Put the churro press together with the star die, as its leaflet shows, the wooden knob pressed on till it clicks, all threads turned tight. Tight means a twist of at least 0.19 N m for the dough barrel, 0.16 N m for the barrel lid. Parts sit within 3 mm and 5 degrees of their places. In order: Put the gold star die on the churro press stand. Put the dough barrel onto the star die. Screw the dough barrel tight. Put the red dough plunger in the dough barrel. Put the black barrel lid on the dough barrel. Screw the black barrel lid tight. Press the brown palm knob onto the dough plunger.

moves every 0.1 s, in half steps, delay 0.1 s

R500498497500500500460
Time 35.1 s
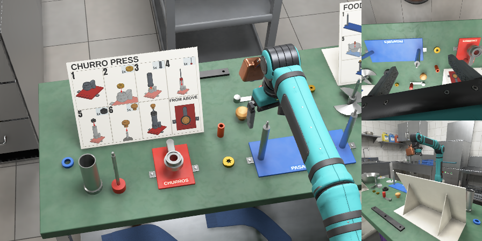C552 R561809494500600500406500465110

R490494503500500500460
R476488509500500500460
R451504519500500500476
R427534528
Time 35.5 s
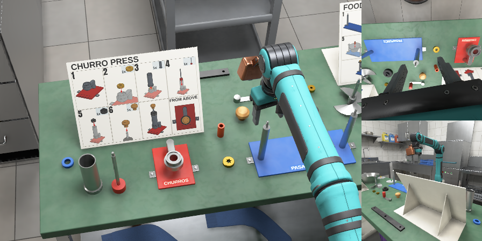C552 R559808495500600500406500465060

R416574533
R417604535
R430624528
R442636522
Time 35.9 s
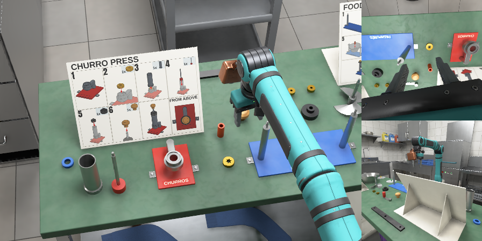C552 R546820501500600500406500465060

R457642515
R466646512
R477646508
R484640505
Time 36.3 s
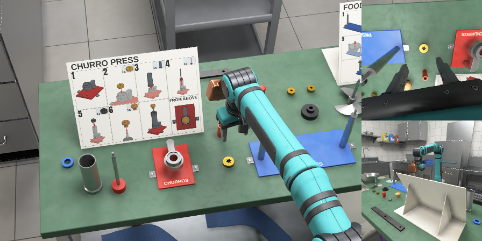C552 R538844504500600499406500465060

R492618501
R496592499
R498558499
hold
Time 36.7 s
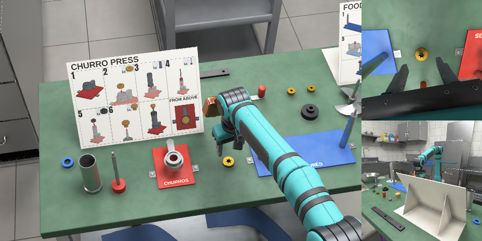C552 R537864504500600500406500465060

hold
hold
R501498498
hold
hold
R501496498
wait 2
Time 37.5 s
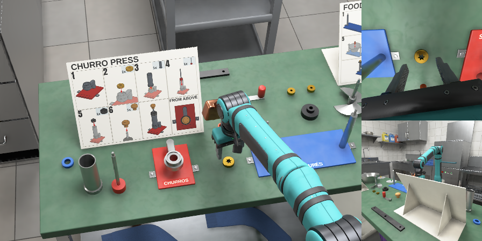C552 R537866504500600500406500465060

hold
R501500498
R501514498
R501534498
R501550498
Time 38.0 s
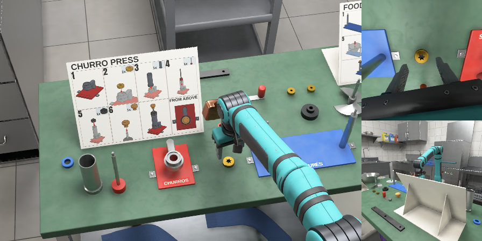C552 R537867504500600500406500465060

R501556498
R501550498
R501540498
R501522498
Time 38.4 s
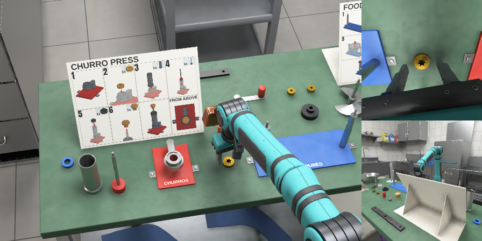C552 R537875504500600500406500465060

R501510498
hold
hold
R501498498500500500460
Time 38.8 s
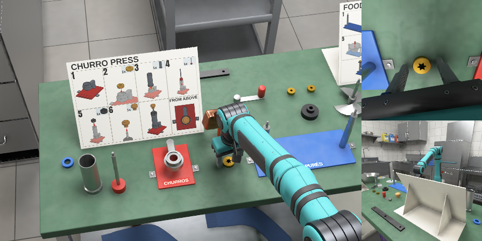C552 R537878504500600500406500465060

R501498498500500500460
R501498498500500500460
R498498499500500500462
R498494499
R498478499
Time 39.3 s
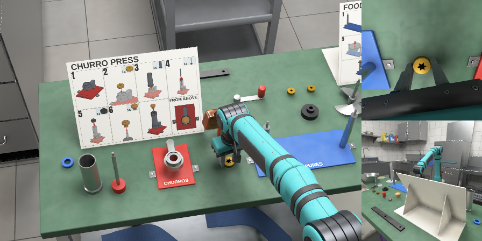C552 R537878504500600500406500465038

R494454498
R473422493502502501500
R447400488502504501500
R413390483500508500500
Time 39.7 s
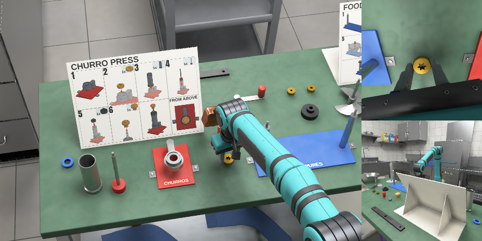C552 R536873504500600500406500465038

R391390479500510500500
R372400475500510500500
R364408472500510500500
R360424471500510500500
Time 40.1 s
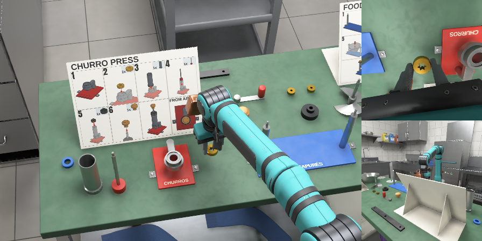C552 R517853501500600500404500471037

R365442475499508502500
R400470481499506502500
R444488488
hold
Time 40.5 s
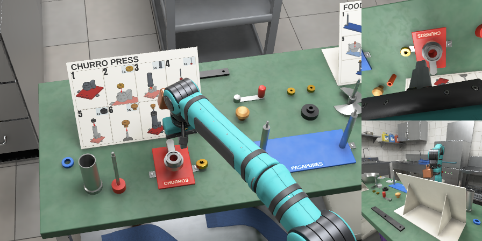C552 R498845497501600500403501475000

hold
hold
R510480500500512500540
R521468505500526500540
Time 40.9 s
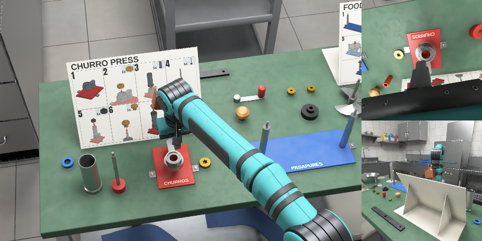C552 R495845497500600500403500475000

R543478512500546500540
R566508519502562501526
R581546522500582500500
R582570523500596500500
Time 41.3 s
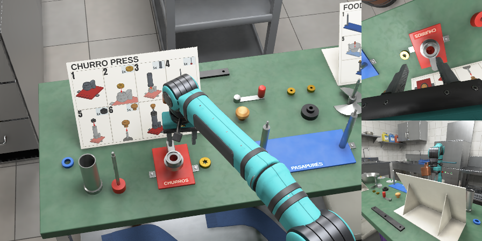C552 R500842498500600500400500496060

R576590521500602500500
R567598520500598500500
R550590512500578500500
R534574508501556498500
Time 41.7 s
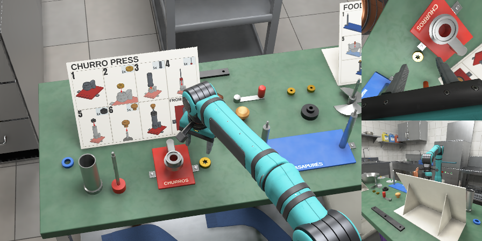C552 R514858503499600500417500555060

R518544503501532498500
R507520500
hold
R501498498
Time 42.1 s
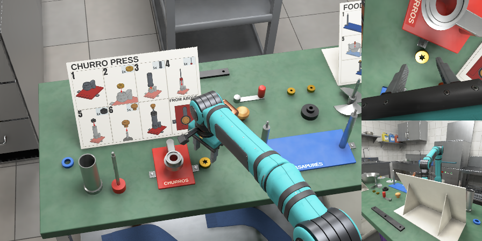C552 R517866504500600500429500570060

hold
R501498498
R501508498
R502524501
R502542501
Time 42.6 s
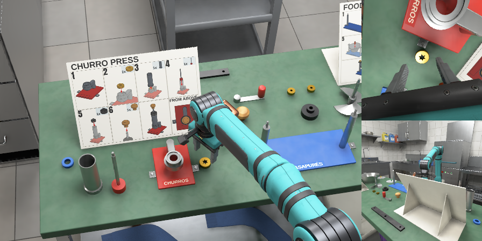C552 R517867503500600500429500570060

R503556502
R503556500
R503546500
R501528498
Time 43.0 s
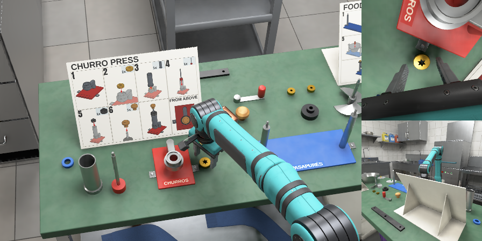C552 R517875504500600500429500570060

R501514498
hold
hold
hold
R501498498500500500460
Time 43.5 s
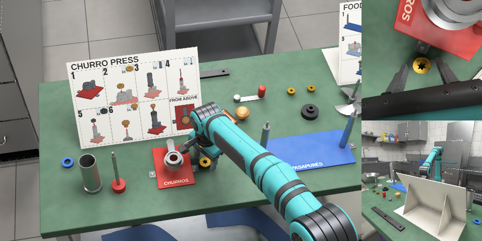C552 R517878504500600500429500570060

R501498498500500500460
R501498498500500500460
R501498498500500500490
R501494498500500500490
R501480498500502500490
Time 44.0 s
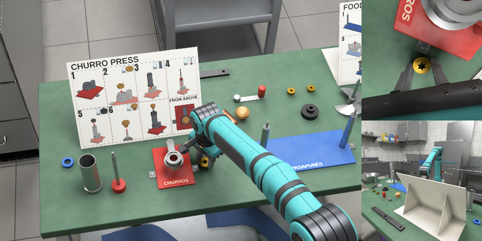C552 R518878504500600500429500570038

R500462497500504500500
R495432496502512501500
R486406495500522500500
R473384490500534500500
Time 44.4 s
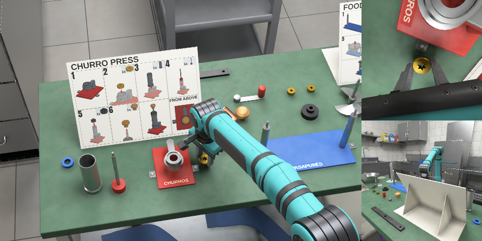C552 R517872504500600500431500573038

R453374486500542500500
R431378479500548500500
R413390473500550500500
R403418470499546502500
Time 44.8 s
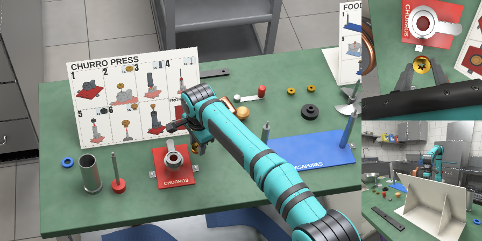C552 R509852501500600501451500587038

R404448469499540502500
R423484476499528502500
R449510482499520502500
R476516489
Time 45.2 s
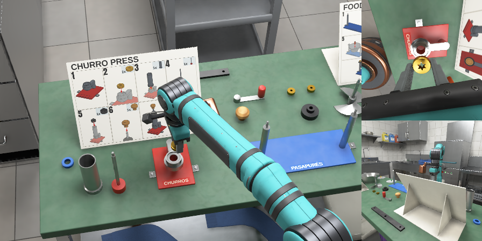C552 R494844497500600500471500596038

hold
hold
R503498500
hold
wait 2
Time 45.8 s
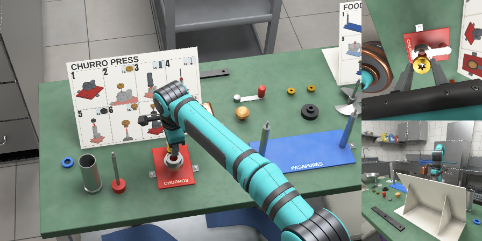C552 R492847496500600500474500597038

hold
R503496500
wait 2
R503516500
R503536500
R503552500
R503552500
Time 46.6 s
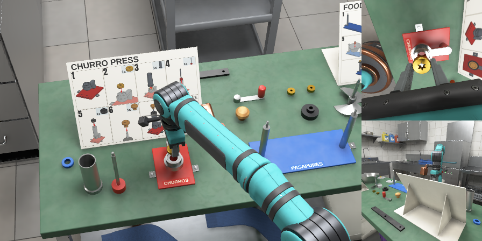C552 R492849496500600500474500597038

R503540500
R503530500
hold
hold
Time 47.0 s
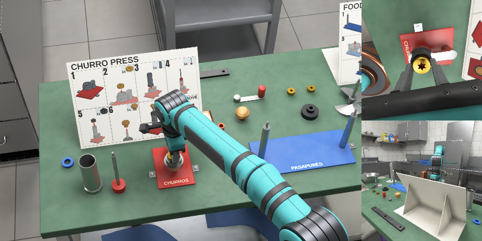C552 R492857497500600500474500597038

hold
hold
R502498497500500500536
hold
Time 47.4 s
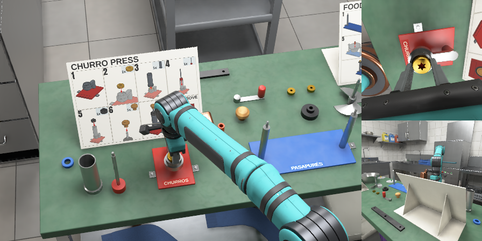C552 R492858497500600500474500597038

hold
hold
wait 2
R500486500500496500500
R496464502500492500500
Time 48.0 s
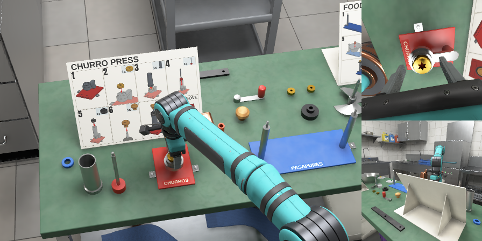C552 R492858496500600500474500597074

R477440511500474500500
R448424524500448500500
R417422535500422500500
R397432538500404500500
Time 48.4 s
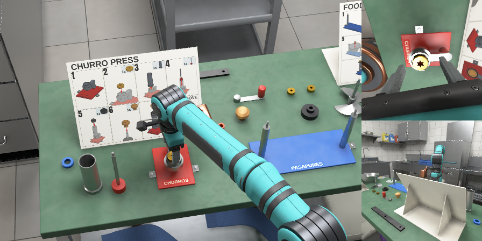C552 R487849499500600500457500590074

R389442532500396500500
R388452524502394501500
R389458512500394503500
R390462501500394503500
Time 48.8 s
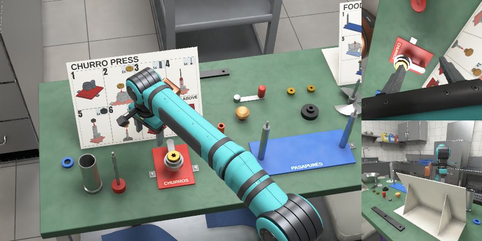C552 R469840504501600500415500552074

R394466486499392502500
R394470472500392500500
R397474454502394501500
R400478441500394503500
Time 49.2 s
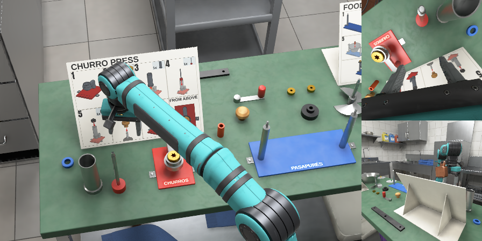C552 R451835502501600500400501493074

R403484426499396502500
R404492414499400502500
R417502414500414500500
R438514429499434502500
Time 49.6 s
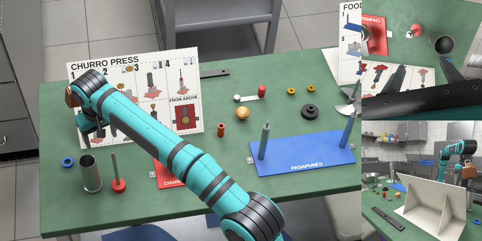C552 R437833492501600500417501444074

R463518453499458502500
hold
hold
hold
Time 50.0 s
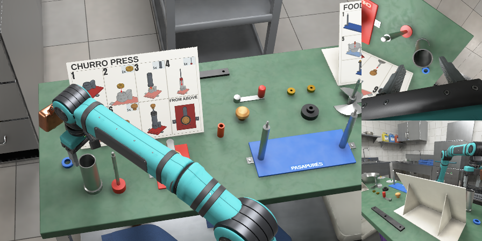C552 R428835483500600500439500421074

hold
R501518498
R500540497
R500564497
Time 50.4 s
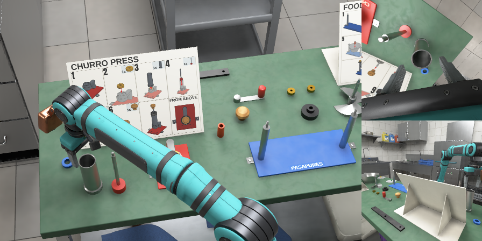C552 R428838482500600500439500421074

R502570497
R504562498
R504546498
R504526498
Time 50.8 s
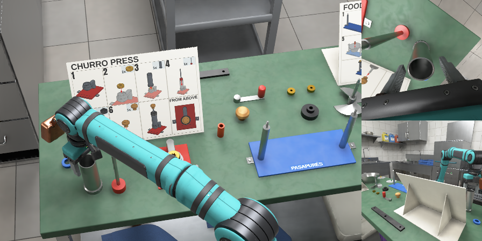C552 R428848482500600500439500421074

R501510498
hold
hold
R503496500500500500460
R503496500500500500460
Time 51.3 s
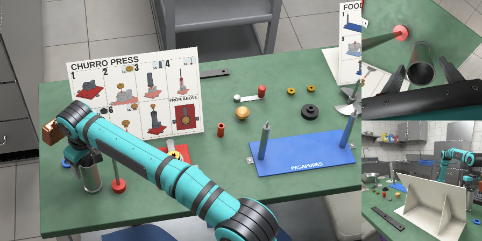C552 R428851482500600500439500421074

R503496500500500500460
R501498498500500500460
R502494497500498500490
R503478500500494500490
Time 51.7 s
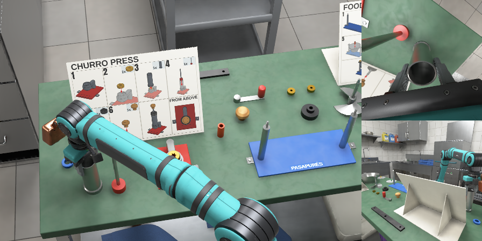C552 R428851482500600500439500421052

R506454502500486500490
R519420519500466500500
R537396537502442501500
R558390560500418503500
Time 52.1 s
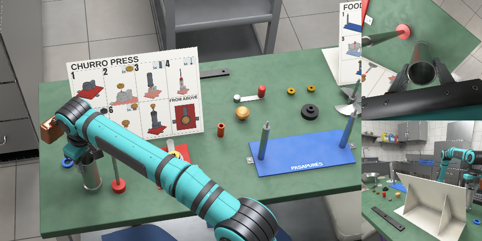C552 R428846483501600500445500417052

R575398573499404502500
R586414576500396500500
R593428573500392500500
R601440562500392500500
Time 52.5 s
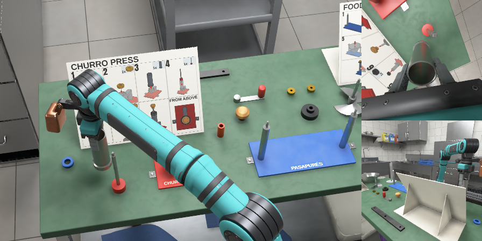C552 R438829494500600500492500400052

R606448551500392500500
R615456536500392500500
R622462520501392498500
R629468504501392498500
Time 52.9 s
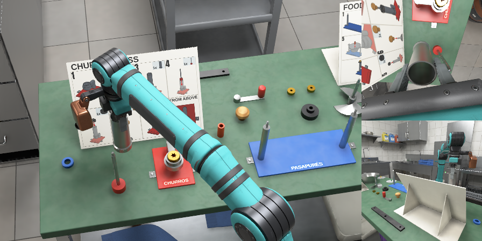C552 R455821503499600500552500415052

R635474485500394500500
R640484469500398500500
R637496457500406500500
R611510458501424498500
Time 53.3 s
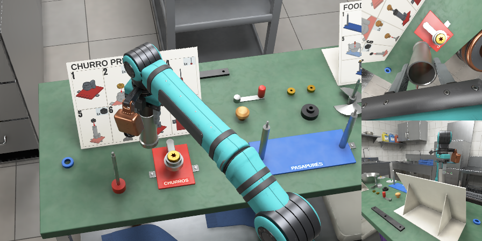C552 R479817502499600500594501467052

R581520465500446497500
R543518479
R520510490498488499500
hold
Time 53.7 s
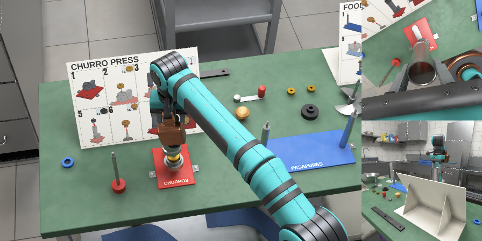C552 R492820497500600500600500497052

hold
R501496498
hold
R501504498
R502516497
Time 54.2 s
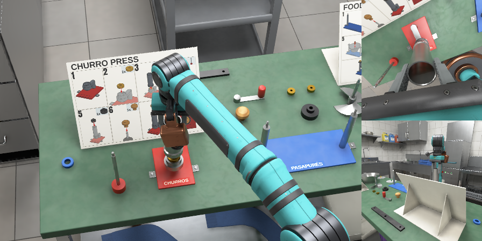C552 R492821497500600500600500497052

R502530497
R502536497
R502532497
R502526497
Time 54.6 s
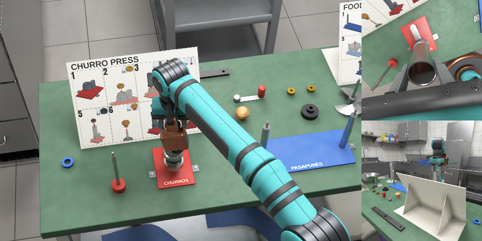C552 R492826497500600500600500497052

R501518498
R501514498
R501508498
hold
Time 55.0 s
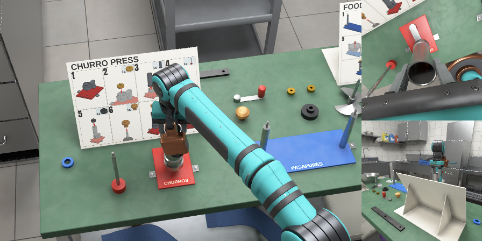C552 R492830496500600500600500497052

R501498498
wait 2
R501498498500546500500
R501498498500592500500
R501498498500630500500
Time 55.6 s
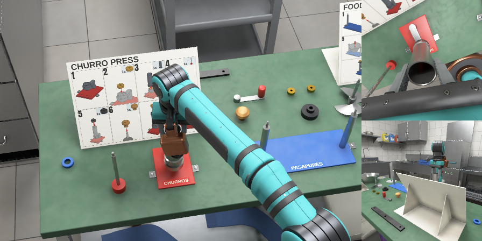C552 R492830496500600500600500493052

R501498498500642500500
R501498498500644500500
R501498498500644500500
R501498498500644500500
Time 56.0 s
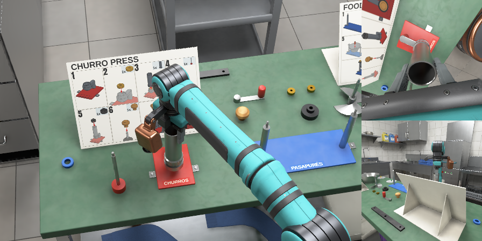C552 R492831496500600500567500426052

R502498497500644500500
R502498497500644500500
R501498498500644500500
R501498498500644500500
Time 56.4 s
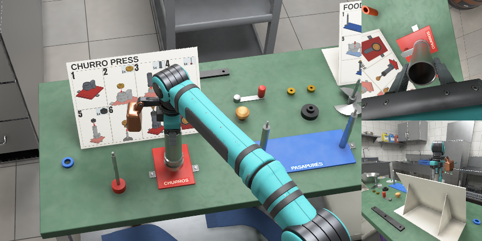C552 R492831496500600500490500400052

R501498498500646500500
R501498498500646500500
R501498498500646500500
R501498498500644500500
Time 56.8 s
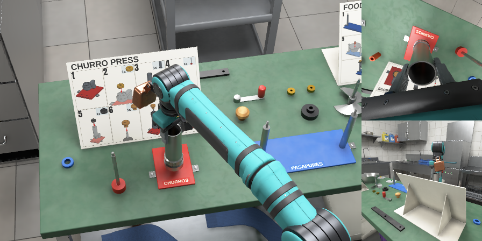C552 R492831496500600500414500449052

R501498498500644500500
R501498498500644500500
R501498498500644500500
R501498498500644500500
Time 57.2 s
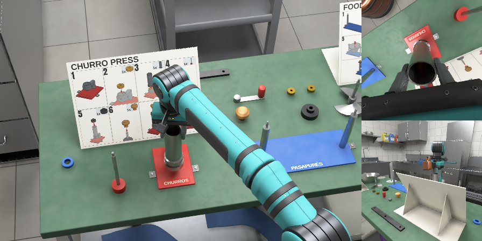C552 R492831496500600500404500529052

R501498498500644500500
R501498498500644500500
R501498498500644500500
R501498498500644500500
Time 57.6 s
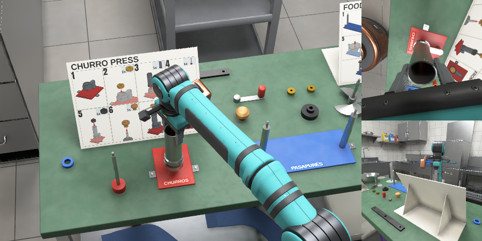C552 R492831496500600500448500585052

R501498498500638500500
R501496498500600500500
hold
hold
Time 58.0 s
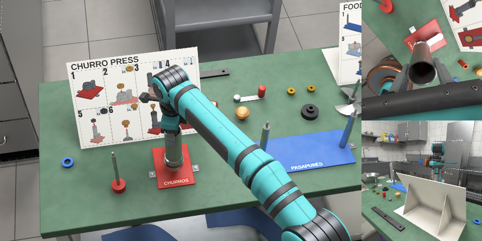C552 R492831496500600500523500597052

hold
hold
R501498498500500500511
hold
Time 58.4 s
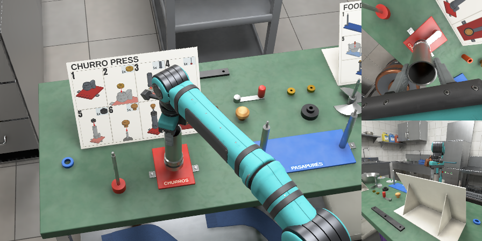C552 R492831496500600500530500595058

hold
hold
R503498500500492500500
R503498500500454500500
R503498500500410500500
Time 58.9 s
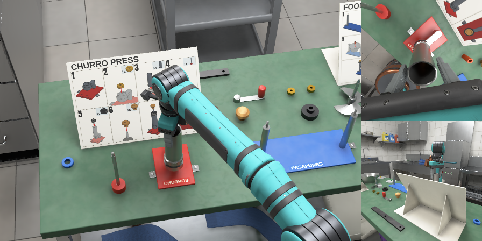C552 R492831496500600500529500596063

R502498497500374500500
R502498497500358500500
R502498497500354500500
R503496500500354500500
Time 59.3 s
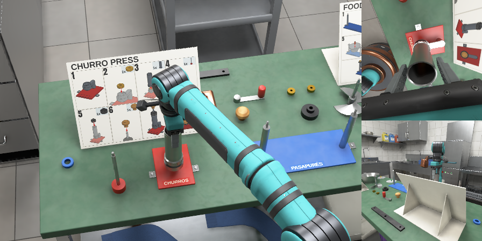C552 R492831496500600500471500596063

R503496500499356502500
R503496500500356503500
R501498498500356503500
R501498498502354501500
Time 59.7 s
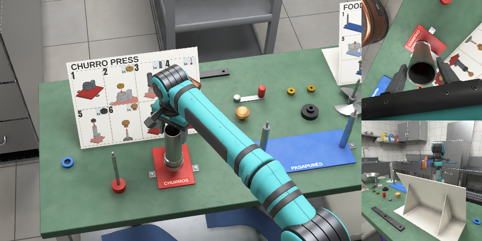C552 R492831496500600499409500542063

R501498498502354501500
R501498498500354500500
R504498498500356500500
R504496498500356500500
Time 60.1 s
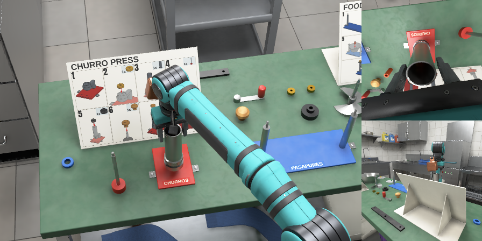C552 R492831496500600500408500461063

R504496498500356500500
R501496498499354502500
R501498498499354502500
R503498500499354502500
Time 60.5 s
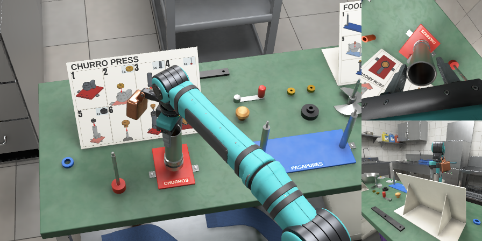C552 R492831496500600500477500403063

R503498500500356500500
R503496500500356500500
R501498498500356500500
R501498498500362500500
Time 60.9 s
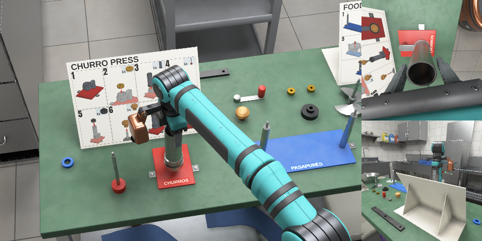C552 R492831496500600500548500412063

R501498498500402500500
R501496498500446500500
hold
hold
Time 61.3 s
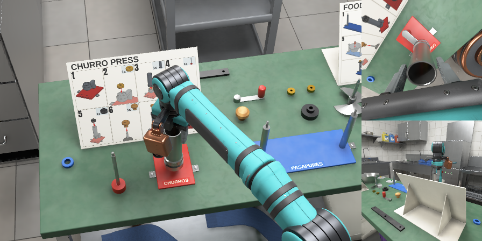C552 R492831496500600500590500457063

hold
hold
R503498500500500500460
R503498500500500500460
R503498500500500500460
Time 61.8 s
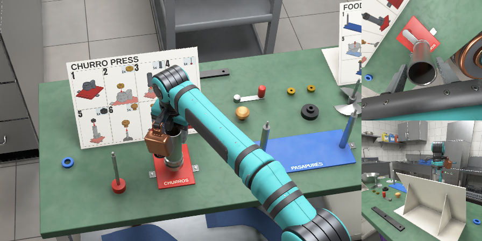C552 R492831496500600500591500459052

R503498500500500500490
R503498500500526500490
R503498500500570500490
R503498500500612500500
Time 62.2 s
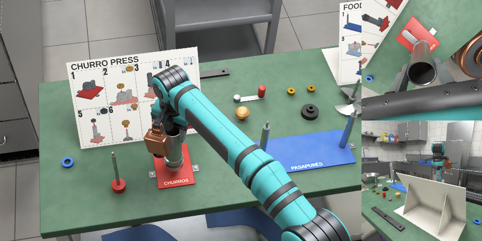C552 R492831496500600500588500453052

R503498500500636500500
R503498500500644500500
R503498500500646500500
R503498500500644500500
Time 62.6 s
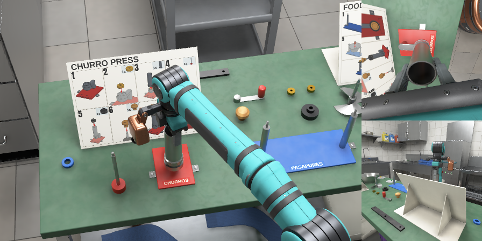C552 R492832496500600500532500405052

R504498498500644500500
R504498498500644500500
R502498497500646500500
R502498497500646500500
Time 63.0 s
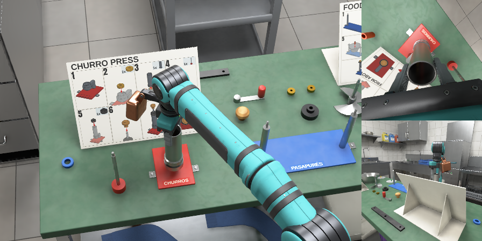C552 R492832497500600500452500412052

R502498497500646500500
R502498497500644500500
R502498497500644500500
R502498497500644500500
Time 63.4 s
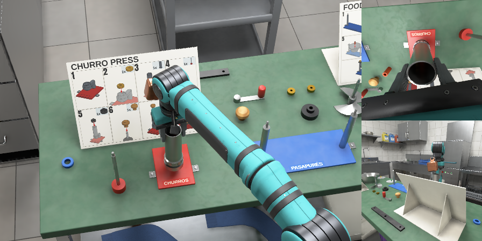C552 R492832497500600500401500487052

R502498497500646500500
R502498497500646500500
R502498497500646500500
R501498498500644500500
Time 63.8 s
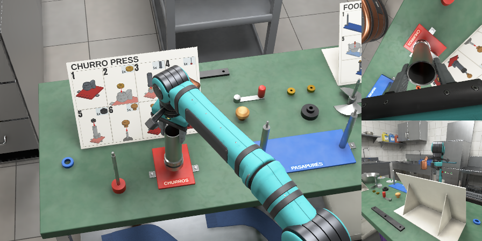C552 R492832497500600500418500557052

R501498498500644500500
R501498498500644500500
R501498498500644500500
R501498498500620500500
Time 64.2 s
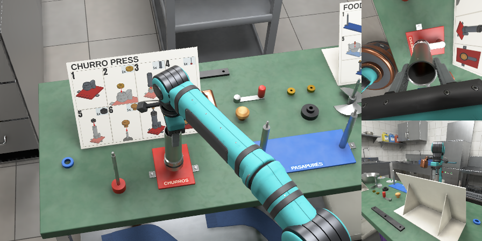C552 R492832496500600500497500600052

R501498498500576500500
hold
hold
hold
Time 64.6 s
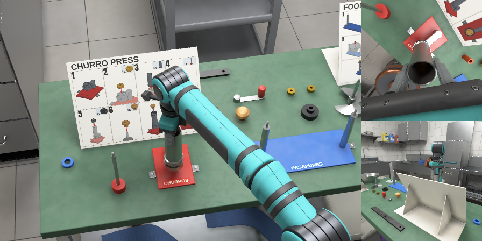C552 R492832496500600500530500595052

hold
R501498498500500500511
hold
hold
hold
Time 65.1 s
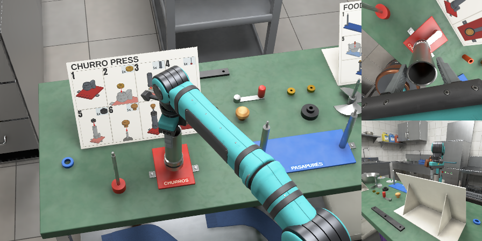C552 R492832496500600500530500595063

R501496498500476500500
R501496498500432500500
R501498498500388500500
R503498500500364500500
R503498500500356500500
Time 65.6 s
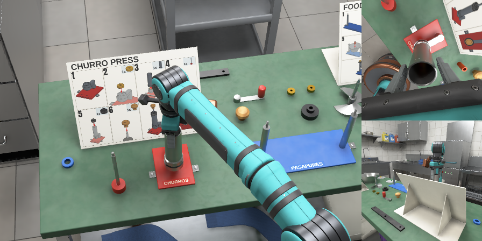C552 R492832496500600500501500600063

R504496498502354501500
R502496497502354501500
R502496497502354501500
R501498498500356500500
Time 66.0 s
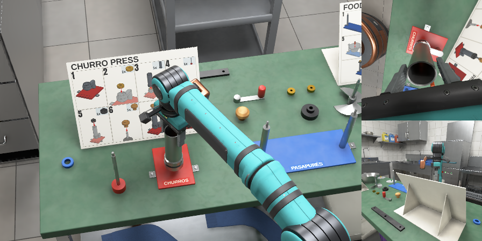C552 R492832496500600500420500560063

R503498500500356500500
R503498500500356500500
R503496500499354502500
R501496498499354502500
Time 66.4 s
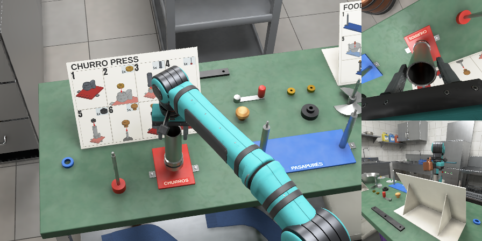C552 R492832496500600500400500492063

R501498498499354502500
R501498498502356501500
R504498498502356501500
R503496500500356500500
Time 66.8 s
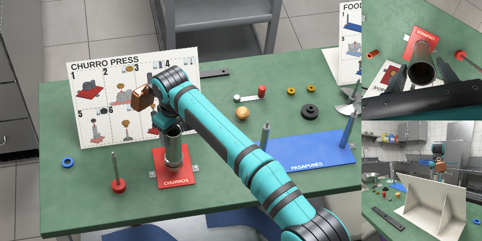C552 R492832496500600500440500420063

R503498500500356500500
R503498500500354500500
R501498498500354500500
R502496497500354500500
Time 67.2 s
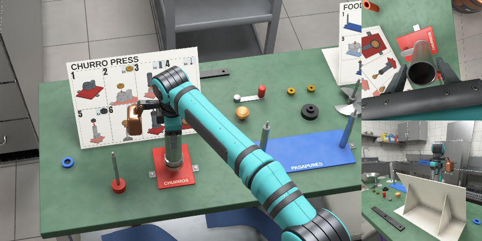C552 R492832496500600501518501402063

R501496498498356499500
R503498500498380499500
R503498500498424499500
hold
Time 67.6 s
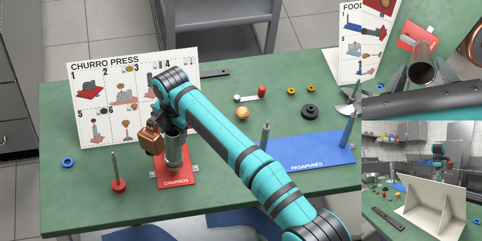C552 R492832496500600500584500446063

hold
hold
hold
R501496498500502500460
R501496498500500500460
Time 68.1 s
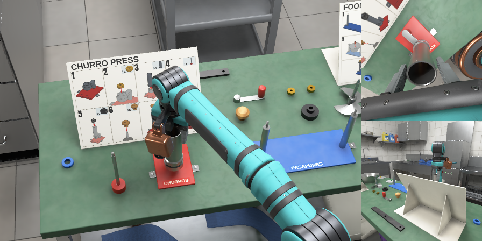C552 R492832496500600500591500459063

R501498498500500500460
R501498498500500500490
R501498498500526500490
R501498498500570500490
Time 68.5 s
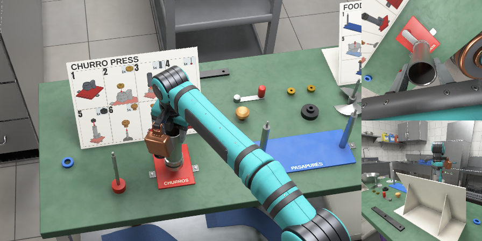C552 R492832496500600500591500458051

R501498498500612500500
R501498498500636500500
R503498500500642500500
R503498500500644500500
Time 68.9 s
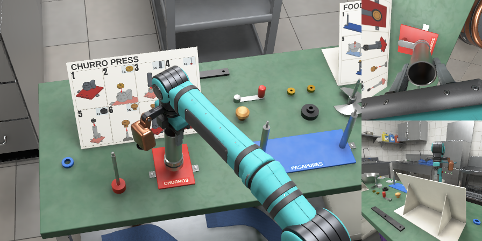C552 R492832496500600500542500409051

R501498498500644500500
R501498498500646500500
R501498498500646500500
R501498498500646500500
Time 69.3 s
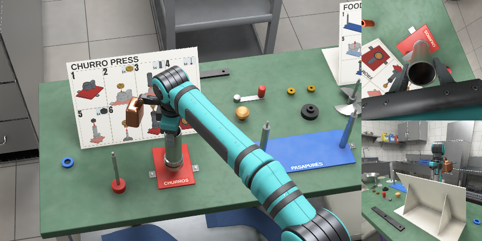C552 R492832496500600500461500408051

R501498498500644500500
R501498498500644500500
R502498497500644500500
R502498497500646500500
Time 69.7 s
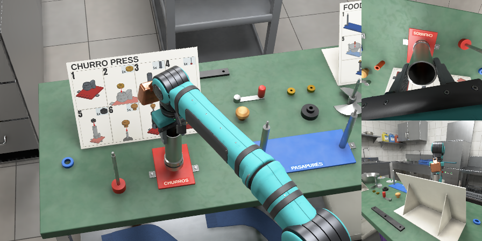C552 R492833496500600500410500457051

R502498497500646500500
R501498498500646500500
R501498498500644500500
R501498498500644500500
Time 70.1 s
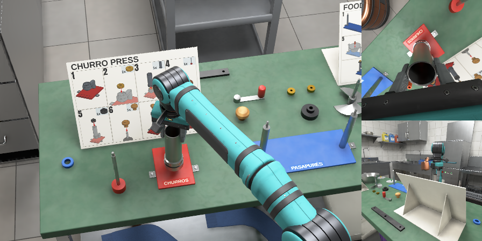C552 R492833496500600500408500539051

R501498498500644500500
R501498498500646500500
R501498498500646500500
R501498498500646500500
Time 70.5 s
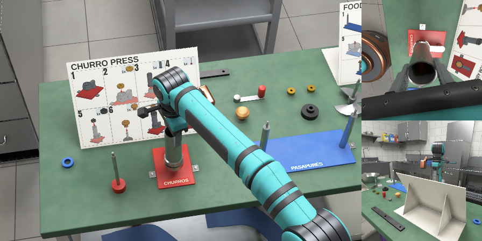C552 R492833496500600500477500597051

R501498498500620500500
R501498498500576500500
hold
hold
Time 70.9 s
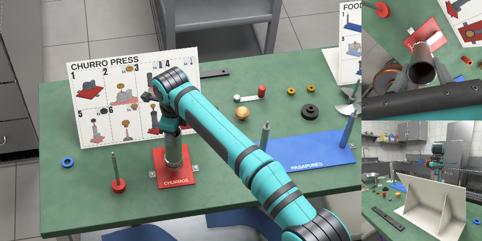C552 R492833496500600500529500596051

hold
hold
R501498498500500500512
hold
hold
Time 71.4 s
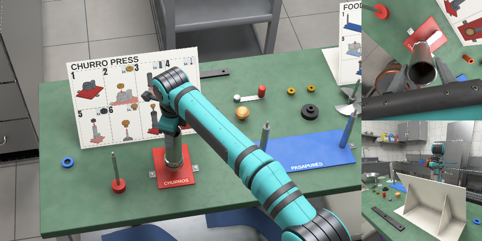C552 R492833496500600500530500595063

hold
R504496498500476500500
R503496500500434500500
R503496500500392500500
R501498498500370500500
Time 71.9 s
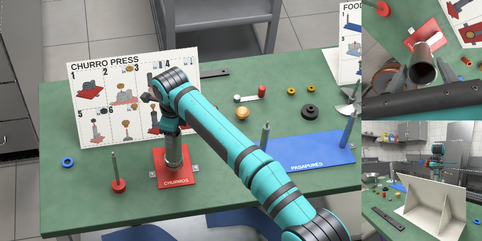C552 R492833496500600500511500599063

R501498498500364500500
R502498497500362500500
R502496497500362500500
R502496497500362500500
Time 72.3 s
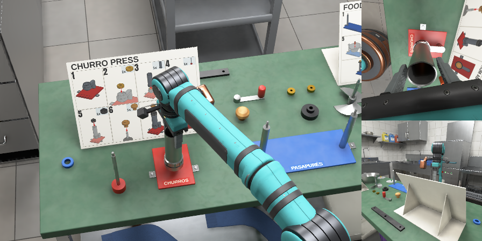C552 R492833496500600500446500584063

R501496498502362501500
R503498500500362503500
R503498500499362502500
R503498500500362500500
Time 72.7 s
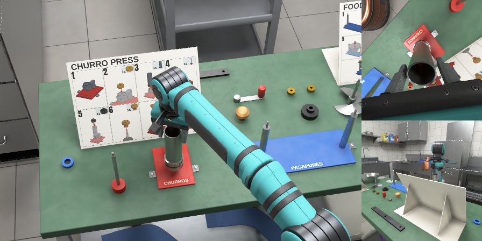C552 R492833496500600500401500511063

R501498498500362500500
R501498498502362501500
R504496498499362502500
R503496500500362500500
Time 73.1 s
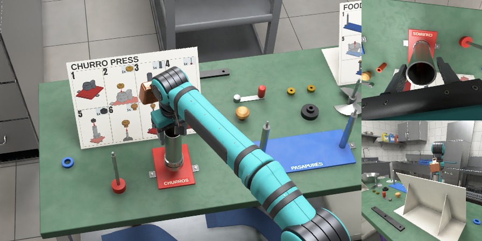C552 R492833496500600500417500445063

R503496500500362500500
R501498498500362500500
R501498498499362502500
R503498500499362502500
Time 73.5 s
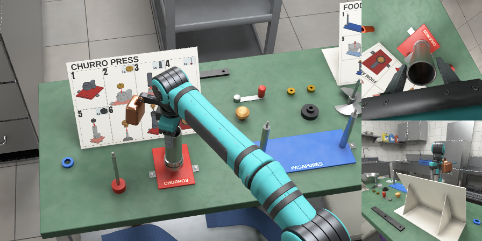C552 R492833496500600500491500400063

R503498500500362500500
R503498500500362500500
R501496498500362500500
R501496498500364500500
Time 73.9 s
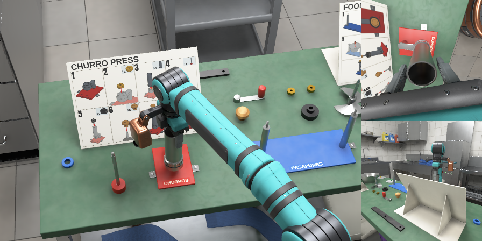C552 R492833496500600500557500418063

R501496498500386500500
R502498497500428500500
hold
R503498500
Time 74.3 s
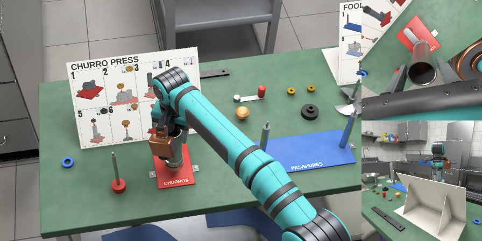C552 R492833496500600500596501472063

hold
hold
R501498498500500500460
R502498497500500500460
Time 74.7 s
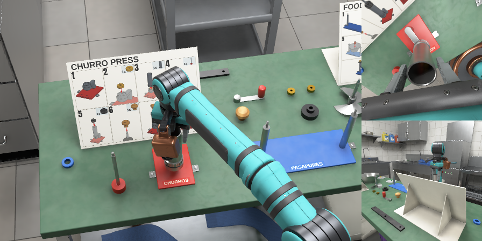C552 R492833496500600500597500475063

R501498498500500500460
R501498498500500500490
R501498498500508500490
R501498498500544500490
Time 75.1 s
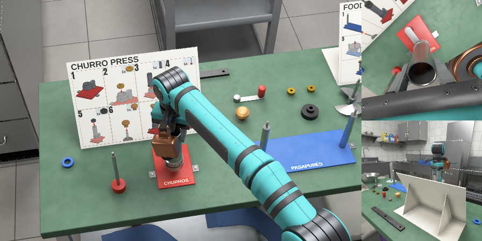C552 R492833496500600500597500475051

R501498498500588500500
R501498498500622500500
R501498498500634500500
R501498498500636500500
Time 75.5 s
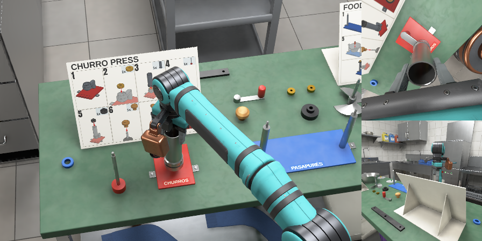C552 R492833496500600500580500441051

R501498498500638500500
R501498498500638500500
R501498498500638500500
R501498498500638500500
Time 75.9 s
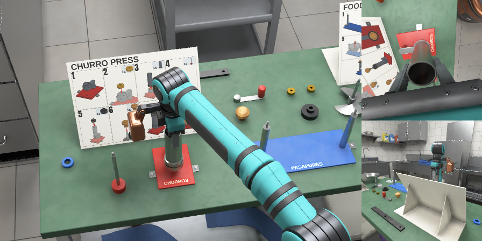C552 R492833496500600500514500401051

R501498498500638500500
R501498498500638500500
R501498498500638500500
R501498498500638500500
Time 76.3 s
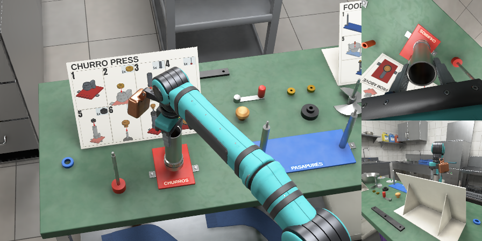C552 R492833496500600500440500420051

R501498498500638500500
R501498498500638500500
R501498498500638500500
R501498498500638500500
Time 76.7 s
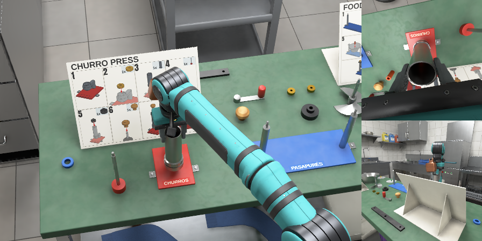C552 R492833496500600500401500487051

R501498498500638500500
R501498498500638500500
R501498498500638500500
R501498498500638500500
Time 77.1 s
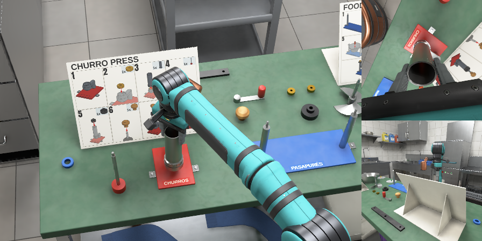C552 R492833496500600500428500569051

R501498498500638500500
R501498498500638500500
R501498498500630500500
R501498498500594500500
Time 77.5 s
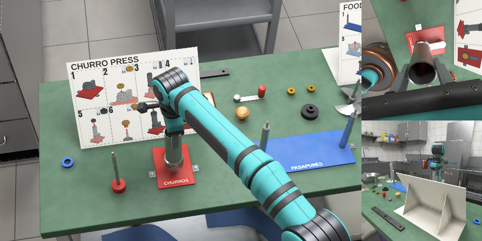C552 R492834496500600500489500599051

R501498498500552500500
hold
hold
hold
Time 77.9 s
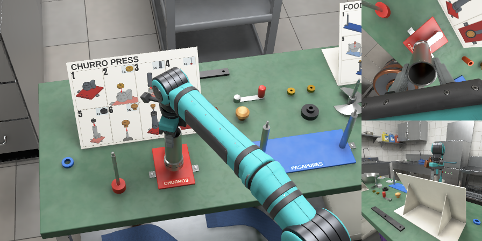C552 R492834496500600500527500596051

R504498498500508500517
hold
R504496498500506500500
R501496498
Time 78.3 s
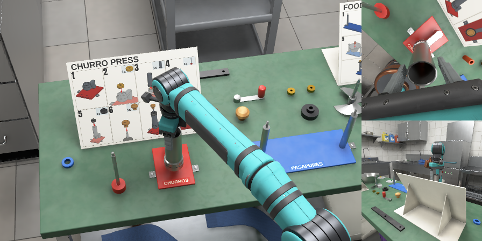C552 R492834496500600500530500596068

R501492498
R501476498
R501452498500498500500
R494424495500490500500
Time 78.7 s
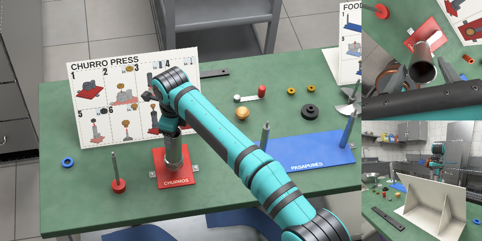C552 R492832496500600500530500595068

R482408491500476500500
R448414479500452500500
R417430468500428500500
R390454461500412500500
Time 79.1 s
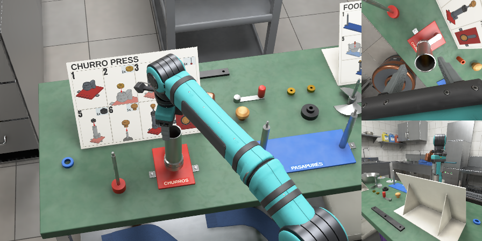C552 R488818495500600500514500599068

R380474456500404500500
R379492455499402502500
R382506455499402502500
R384520454499406502500
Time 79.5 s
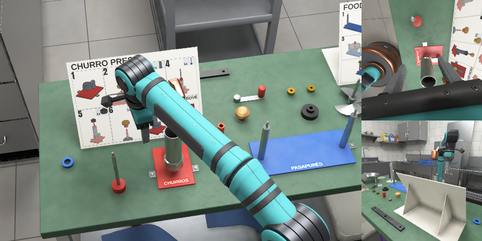C552 R468814488501600500461500592068

R391532459500414503500
R415540467500434503500
R444540478500454503500
R474528488
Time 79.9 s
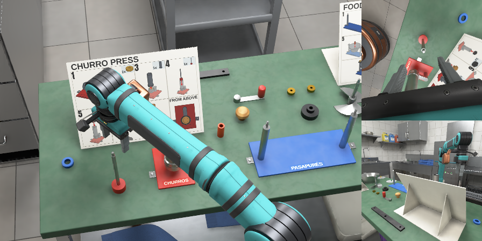C552 R451820482500600500424500564068

R494514495500490500500
hold
hold
hold
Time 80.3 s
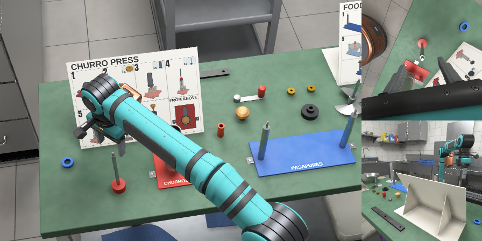C552 R448823481501600500419500559068

hold
R503518500499500502468
R502542501
R502568501
R502582501
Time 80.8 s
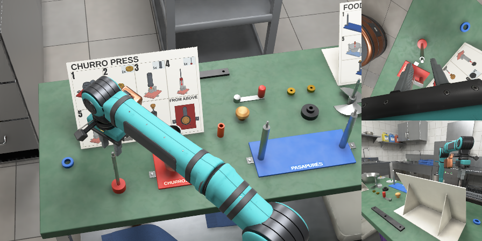C552 R448827481500600500419500559036

R501586498
R503582500
R503568500
R503550500
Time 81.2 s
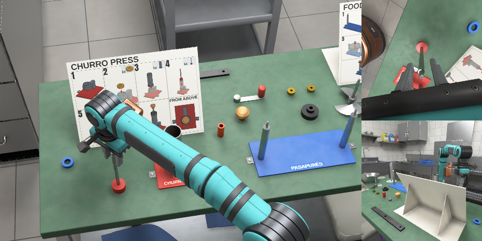C552 R448841481500600499419500559036

R503528500
hold
hold
R502496497
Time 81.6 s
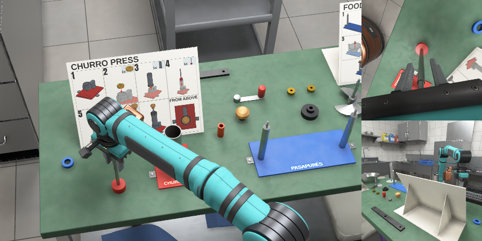C552 R448847481500600499419500559036

hold
hold
hold
R503496500502500501464
hold
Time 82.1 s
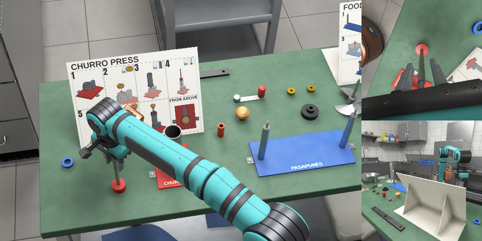C552 R448847481500600499419500559036

hold
R503498500500500500500
R503494500
R503476500500498500500
R503452500500494500500
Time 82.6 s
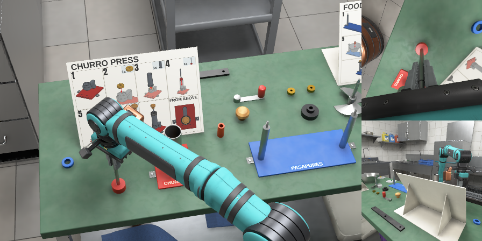C552 R448847481500600500419500559011

R506414499500486500500
R510382500500476500500
R519356504500464500500
R531342508502456501500
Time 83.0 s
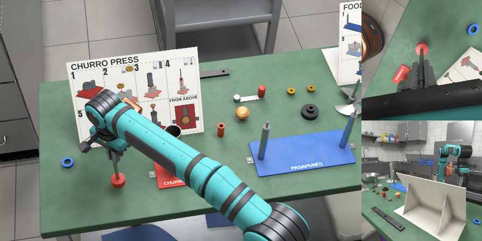C552 R449833481500600500414500551011

R547340514502450501500
R560342520500446500500
R578352525500444500500
R593364529500442500500
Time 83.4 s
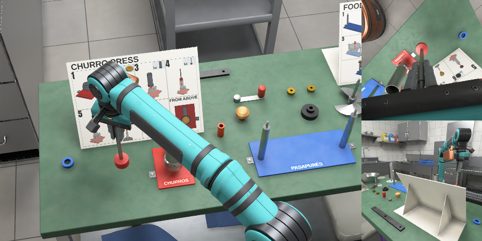C552 R456807484500600500403500525011

R613380536500444500500
R625398540500446500500
R637428544500452500500
R635458543500458500500
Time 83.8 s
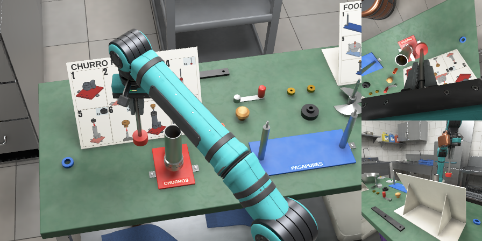C552 R471790489500600500400500496011

R611492535500468500500
R577514524500478500500
R540520513
hold
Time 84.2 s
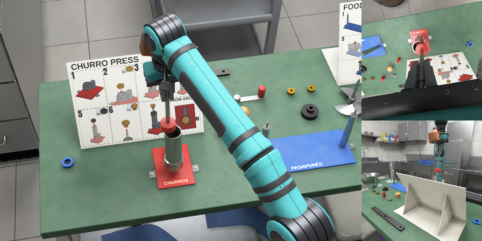C552 R491787496500600500403500475011

R507502500
hold
hold
R504506498
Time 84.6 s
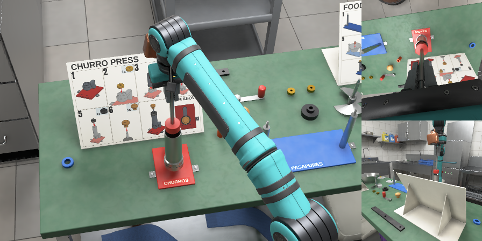C552 R492788496500600500403500474011

R504518498
R504524498
R501526498
R501530498
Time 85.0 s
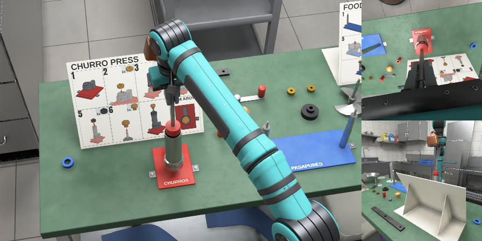C552 R492792496500600500403500474011

R501544498
R501566498
R504588498
R503602500
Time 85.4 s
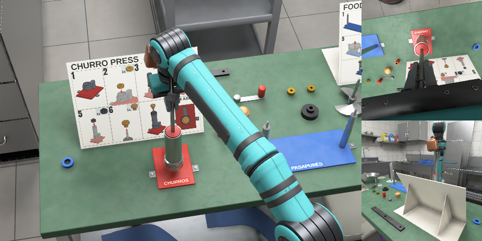C552 R492802496500600500403500474011

R504604498
R502590497
R502572497
R501550498
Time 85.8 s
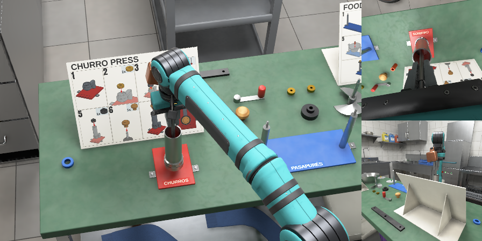C552 R492819496500600500403500474011

R503534500
hold
hold
R501498498
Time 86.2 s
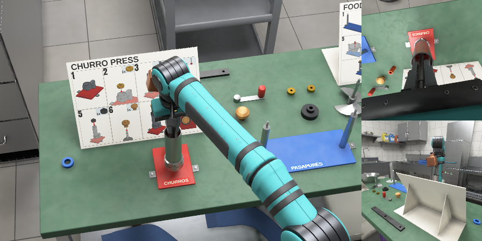C552 R492823496500600500403500474011

R501498498
hold
hold
R501500498500498500540
R501500498500498500540
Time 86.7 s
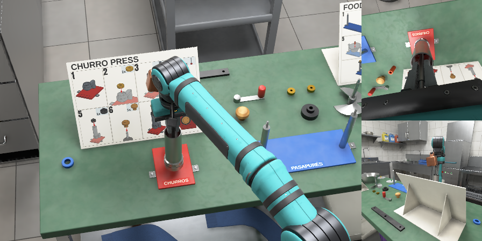C552 R492823496500600500403500474011

R501498498500500500540
R503496500502500501539
R504496498
hold
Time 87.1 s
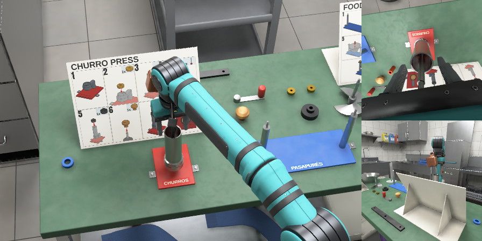C552 R492824496500600500404500474077

R502486497500500500500
R501464498
R501436498
R503408500
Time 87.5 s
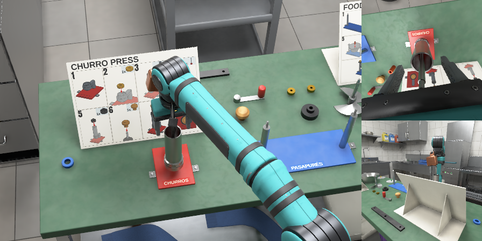C552 R492822496500600500404500473080

R509386502500496500500
R521372508500492500500
R548384523500484500500
R585416540500478500500
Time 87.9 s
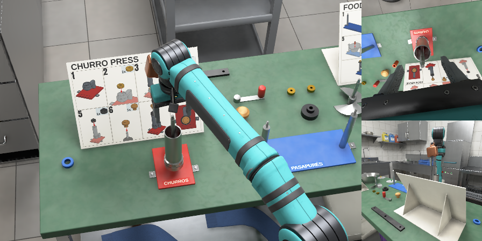C552 R493805497500600500404500472080

R617458557500472500500
R638498565500468500500
R643526569500464500500
R642544567500462500500
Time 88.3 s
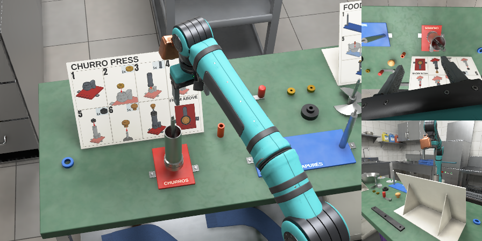C552 R509796505500600500409500458080

R637552567500460500500
R637560564501458498500
R634566564501458498500
R632572563501456498500
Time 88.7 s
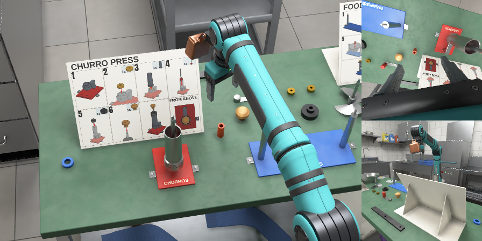C552 R531804516499600500421499439080

R630574564501456498500
R628578562501456498500
R628580560501456498500
R625582560501456498500
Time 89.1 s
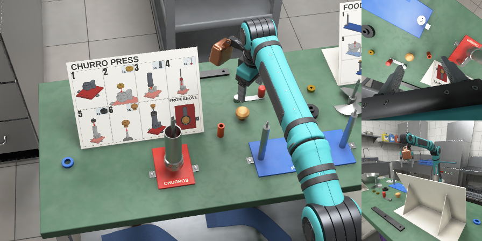C552 R556818529499600500441500419080

R623584559500456500500
R622586560500456500500
R622588558501458498500
R620590559501460498500
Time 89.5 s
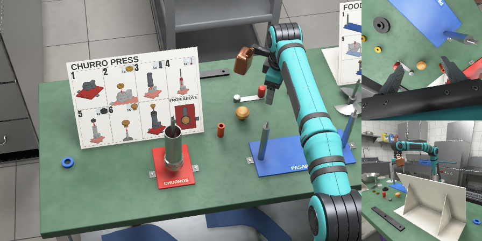C552 R573830537499600500461499408080

R617590557501462498500
R616592556501464498500
R612596553501468498500
R605596550501470498500
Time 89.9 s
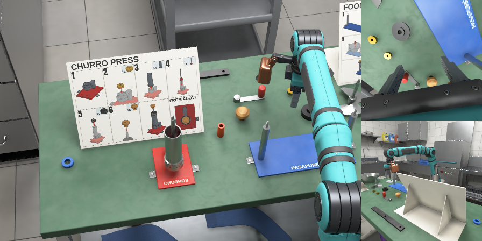C552 R595848549499600500485500401080

R586586541501476498500
R563572529501482498500
R537548517501490498500
R518524506
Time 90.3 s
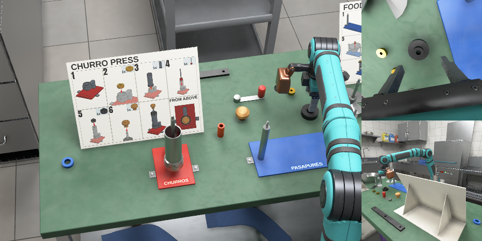C552 R609861555500600500497500400080

R506508502500498500500
hold
hold
hold
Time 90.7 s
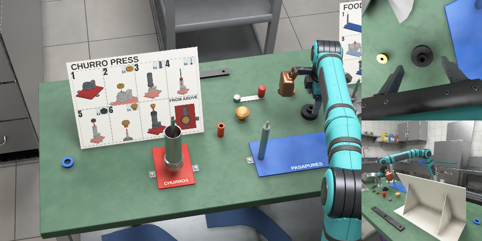C552 R611865557500600500500500400080

hold
hold
R497496498
R495494496
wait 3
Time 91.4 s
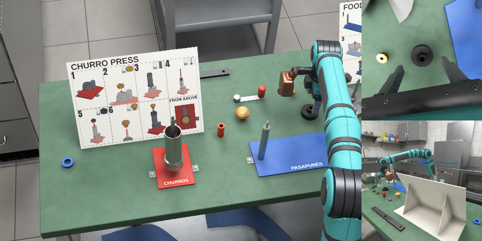C552 R611864556500600500500500400080

hold
R498516496
R498534496
R498552496
R498558496
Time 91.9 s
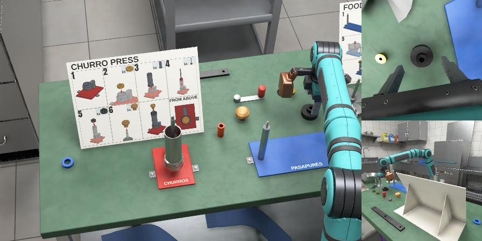C552 R611867556500600500500500400080

R500550497
R500540497
R498520499
hold
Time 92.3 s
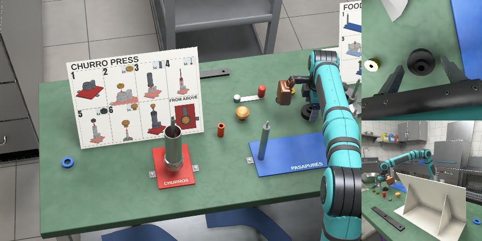C552 R611876556500600500500500400080

R498500499
hold
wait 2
R500496497500500500460
R500496497500500500460
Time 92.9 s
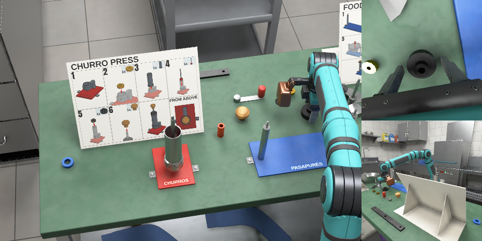C552 R611877556500600500500500400080

R500496497500500500460
R500498497500500500490
R497494498500500500490
R495478496501498498490
R488454493501496498500
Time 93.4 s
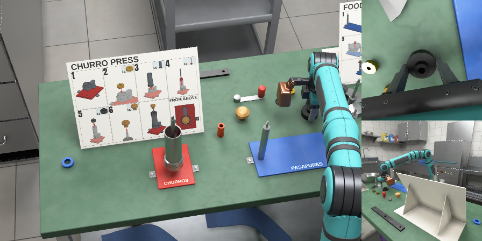C552 R611877556500600500500500400059

R464426481500490500500
R438404466500484500500
R410392453500476500500
R394388444500470500500
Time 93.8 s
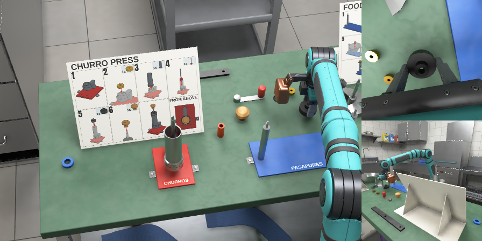C552 R606868554500600500504500400059

R384392439500466500500
R379394438499464502500
R376398436499462502500
R374400434499460502500
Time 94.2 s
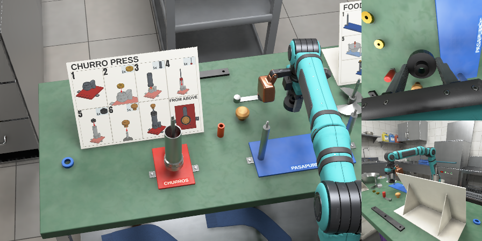C552 R588850545500600500522500403059

R373402433500458500500
R372402435500456500500
R370406434500456500500
R368408433499454502500
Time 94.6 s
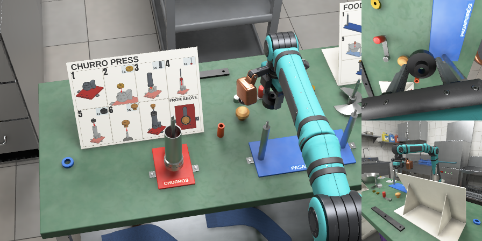C552 R568834534500600500545500411059

R368412433499454502500
R367412431499454502500
R367414431499456502500
R365416430499458502500
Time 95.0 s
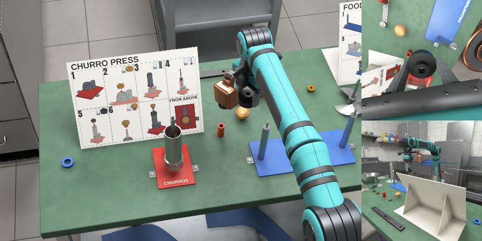C552 R546820524500600500566500425059

R364420432499458502500
R362422431500460500500
R361428429500462500500
R359434428500464500500
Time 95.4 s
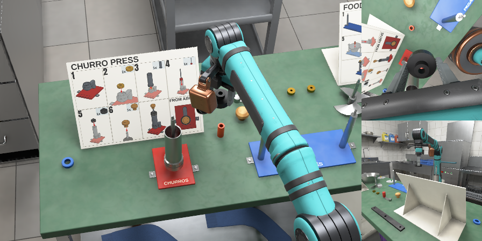C552 R521805511500600500584500445059

R361448429499468502500
R368464433499470502500
R396492446499478502500
R429514462499484502500
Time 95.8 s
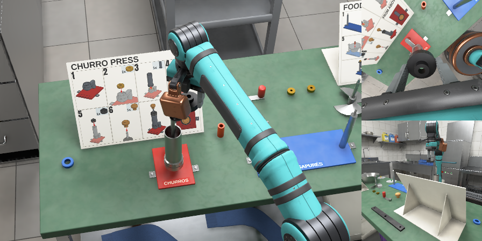C552 R501797501501600500592500460059

R464522481
hold
hold
hold
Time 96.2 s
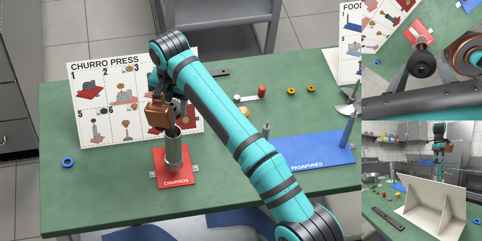C552 R492800496500600500594500467059

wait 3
R506498499
hold
R506498499
hold
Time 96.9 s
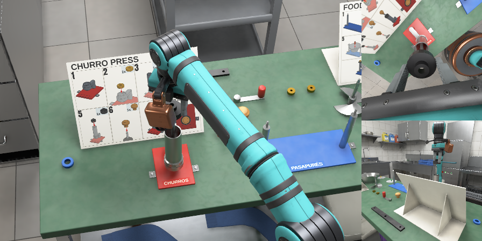C552 R492800496500600500594500467059

hold
R503514500
R504530501
R504548501
R504552498
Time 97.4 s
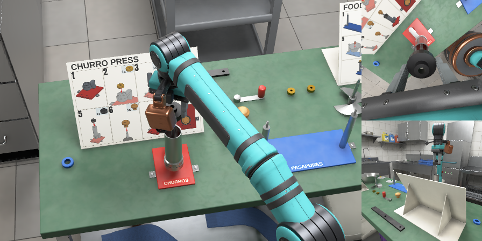C552 R492804497500600500594500466059

R502548497
R502540497502496501500
R503542500502480501500
R503548500500464500500
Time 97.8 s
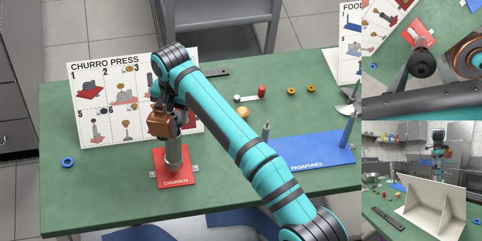C552 R492812496500600500595500469059

R503552500500452500500
R501552498500452500500
R502540497500466500500
R502528497500482500500
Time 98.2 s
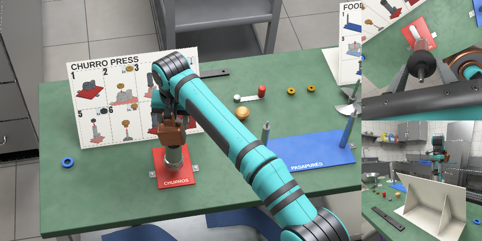C552 R492820496500600500600500492059

R504514498
hold
R504500498
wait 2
R503500500500546500500
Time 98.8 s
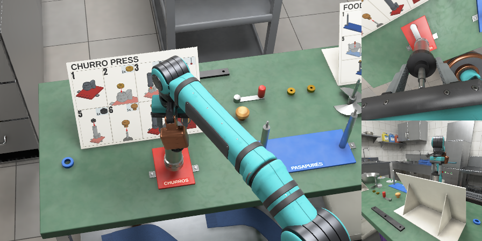C552 R492823496500600500600500497059

R503500500500592500500
R503500500500632500500
R503500500500644500500
R504500501500646500500
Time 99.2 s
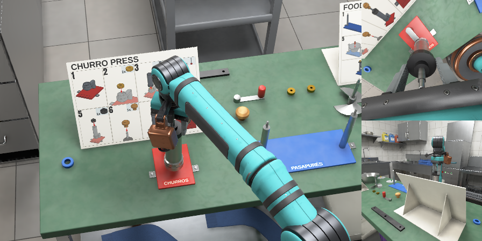C552 R492823496500600500591500459059

R504500501500646500500
R506500499500646500500
R506500499500646500500
R506500499500646500500
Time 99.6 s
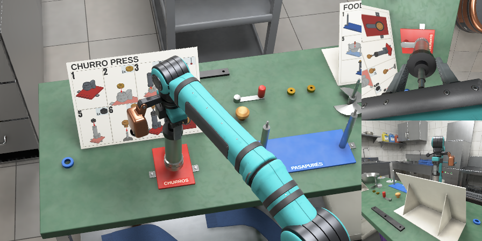C552 R492823496500600500522500402059

R506500499500646500500
R506500499500646500500
R506500499500648500500
R506500499500648500500
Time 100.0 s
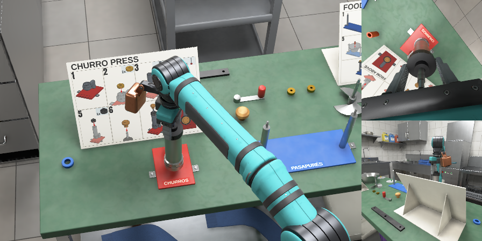C552 R492823497500600500452500413059

R506500499500646500500
R506500499500646500500
R506500499500646500500
R506500499500646500500
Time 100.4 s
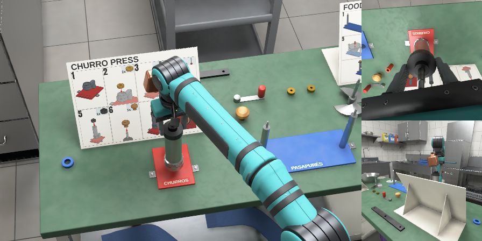C552 R492823497500600500403500477059

R506500499500646500500
R505500496500646500500
R504500498500648500500
R504500498500648500500
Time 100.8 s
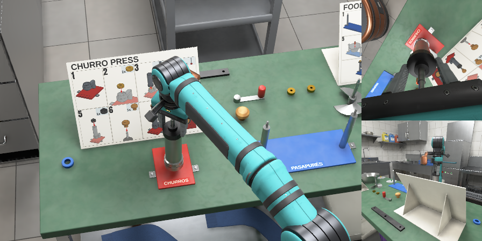C552 R492823497500600500417500556059

R504500498500646500500
R504500498500646500500
R504500498500638500500
R504498498500600500500
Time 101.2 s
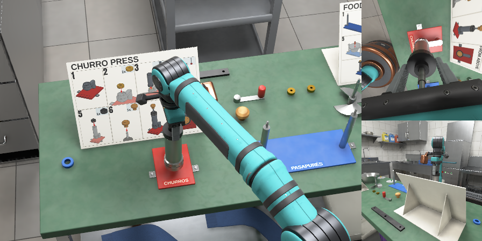C552 R492823496500600500496500600059

R504498498500556500500
hold
hold
hold
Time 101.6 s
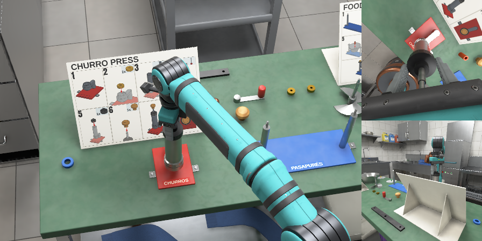C552 R492824496500600500530500596059

hold
R504498498500500500512
hold
hold
hold
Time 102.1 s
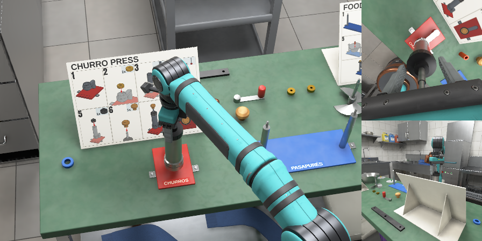C552 R493824496500600500530500595071

R503498500500476500500
R503498500500432500500
R503498500500388500500
R501496498500364500500
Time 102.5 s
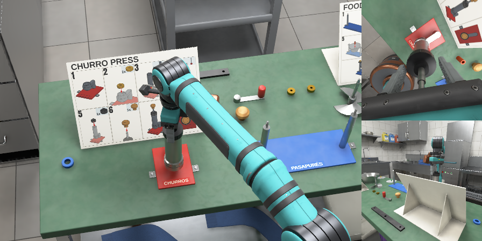C552 R493824496500600500510500599071

R501496498500356500500
R501496498502356501500
R501498498502354501500
R502498497502356501500
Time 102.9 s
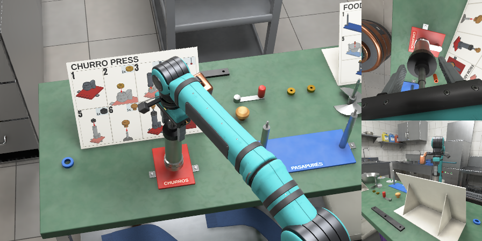C552 R492824496500600500427500568071

R502498497500354500500
R503498500500356500500
R503498500500354500500
R503498500500356500500
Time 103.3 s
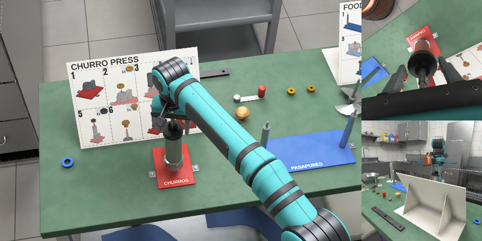C552 R492824496500600500400500502071

R502496497499354502500
R501496498499356502500
R503496500499356502500
R503498500500356500500
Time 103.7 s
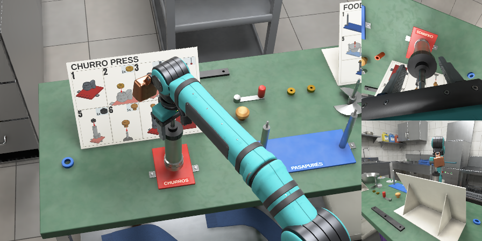C552 R492824496500600500431500427071

R503498500500354500500
R501498498500354500500
R501496498499354502500
R501496498499356502500
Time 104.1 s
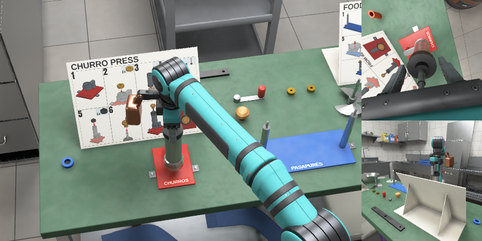C552 R492824496500600500508500400071

R503496500500356500500
R503498500500356500500
R503498500500380500500
R501498498500424500500
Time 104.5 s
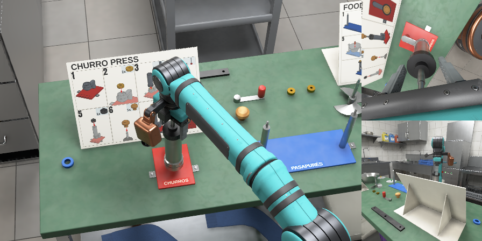C552 R492824496500600500579500439071

hold
hold
hold
hold
R504498498500500500460
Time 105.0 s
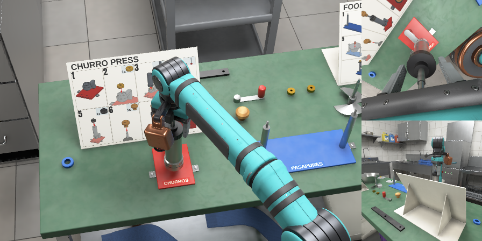C552 R492824496500600500591500458071

R504498498500500500460
R504498498500500500460
R504496498500500500490
R504498498500526500490
R504498498500570500490
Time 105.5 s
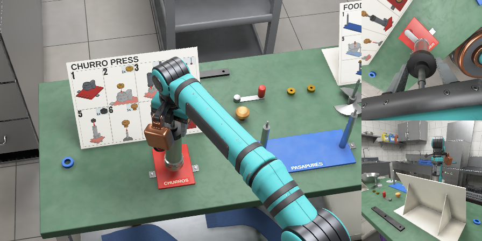C552 R492824497500600500591500458059

R504498498500612500500
R504498498500636500500
R504498498500644500500
R504498498500646500500
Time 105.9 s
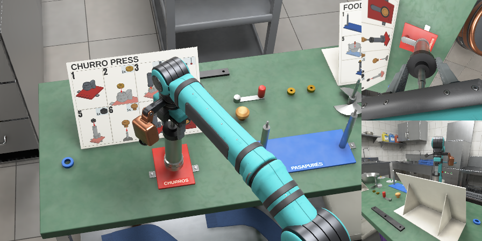C552 R492824496500600500560500420059

R504498498500646500500
R504498498500646500500
R504498498500648500500
R504498498500648500500
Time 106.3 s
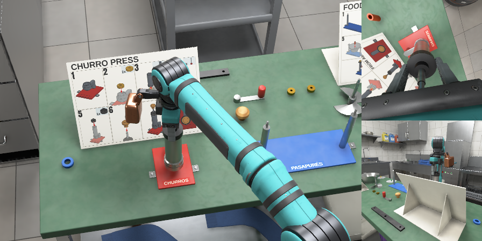C552 R492824496500600500482500402059

R504498498500648500500
R504498498500646500500
R504498498500646500500
R504498498500646500500
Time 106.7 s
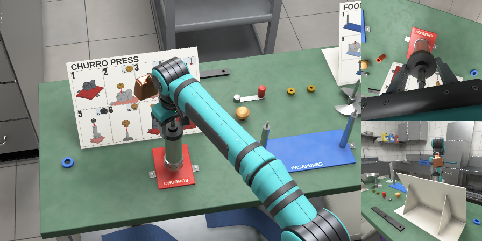C552 R492824496500600500415500448059

R504498498500646500500
R504498498500646500500
R506498499500646500500
R506498499500648500500
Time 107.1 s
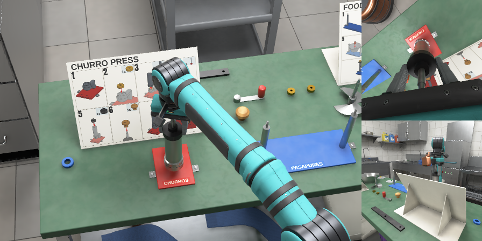C552 R492824496500600500404500528059

R506498499500648500500
R506498499500648500500
R506498499500646500500
R506498499500646500500
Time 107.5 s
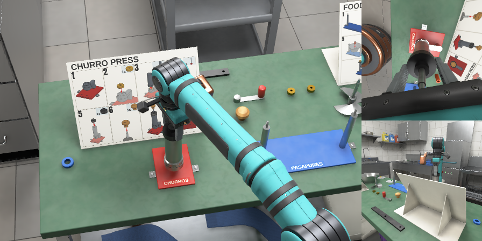C552 R492824496500600500457500590059

R506498499500622500500
R506498499500578500500
hold
hold
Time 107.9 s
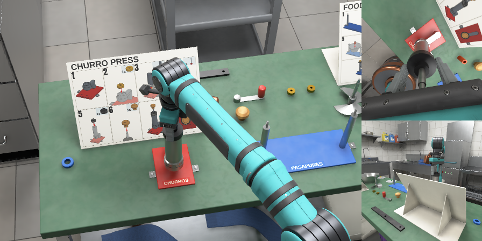C552 R492824496499600500526500597059

hold
hold
R506496499500500500512
hold
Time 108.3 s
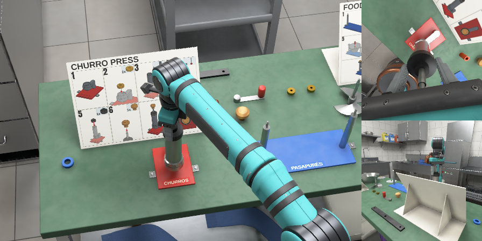C552 R492824496499600500530500595059

hold
R501498498
R501498498501476498500
R501498498501432498500
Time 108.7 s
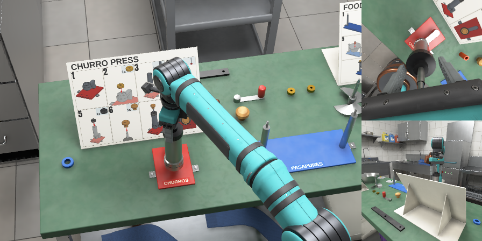C552 R493824497500600500528500596071

R502498497500390500500
R501498498500364500500
R501498498500356500500
R501498498500354500500
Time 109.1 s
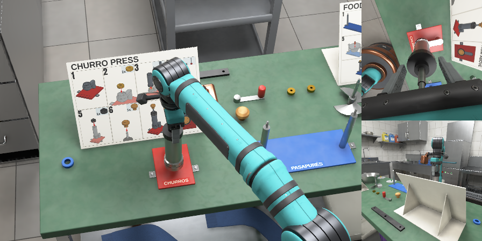C552 R492824496500600500471500596071

R502498497500354500500
R504496498502356501500
R504496498502356501500
R503496500502356501500
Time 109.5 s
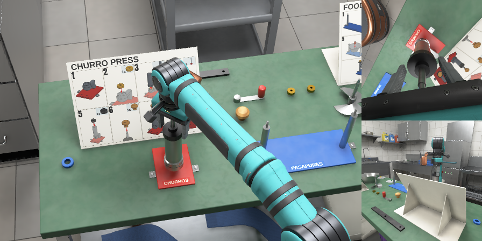C552 R492824496500600500409500542071

R503498500500354500500
R501498498500354500500
R501498498500354500500
R501496498499356502500
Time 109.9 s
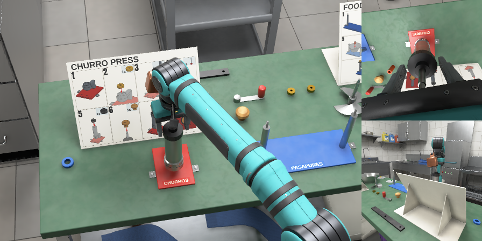C552 R492824496500600500412501452071

R503498500499356502500
R503498500499356502500
R504498498500354500500
R502496497500354500500
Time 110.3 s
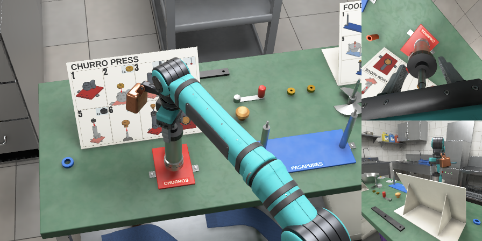C552 R492825496500600500467500406071

R501496498500354500500
R503498500500356500500
R503498500500356500500
R503498500500356500500
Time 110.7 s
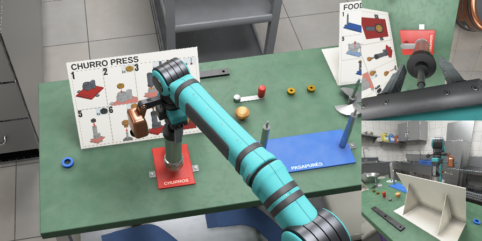C552 R492825496500600500556500417071

R501496498500380500500
R501498498500424500500
hold
hold
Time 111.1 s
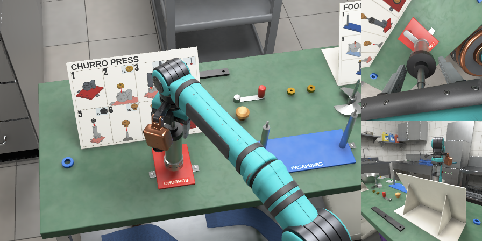C552 R492824496500600501590501457071

hold
hold
R503496500500500500460
R503496500500500500460
R503496500500500500460
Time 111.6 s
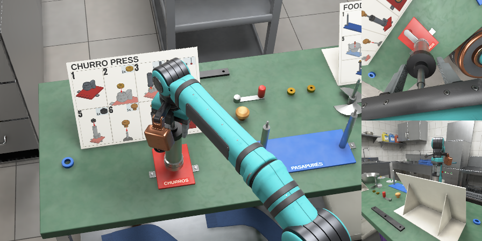C552 R492824497500600500591500459058

R504496498500500500490
R504496498500526500490
R504498498500570500490
R504498498500612500500
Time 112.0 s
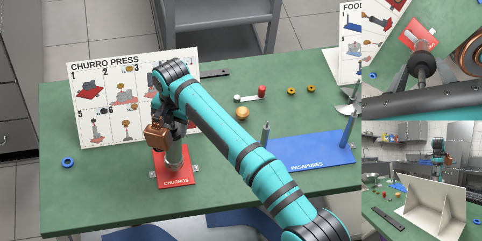C552 R492825497500600500585500448058

R504498498500636500500
R504498498500644500500
R504498498500646500500
R504498498500646500500
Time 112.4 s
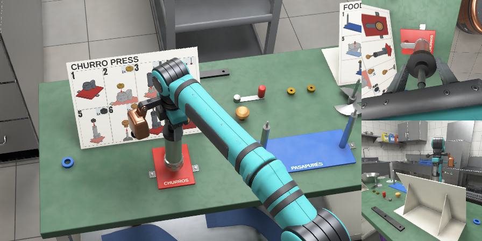C552 R492825496500600500533500406058

R504498498500648500500
R504498498500648500500
R504498498500648500500
R504498498500646500500
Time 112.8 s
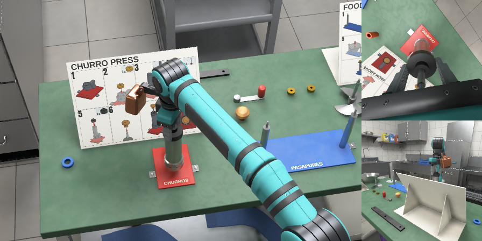C552 R492825496500600500452500412058

R504498498500646500500
R504498498500646500500
R504498498500646500500
R504498498500646500500
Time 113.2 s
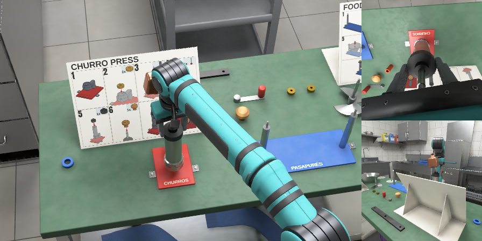C552 R492825496500600500401500487058

R504498498500646500500
R506498499500648500500
R506498499500648500500
R506498499500648500500
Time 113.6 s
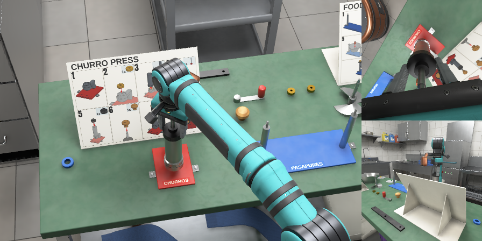C552 R492825496500600500417500556058

R506498499500646500500
R506498499500646500500
R506498499500646500500
R506498499500622500500
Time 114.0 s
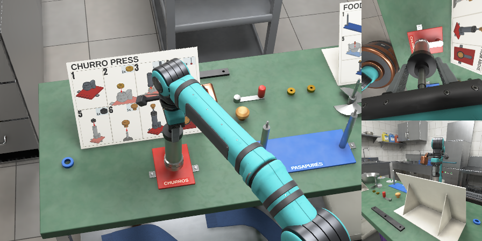C552 R492825496500600500486500599058

R506498499500578500500
hold
hold
hold
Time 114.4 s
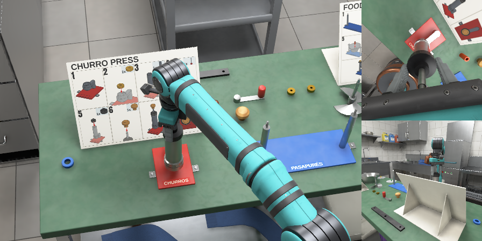C552 R492825496499600500530500595058

hold
R506496499500500500513
hold
R504496498
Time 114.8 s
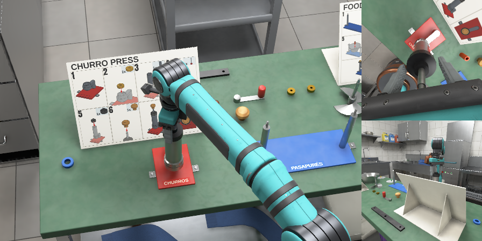C552 R493825497499600500530500595071

hold
R501498498500478500500
R501498498500436500500
R501498498500394500500
R501498498500370500500
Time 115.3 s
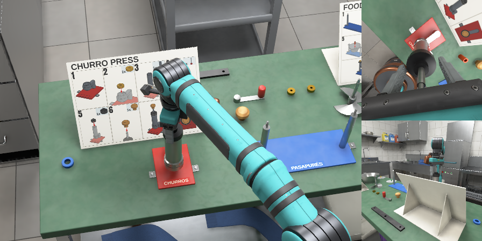C552 R493825496500600500519500598071

R501498498500362500500
R501498498502362501500
R504498498502362501500
R504496498502362501500
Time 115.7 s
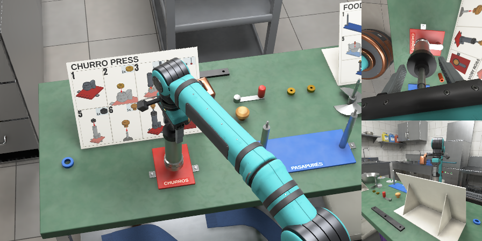C552 R492825497500600499446501584071

R504496498502362501500
R501496498502362501500
R501498498500362500500
R501498498500362500500
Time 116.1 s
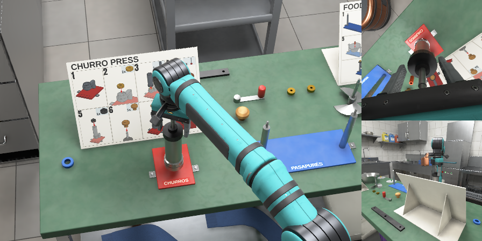C552 R492825496500600500402500521071

R503498500500362500500
R503498500502362501500
R504496498502362501500
R502496497500362500500
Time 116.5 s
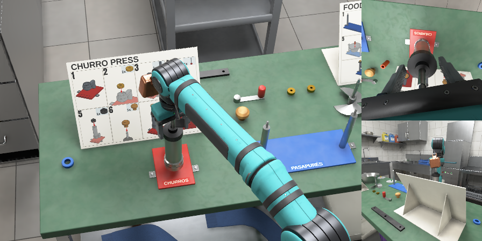C552 R492825496500600500417500445071

R501496498500362500500
R501498498499362502500
R503498500499364502500
R503498500500364500500
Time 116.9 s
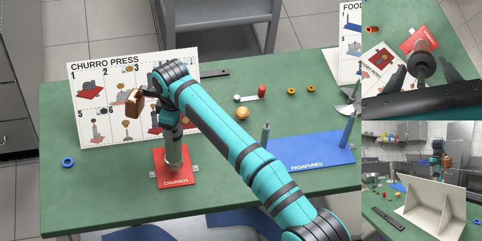C552 R492825496500600500481501402071

R503496500500362500500
R501498498500362500500
R501498498500362500500
R501498498500362500500
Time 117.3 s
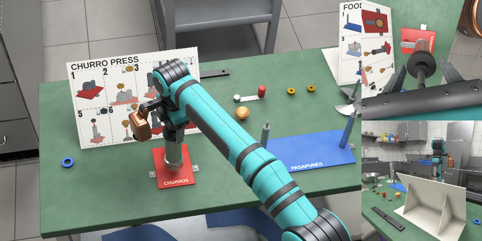C552 R492825496500600500557500418071

R503496500500386500500
R503496500498428499500
hold
hold
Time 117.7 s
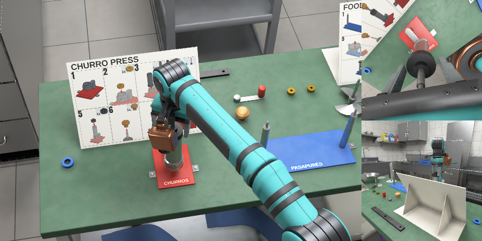C552 R493825496499600500596501471071

hold
hold
R502498497502500501460
R501498498502500501460
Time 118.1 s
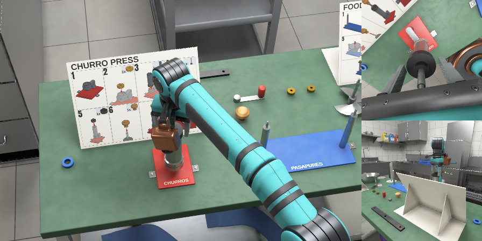C552 R492825497500600500597500475071

R502498497500500500460
R504496498500500500490
R504498498500524500490
R504498498500566500490
R504498498500606500500
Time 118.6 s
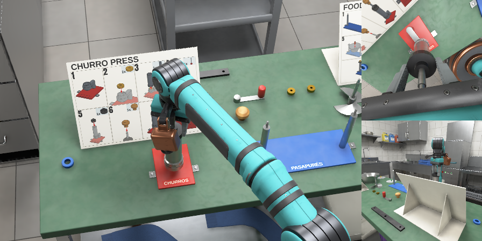C552 R492825496500600500596500473058

R504498498500630500500
R504498498500638500500
R504498498500640500500
R504498498500640500500
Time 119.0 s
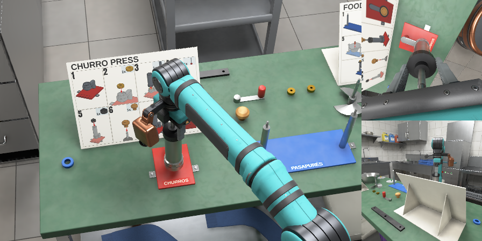C552 R492825496500600500552500415058

R504498498500640500500
R504498498500640500500
R504498498500638500500
R504498498500638500500
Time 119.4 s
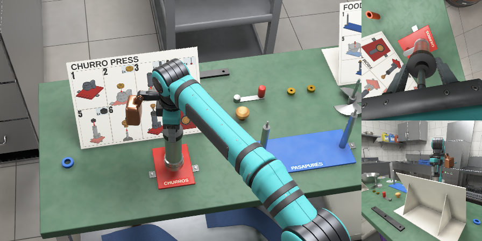C552 R492825496500600500485500401058

R504498498500638500500
R504498498500640500500
R504498498500640500500
R504498498500640500500
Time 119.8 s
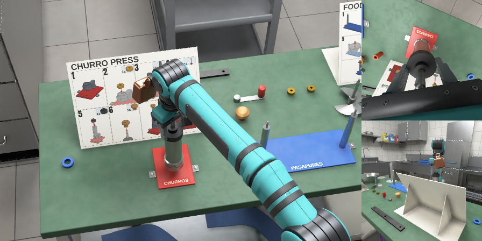C552 R492826496500600500419500441058

R504498498500640500500
R504498498500640500500
R504498498500640500500
R506498499500640500500
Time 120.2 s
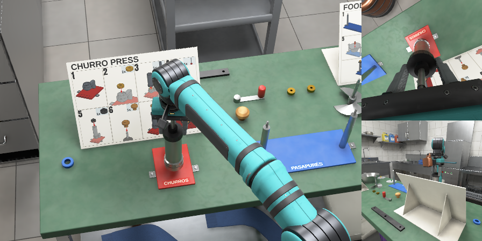C552 R492826496500600500401500517058

R506498499500640500500
R506498499500638500500
R506498499500638500500
R504498498500638500500
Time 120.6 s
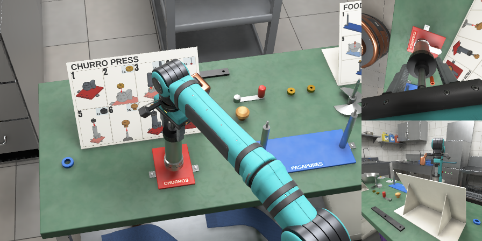C552 R492826496500600500443500582058

R504498498500640500500
R504498498500616500500
R506498499500574500500
R506498499500534500500
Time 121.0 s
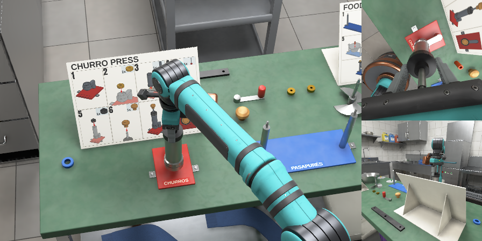C552 R492826496500600500516500599058

hold
hold
hold
R504498498500508500518
hold
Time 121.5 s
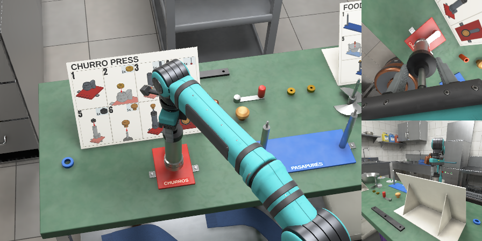C552 R492826496500600500527500596058

hold
R503496500
R503492500
R503474500
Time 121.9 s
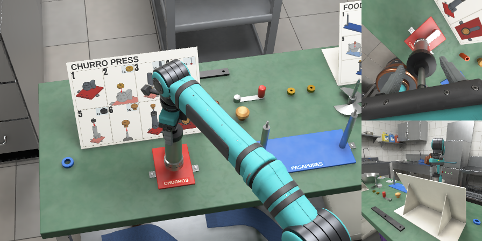C552 R493826496500600500529500596076

R501452498
R501424498
R501404498
R506388502500496500500
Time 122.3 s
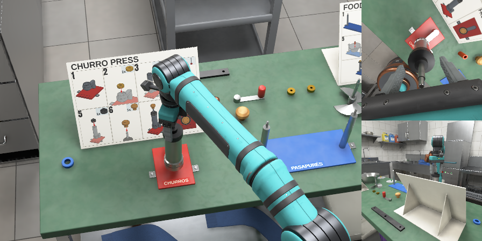C552 R492818496500600500530500595076

R513384510500490500500
R536408532500478500500
R563444556500466500500
R589494578500452500500
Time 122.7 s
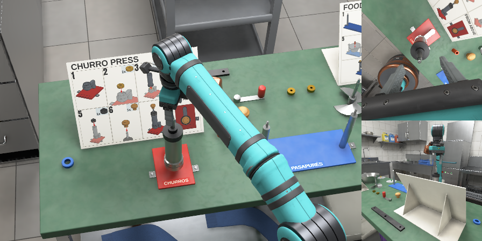C552 R494802498500600500525500597076

R604530592500442500500
R606558596500436500500
R606574596500432500500
R603584593500430500500
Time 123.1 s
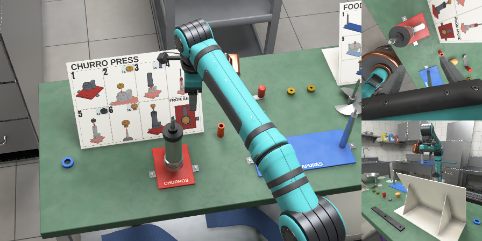C552 R509804512500600500496500600076

R601592589503428500500
R597596587503432500500
R594600585503436500500
R591604582501446498500
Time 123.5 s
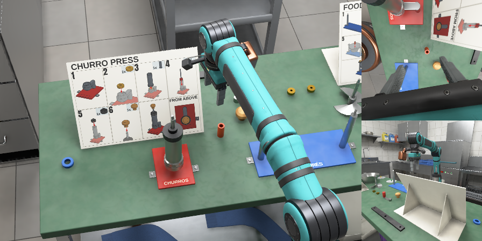C552 R525819527499600499457500590076

R588612580501458498500
R583616576501474498500
R579620571
R570622564
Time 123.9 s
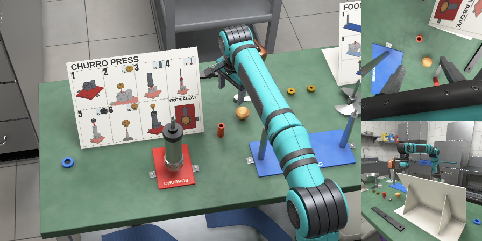C552 R539837541500600499434500575076

R559620551
R541602535
R524578518
R511544508
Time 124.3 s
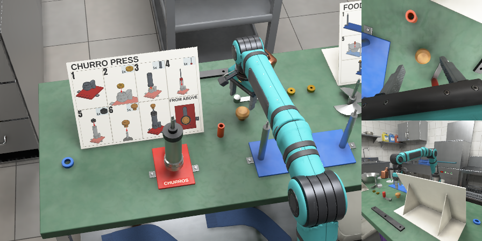C552 R550857551500600499433501574076

hold
hold
R500498497502500501500
hold
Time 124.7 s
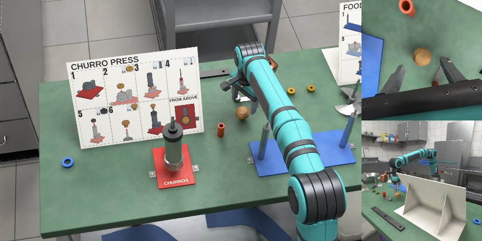C552 R551863552500600500433500574076

hold
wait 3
R497496498
hold
hold
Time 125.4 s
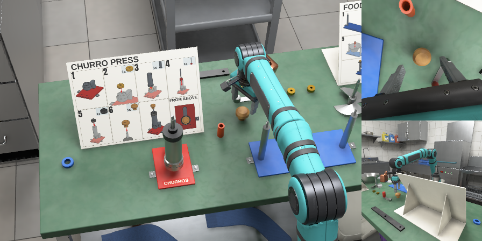C552 R551863552500600500433500574076

hold
hold
R498518499500500500496
R498538499
R498560499
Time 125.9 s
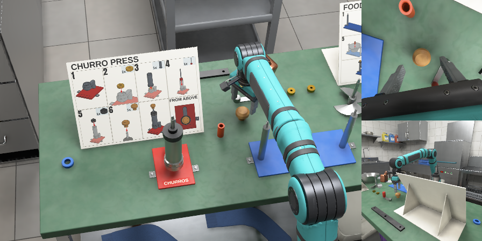C552 R551863552500600500433500574072

R500564497
R500556497
R500542497
R501524498
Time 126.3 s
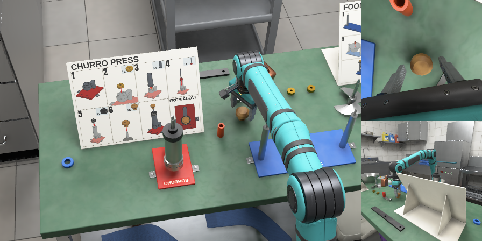C552 R551873552500600500433500574072

hold
hold
R498498499
hold
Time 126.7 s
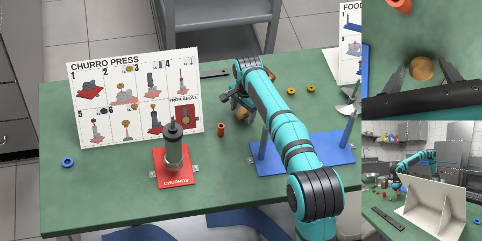C552 R551877552500600500433500574072

hold
R500498497500500500460
R500496497500500500460
R500496497500500500460
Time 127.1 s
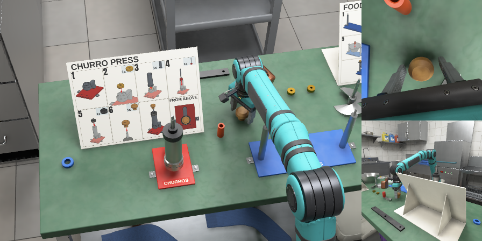C552 R551877552500600500433500574049

R501496498500500500460
R501498498500500500490
R501498498500500500490
R498488499500500500490
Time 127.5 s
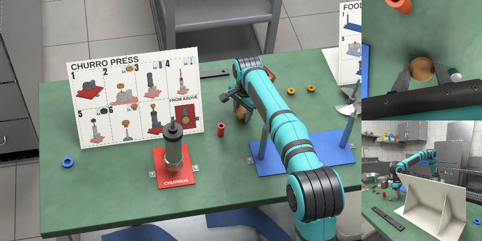C552 R551877552500600500433500574046

R498468496
R488440489
R476412475
R458390459
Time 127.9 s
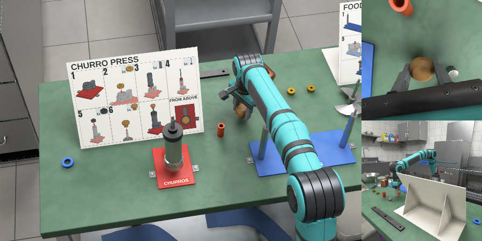C552 R550872551500600500433500574046

R445376447
R435372437
R428370432
R426372428
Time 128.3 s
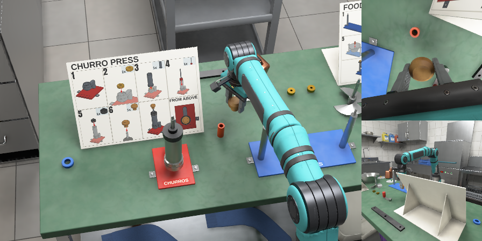C552 R541852543500600500433500574046

R425374427
R423378426
R421378425
R421382422
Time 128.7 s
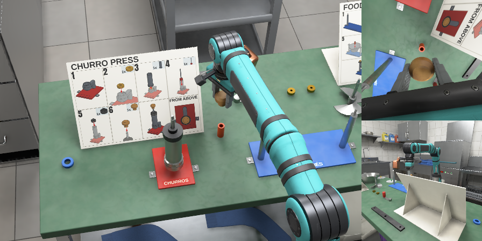C552 R527829530500600500433500574046

R418382419
R418384419
R416388418
R413392416
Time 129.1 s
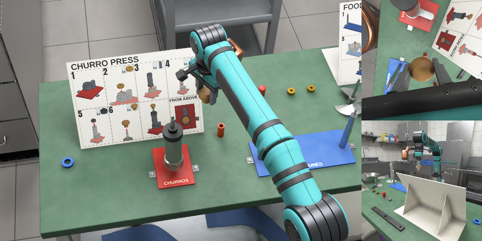C552 R515812518500600500433500574046

R410396413
R410408413
R415428417
R430460430
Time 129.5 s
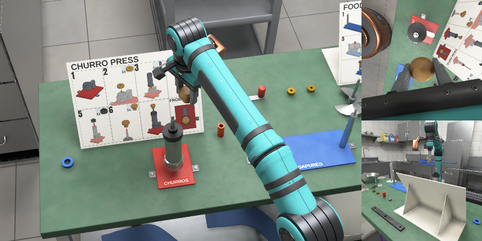C552 R501796504500600500433500574046

R452496450
R474514471
R490516487
hold
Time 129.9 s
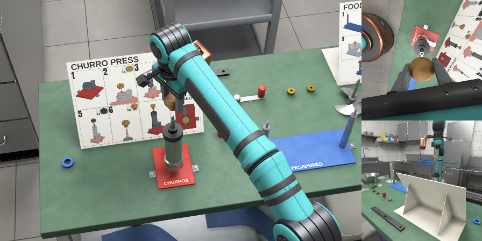C552 R492795496500600500433500574046

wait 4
R504498498
R506498499
hold
hold
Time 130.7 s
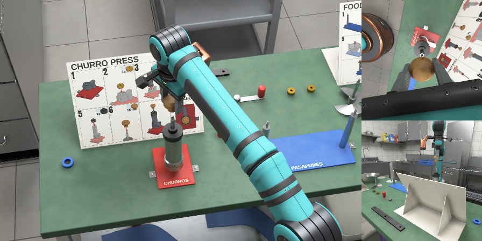C552 R492796496500600500433500574046

hold
hold
R501512498
R501528498
R501540498
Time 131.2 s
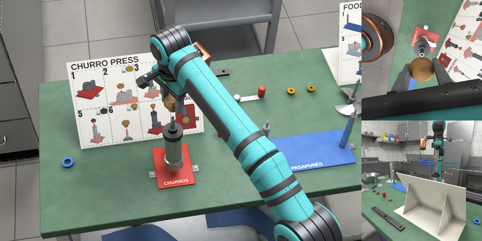C552 R492796496500600500433500574046

R501538498
R503530500
R504526498
R504522498
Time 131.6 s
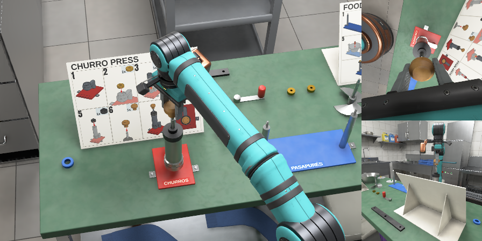C552 R492803496500600500433500574046

R502524497
R501522498
R501520498
R503518500
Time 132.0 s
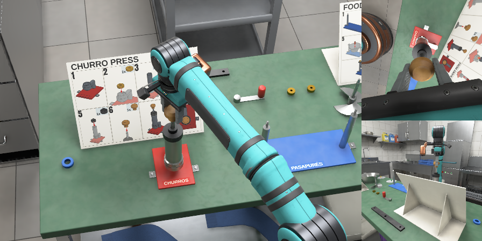C552 R492807496500600500433500574046

R503522500
R502524501
hold
hold
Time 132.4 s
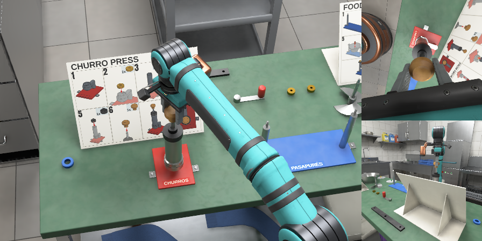C552 R492807496499600500433499574046

R500510500
R501500498
R501492498
R502486497
hold
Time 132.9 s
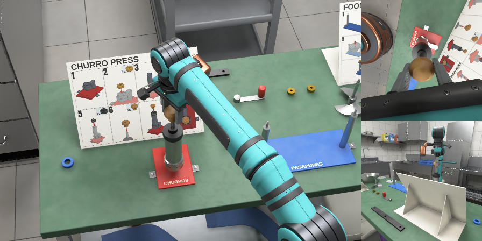C552 R492807497500600500433500574046

R504490498
R503500500
R503506500
hold
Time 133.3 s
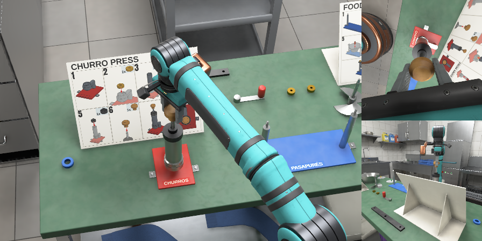C552 R492806496500600500433500574046

hold
hold
hold
R501498498500500500540
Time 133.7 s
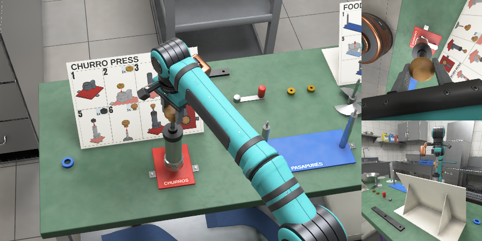C552 R492807496500600500433500574046

R501498498500500500540
R501498498500500500538
hold
hold
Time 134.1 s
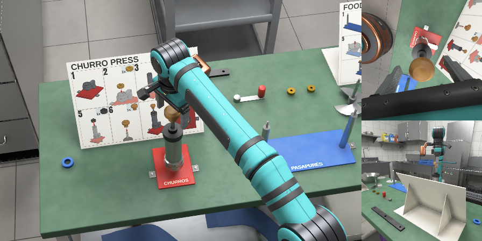C552 R492807496500600500433500574090

hold
R504484498
R504462498
R506438495
R511424486
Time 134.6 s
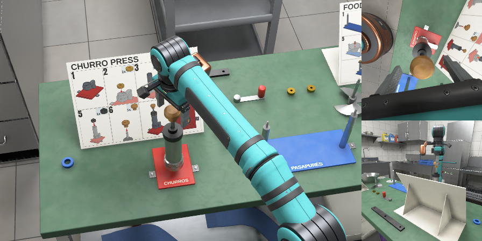C552 R492804496500600500433500574090

R527418463
R547416433
R565422409
R576440394
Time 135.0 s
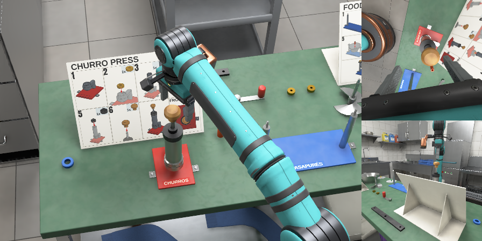C552 R497791490500600500433500574090

R570468405
R554500428
R531516458
R514516481
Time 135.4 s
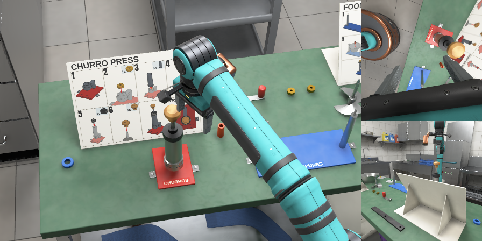C552 R507787475499600500433500574090

hold
hold
hold
hold
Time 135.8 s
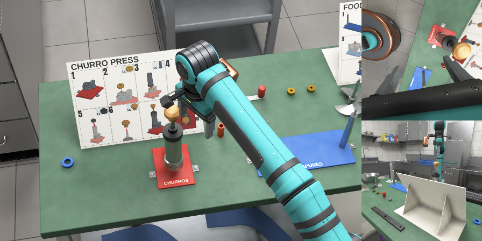C552 R508788474500600500433500574090

hold
hold
hold
hold
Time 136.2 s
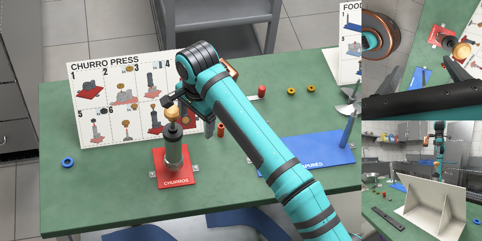C552 R508788474500600500433500574090

hold
hold
hold
hold
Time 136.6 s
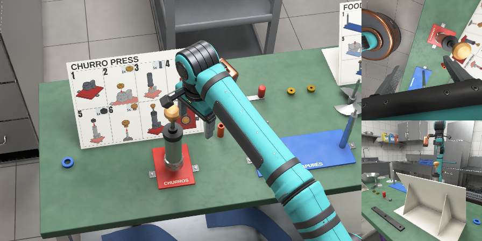C552 R508788474500600500433500574090

done
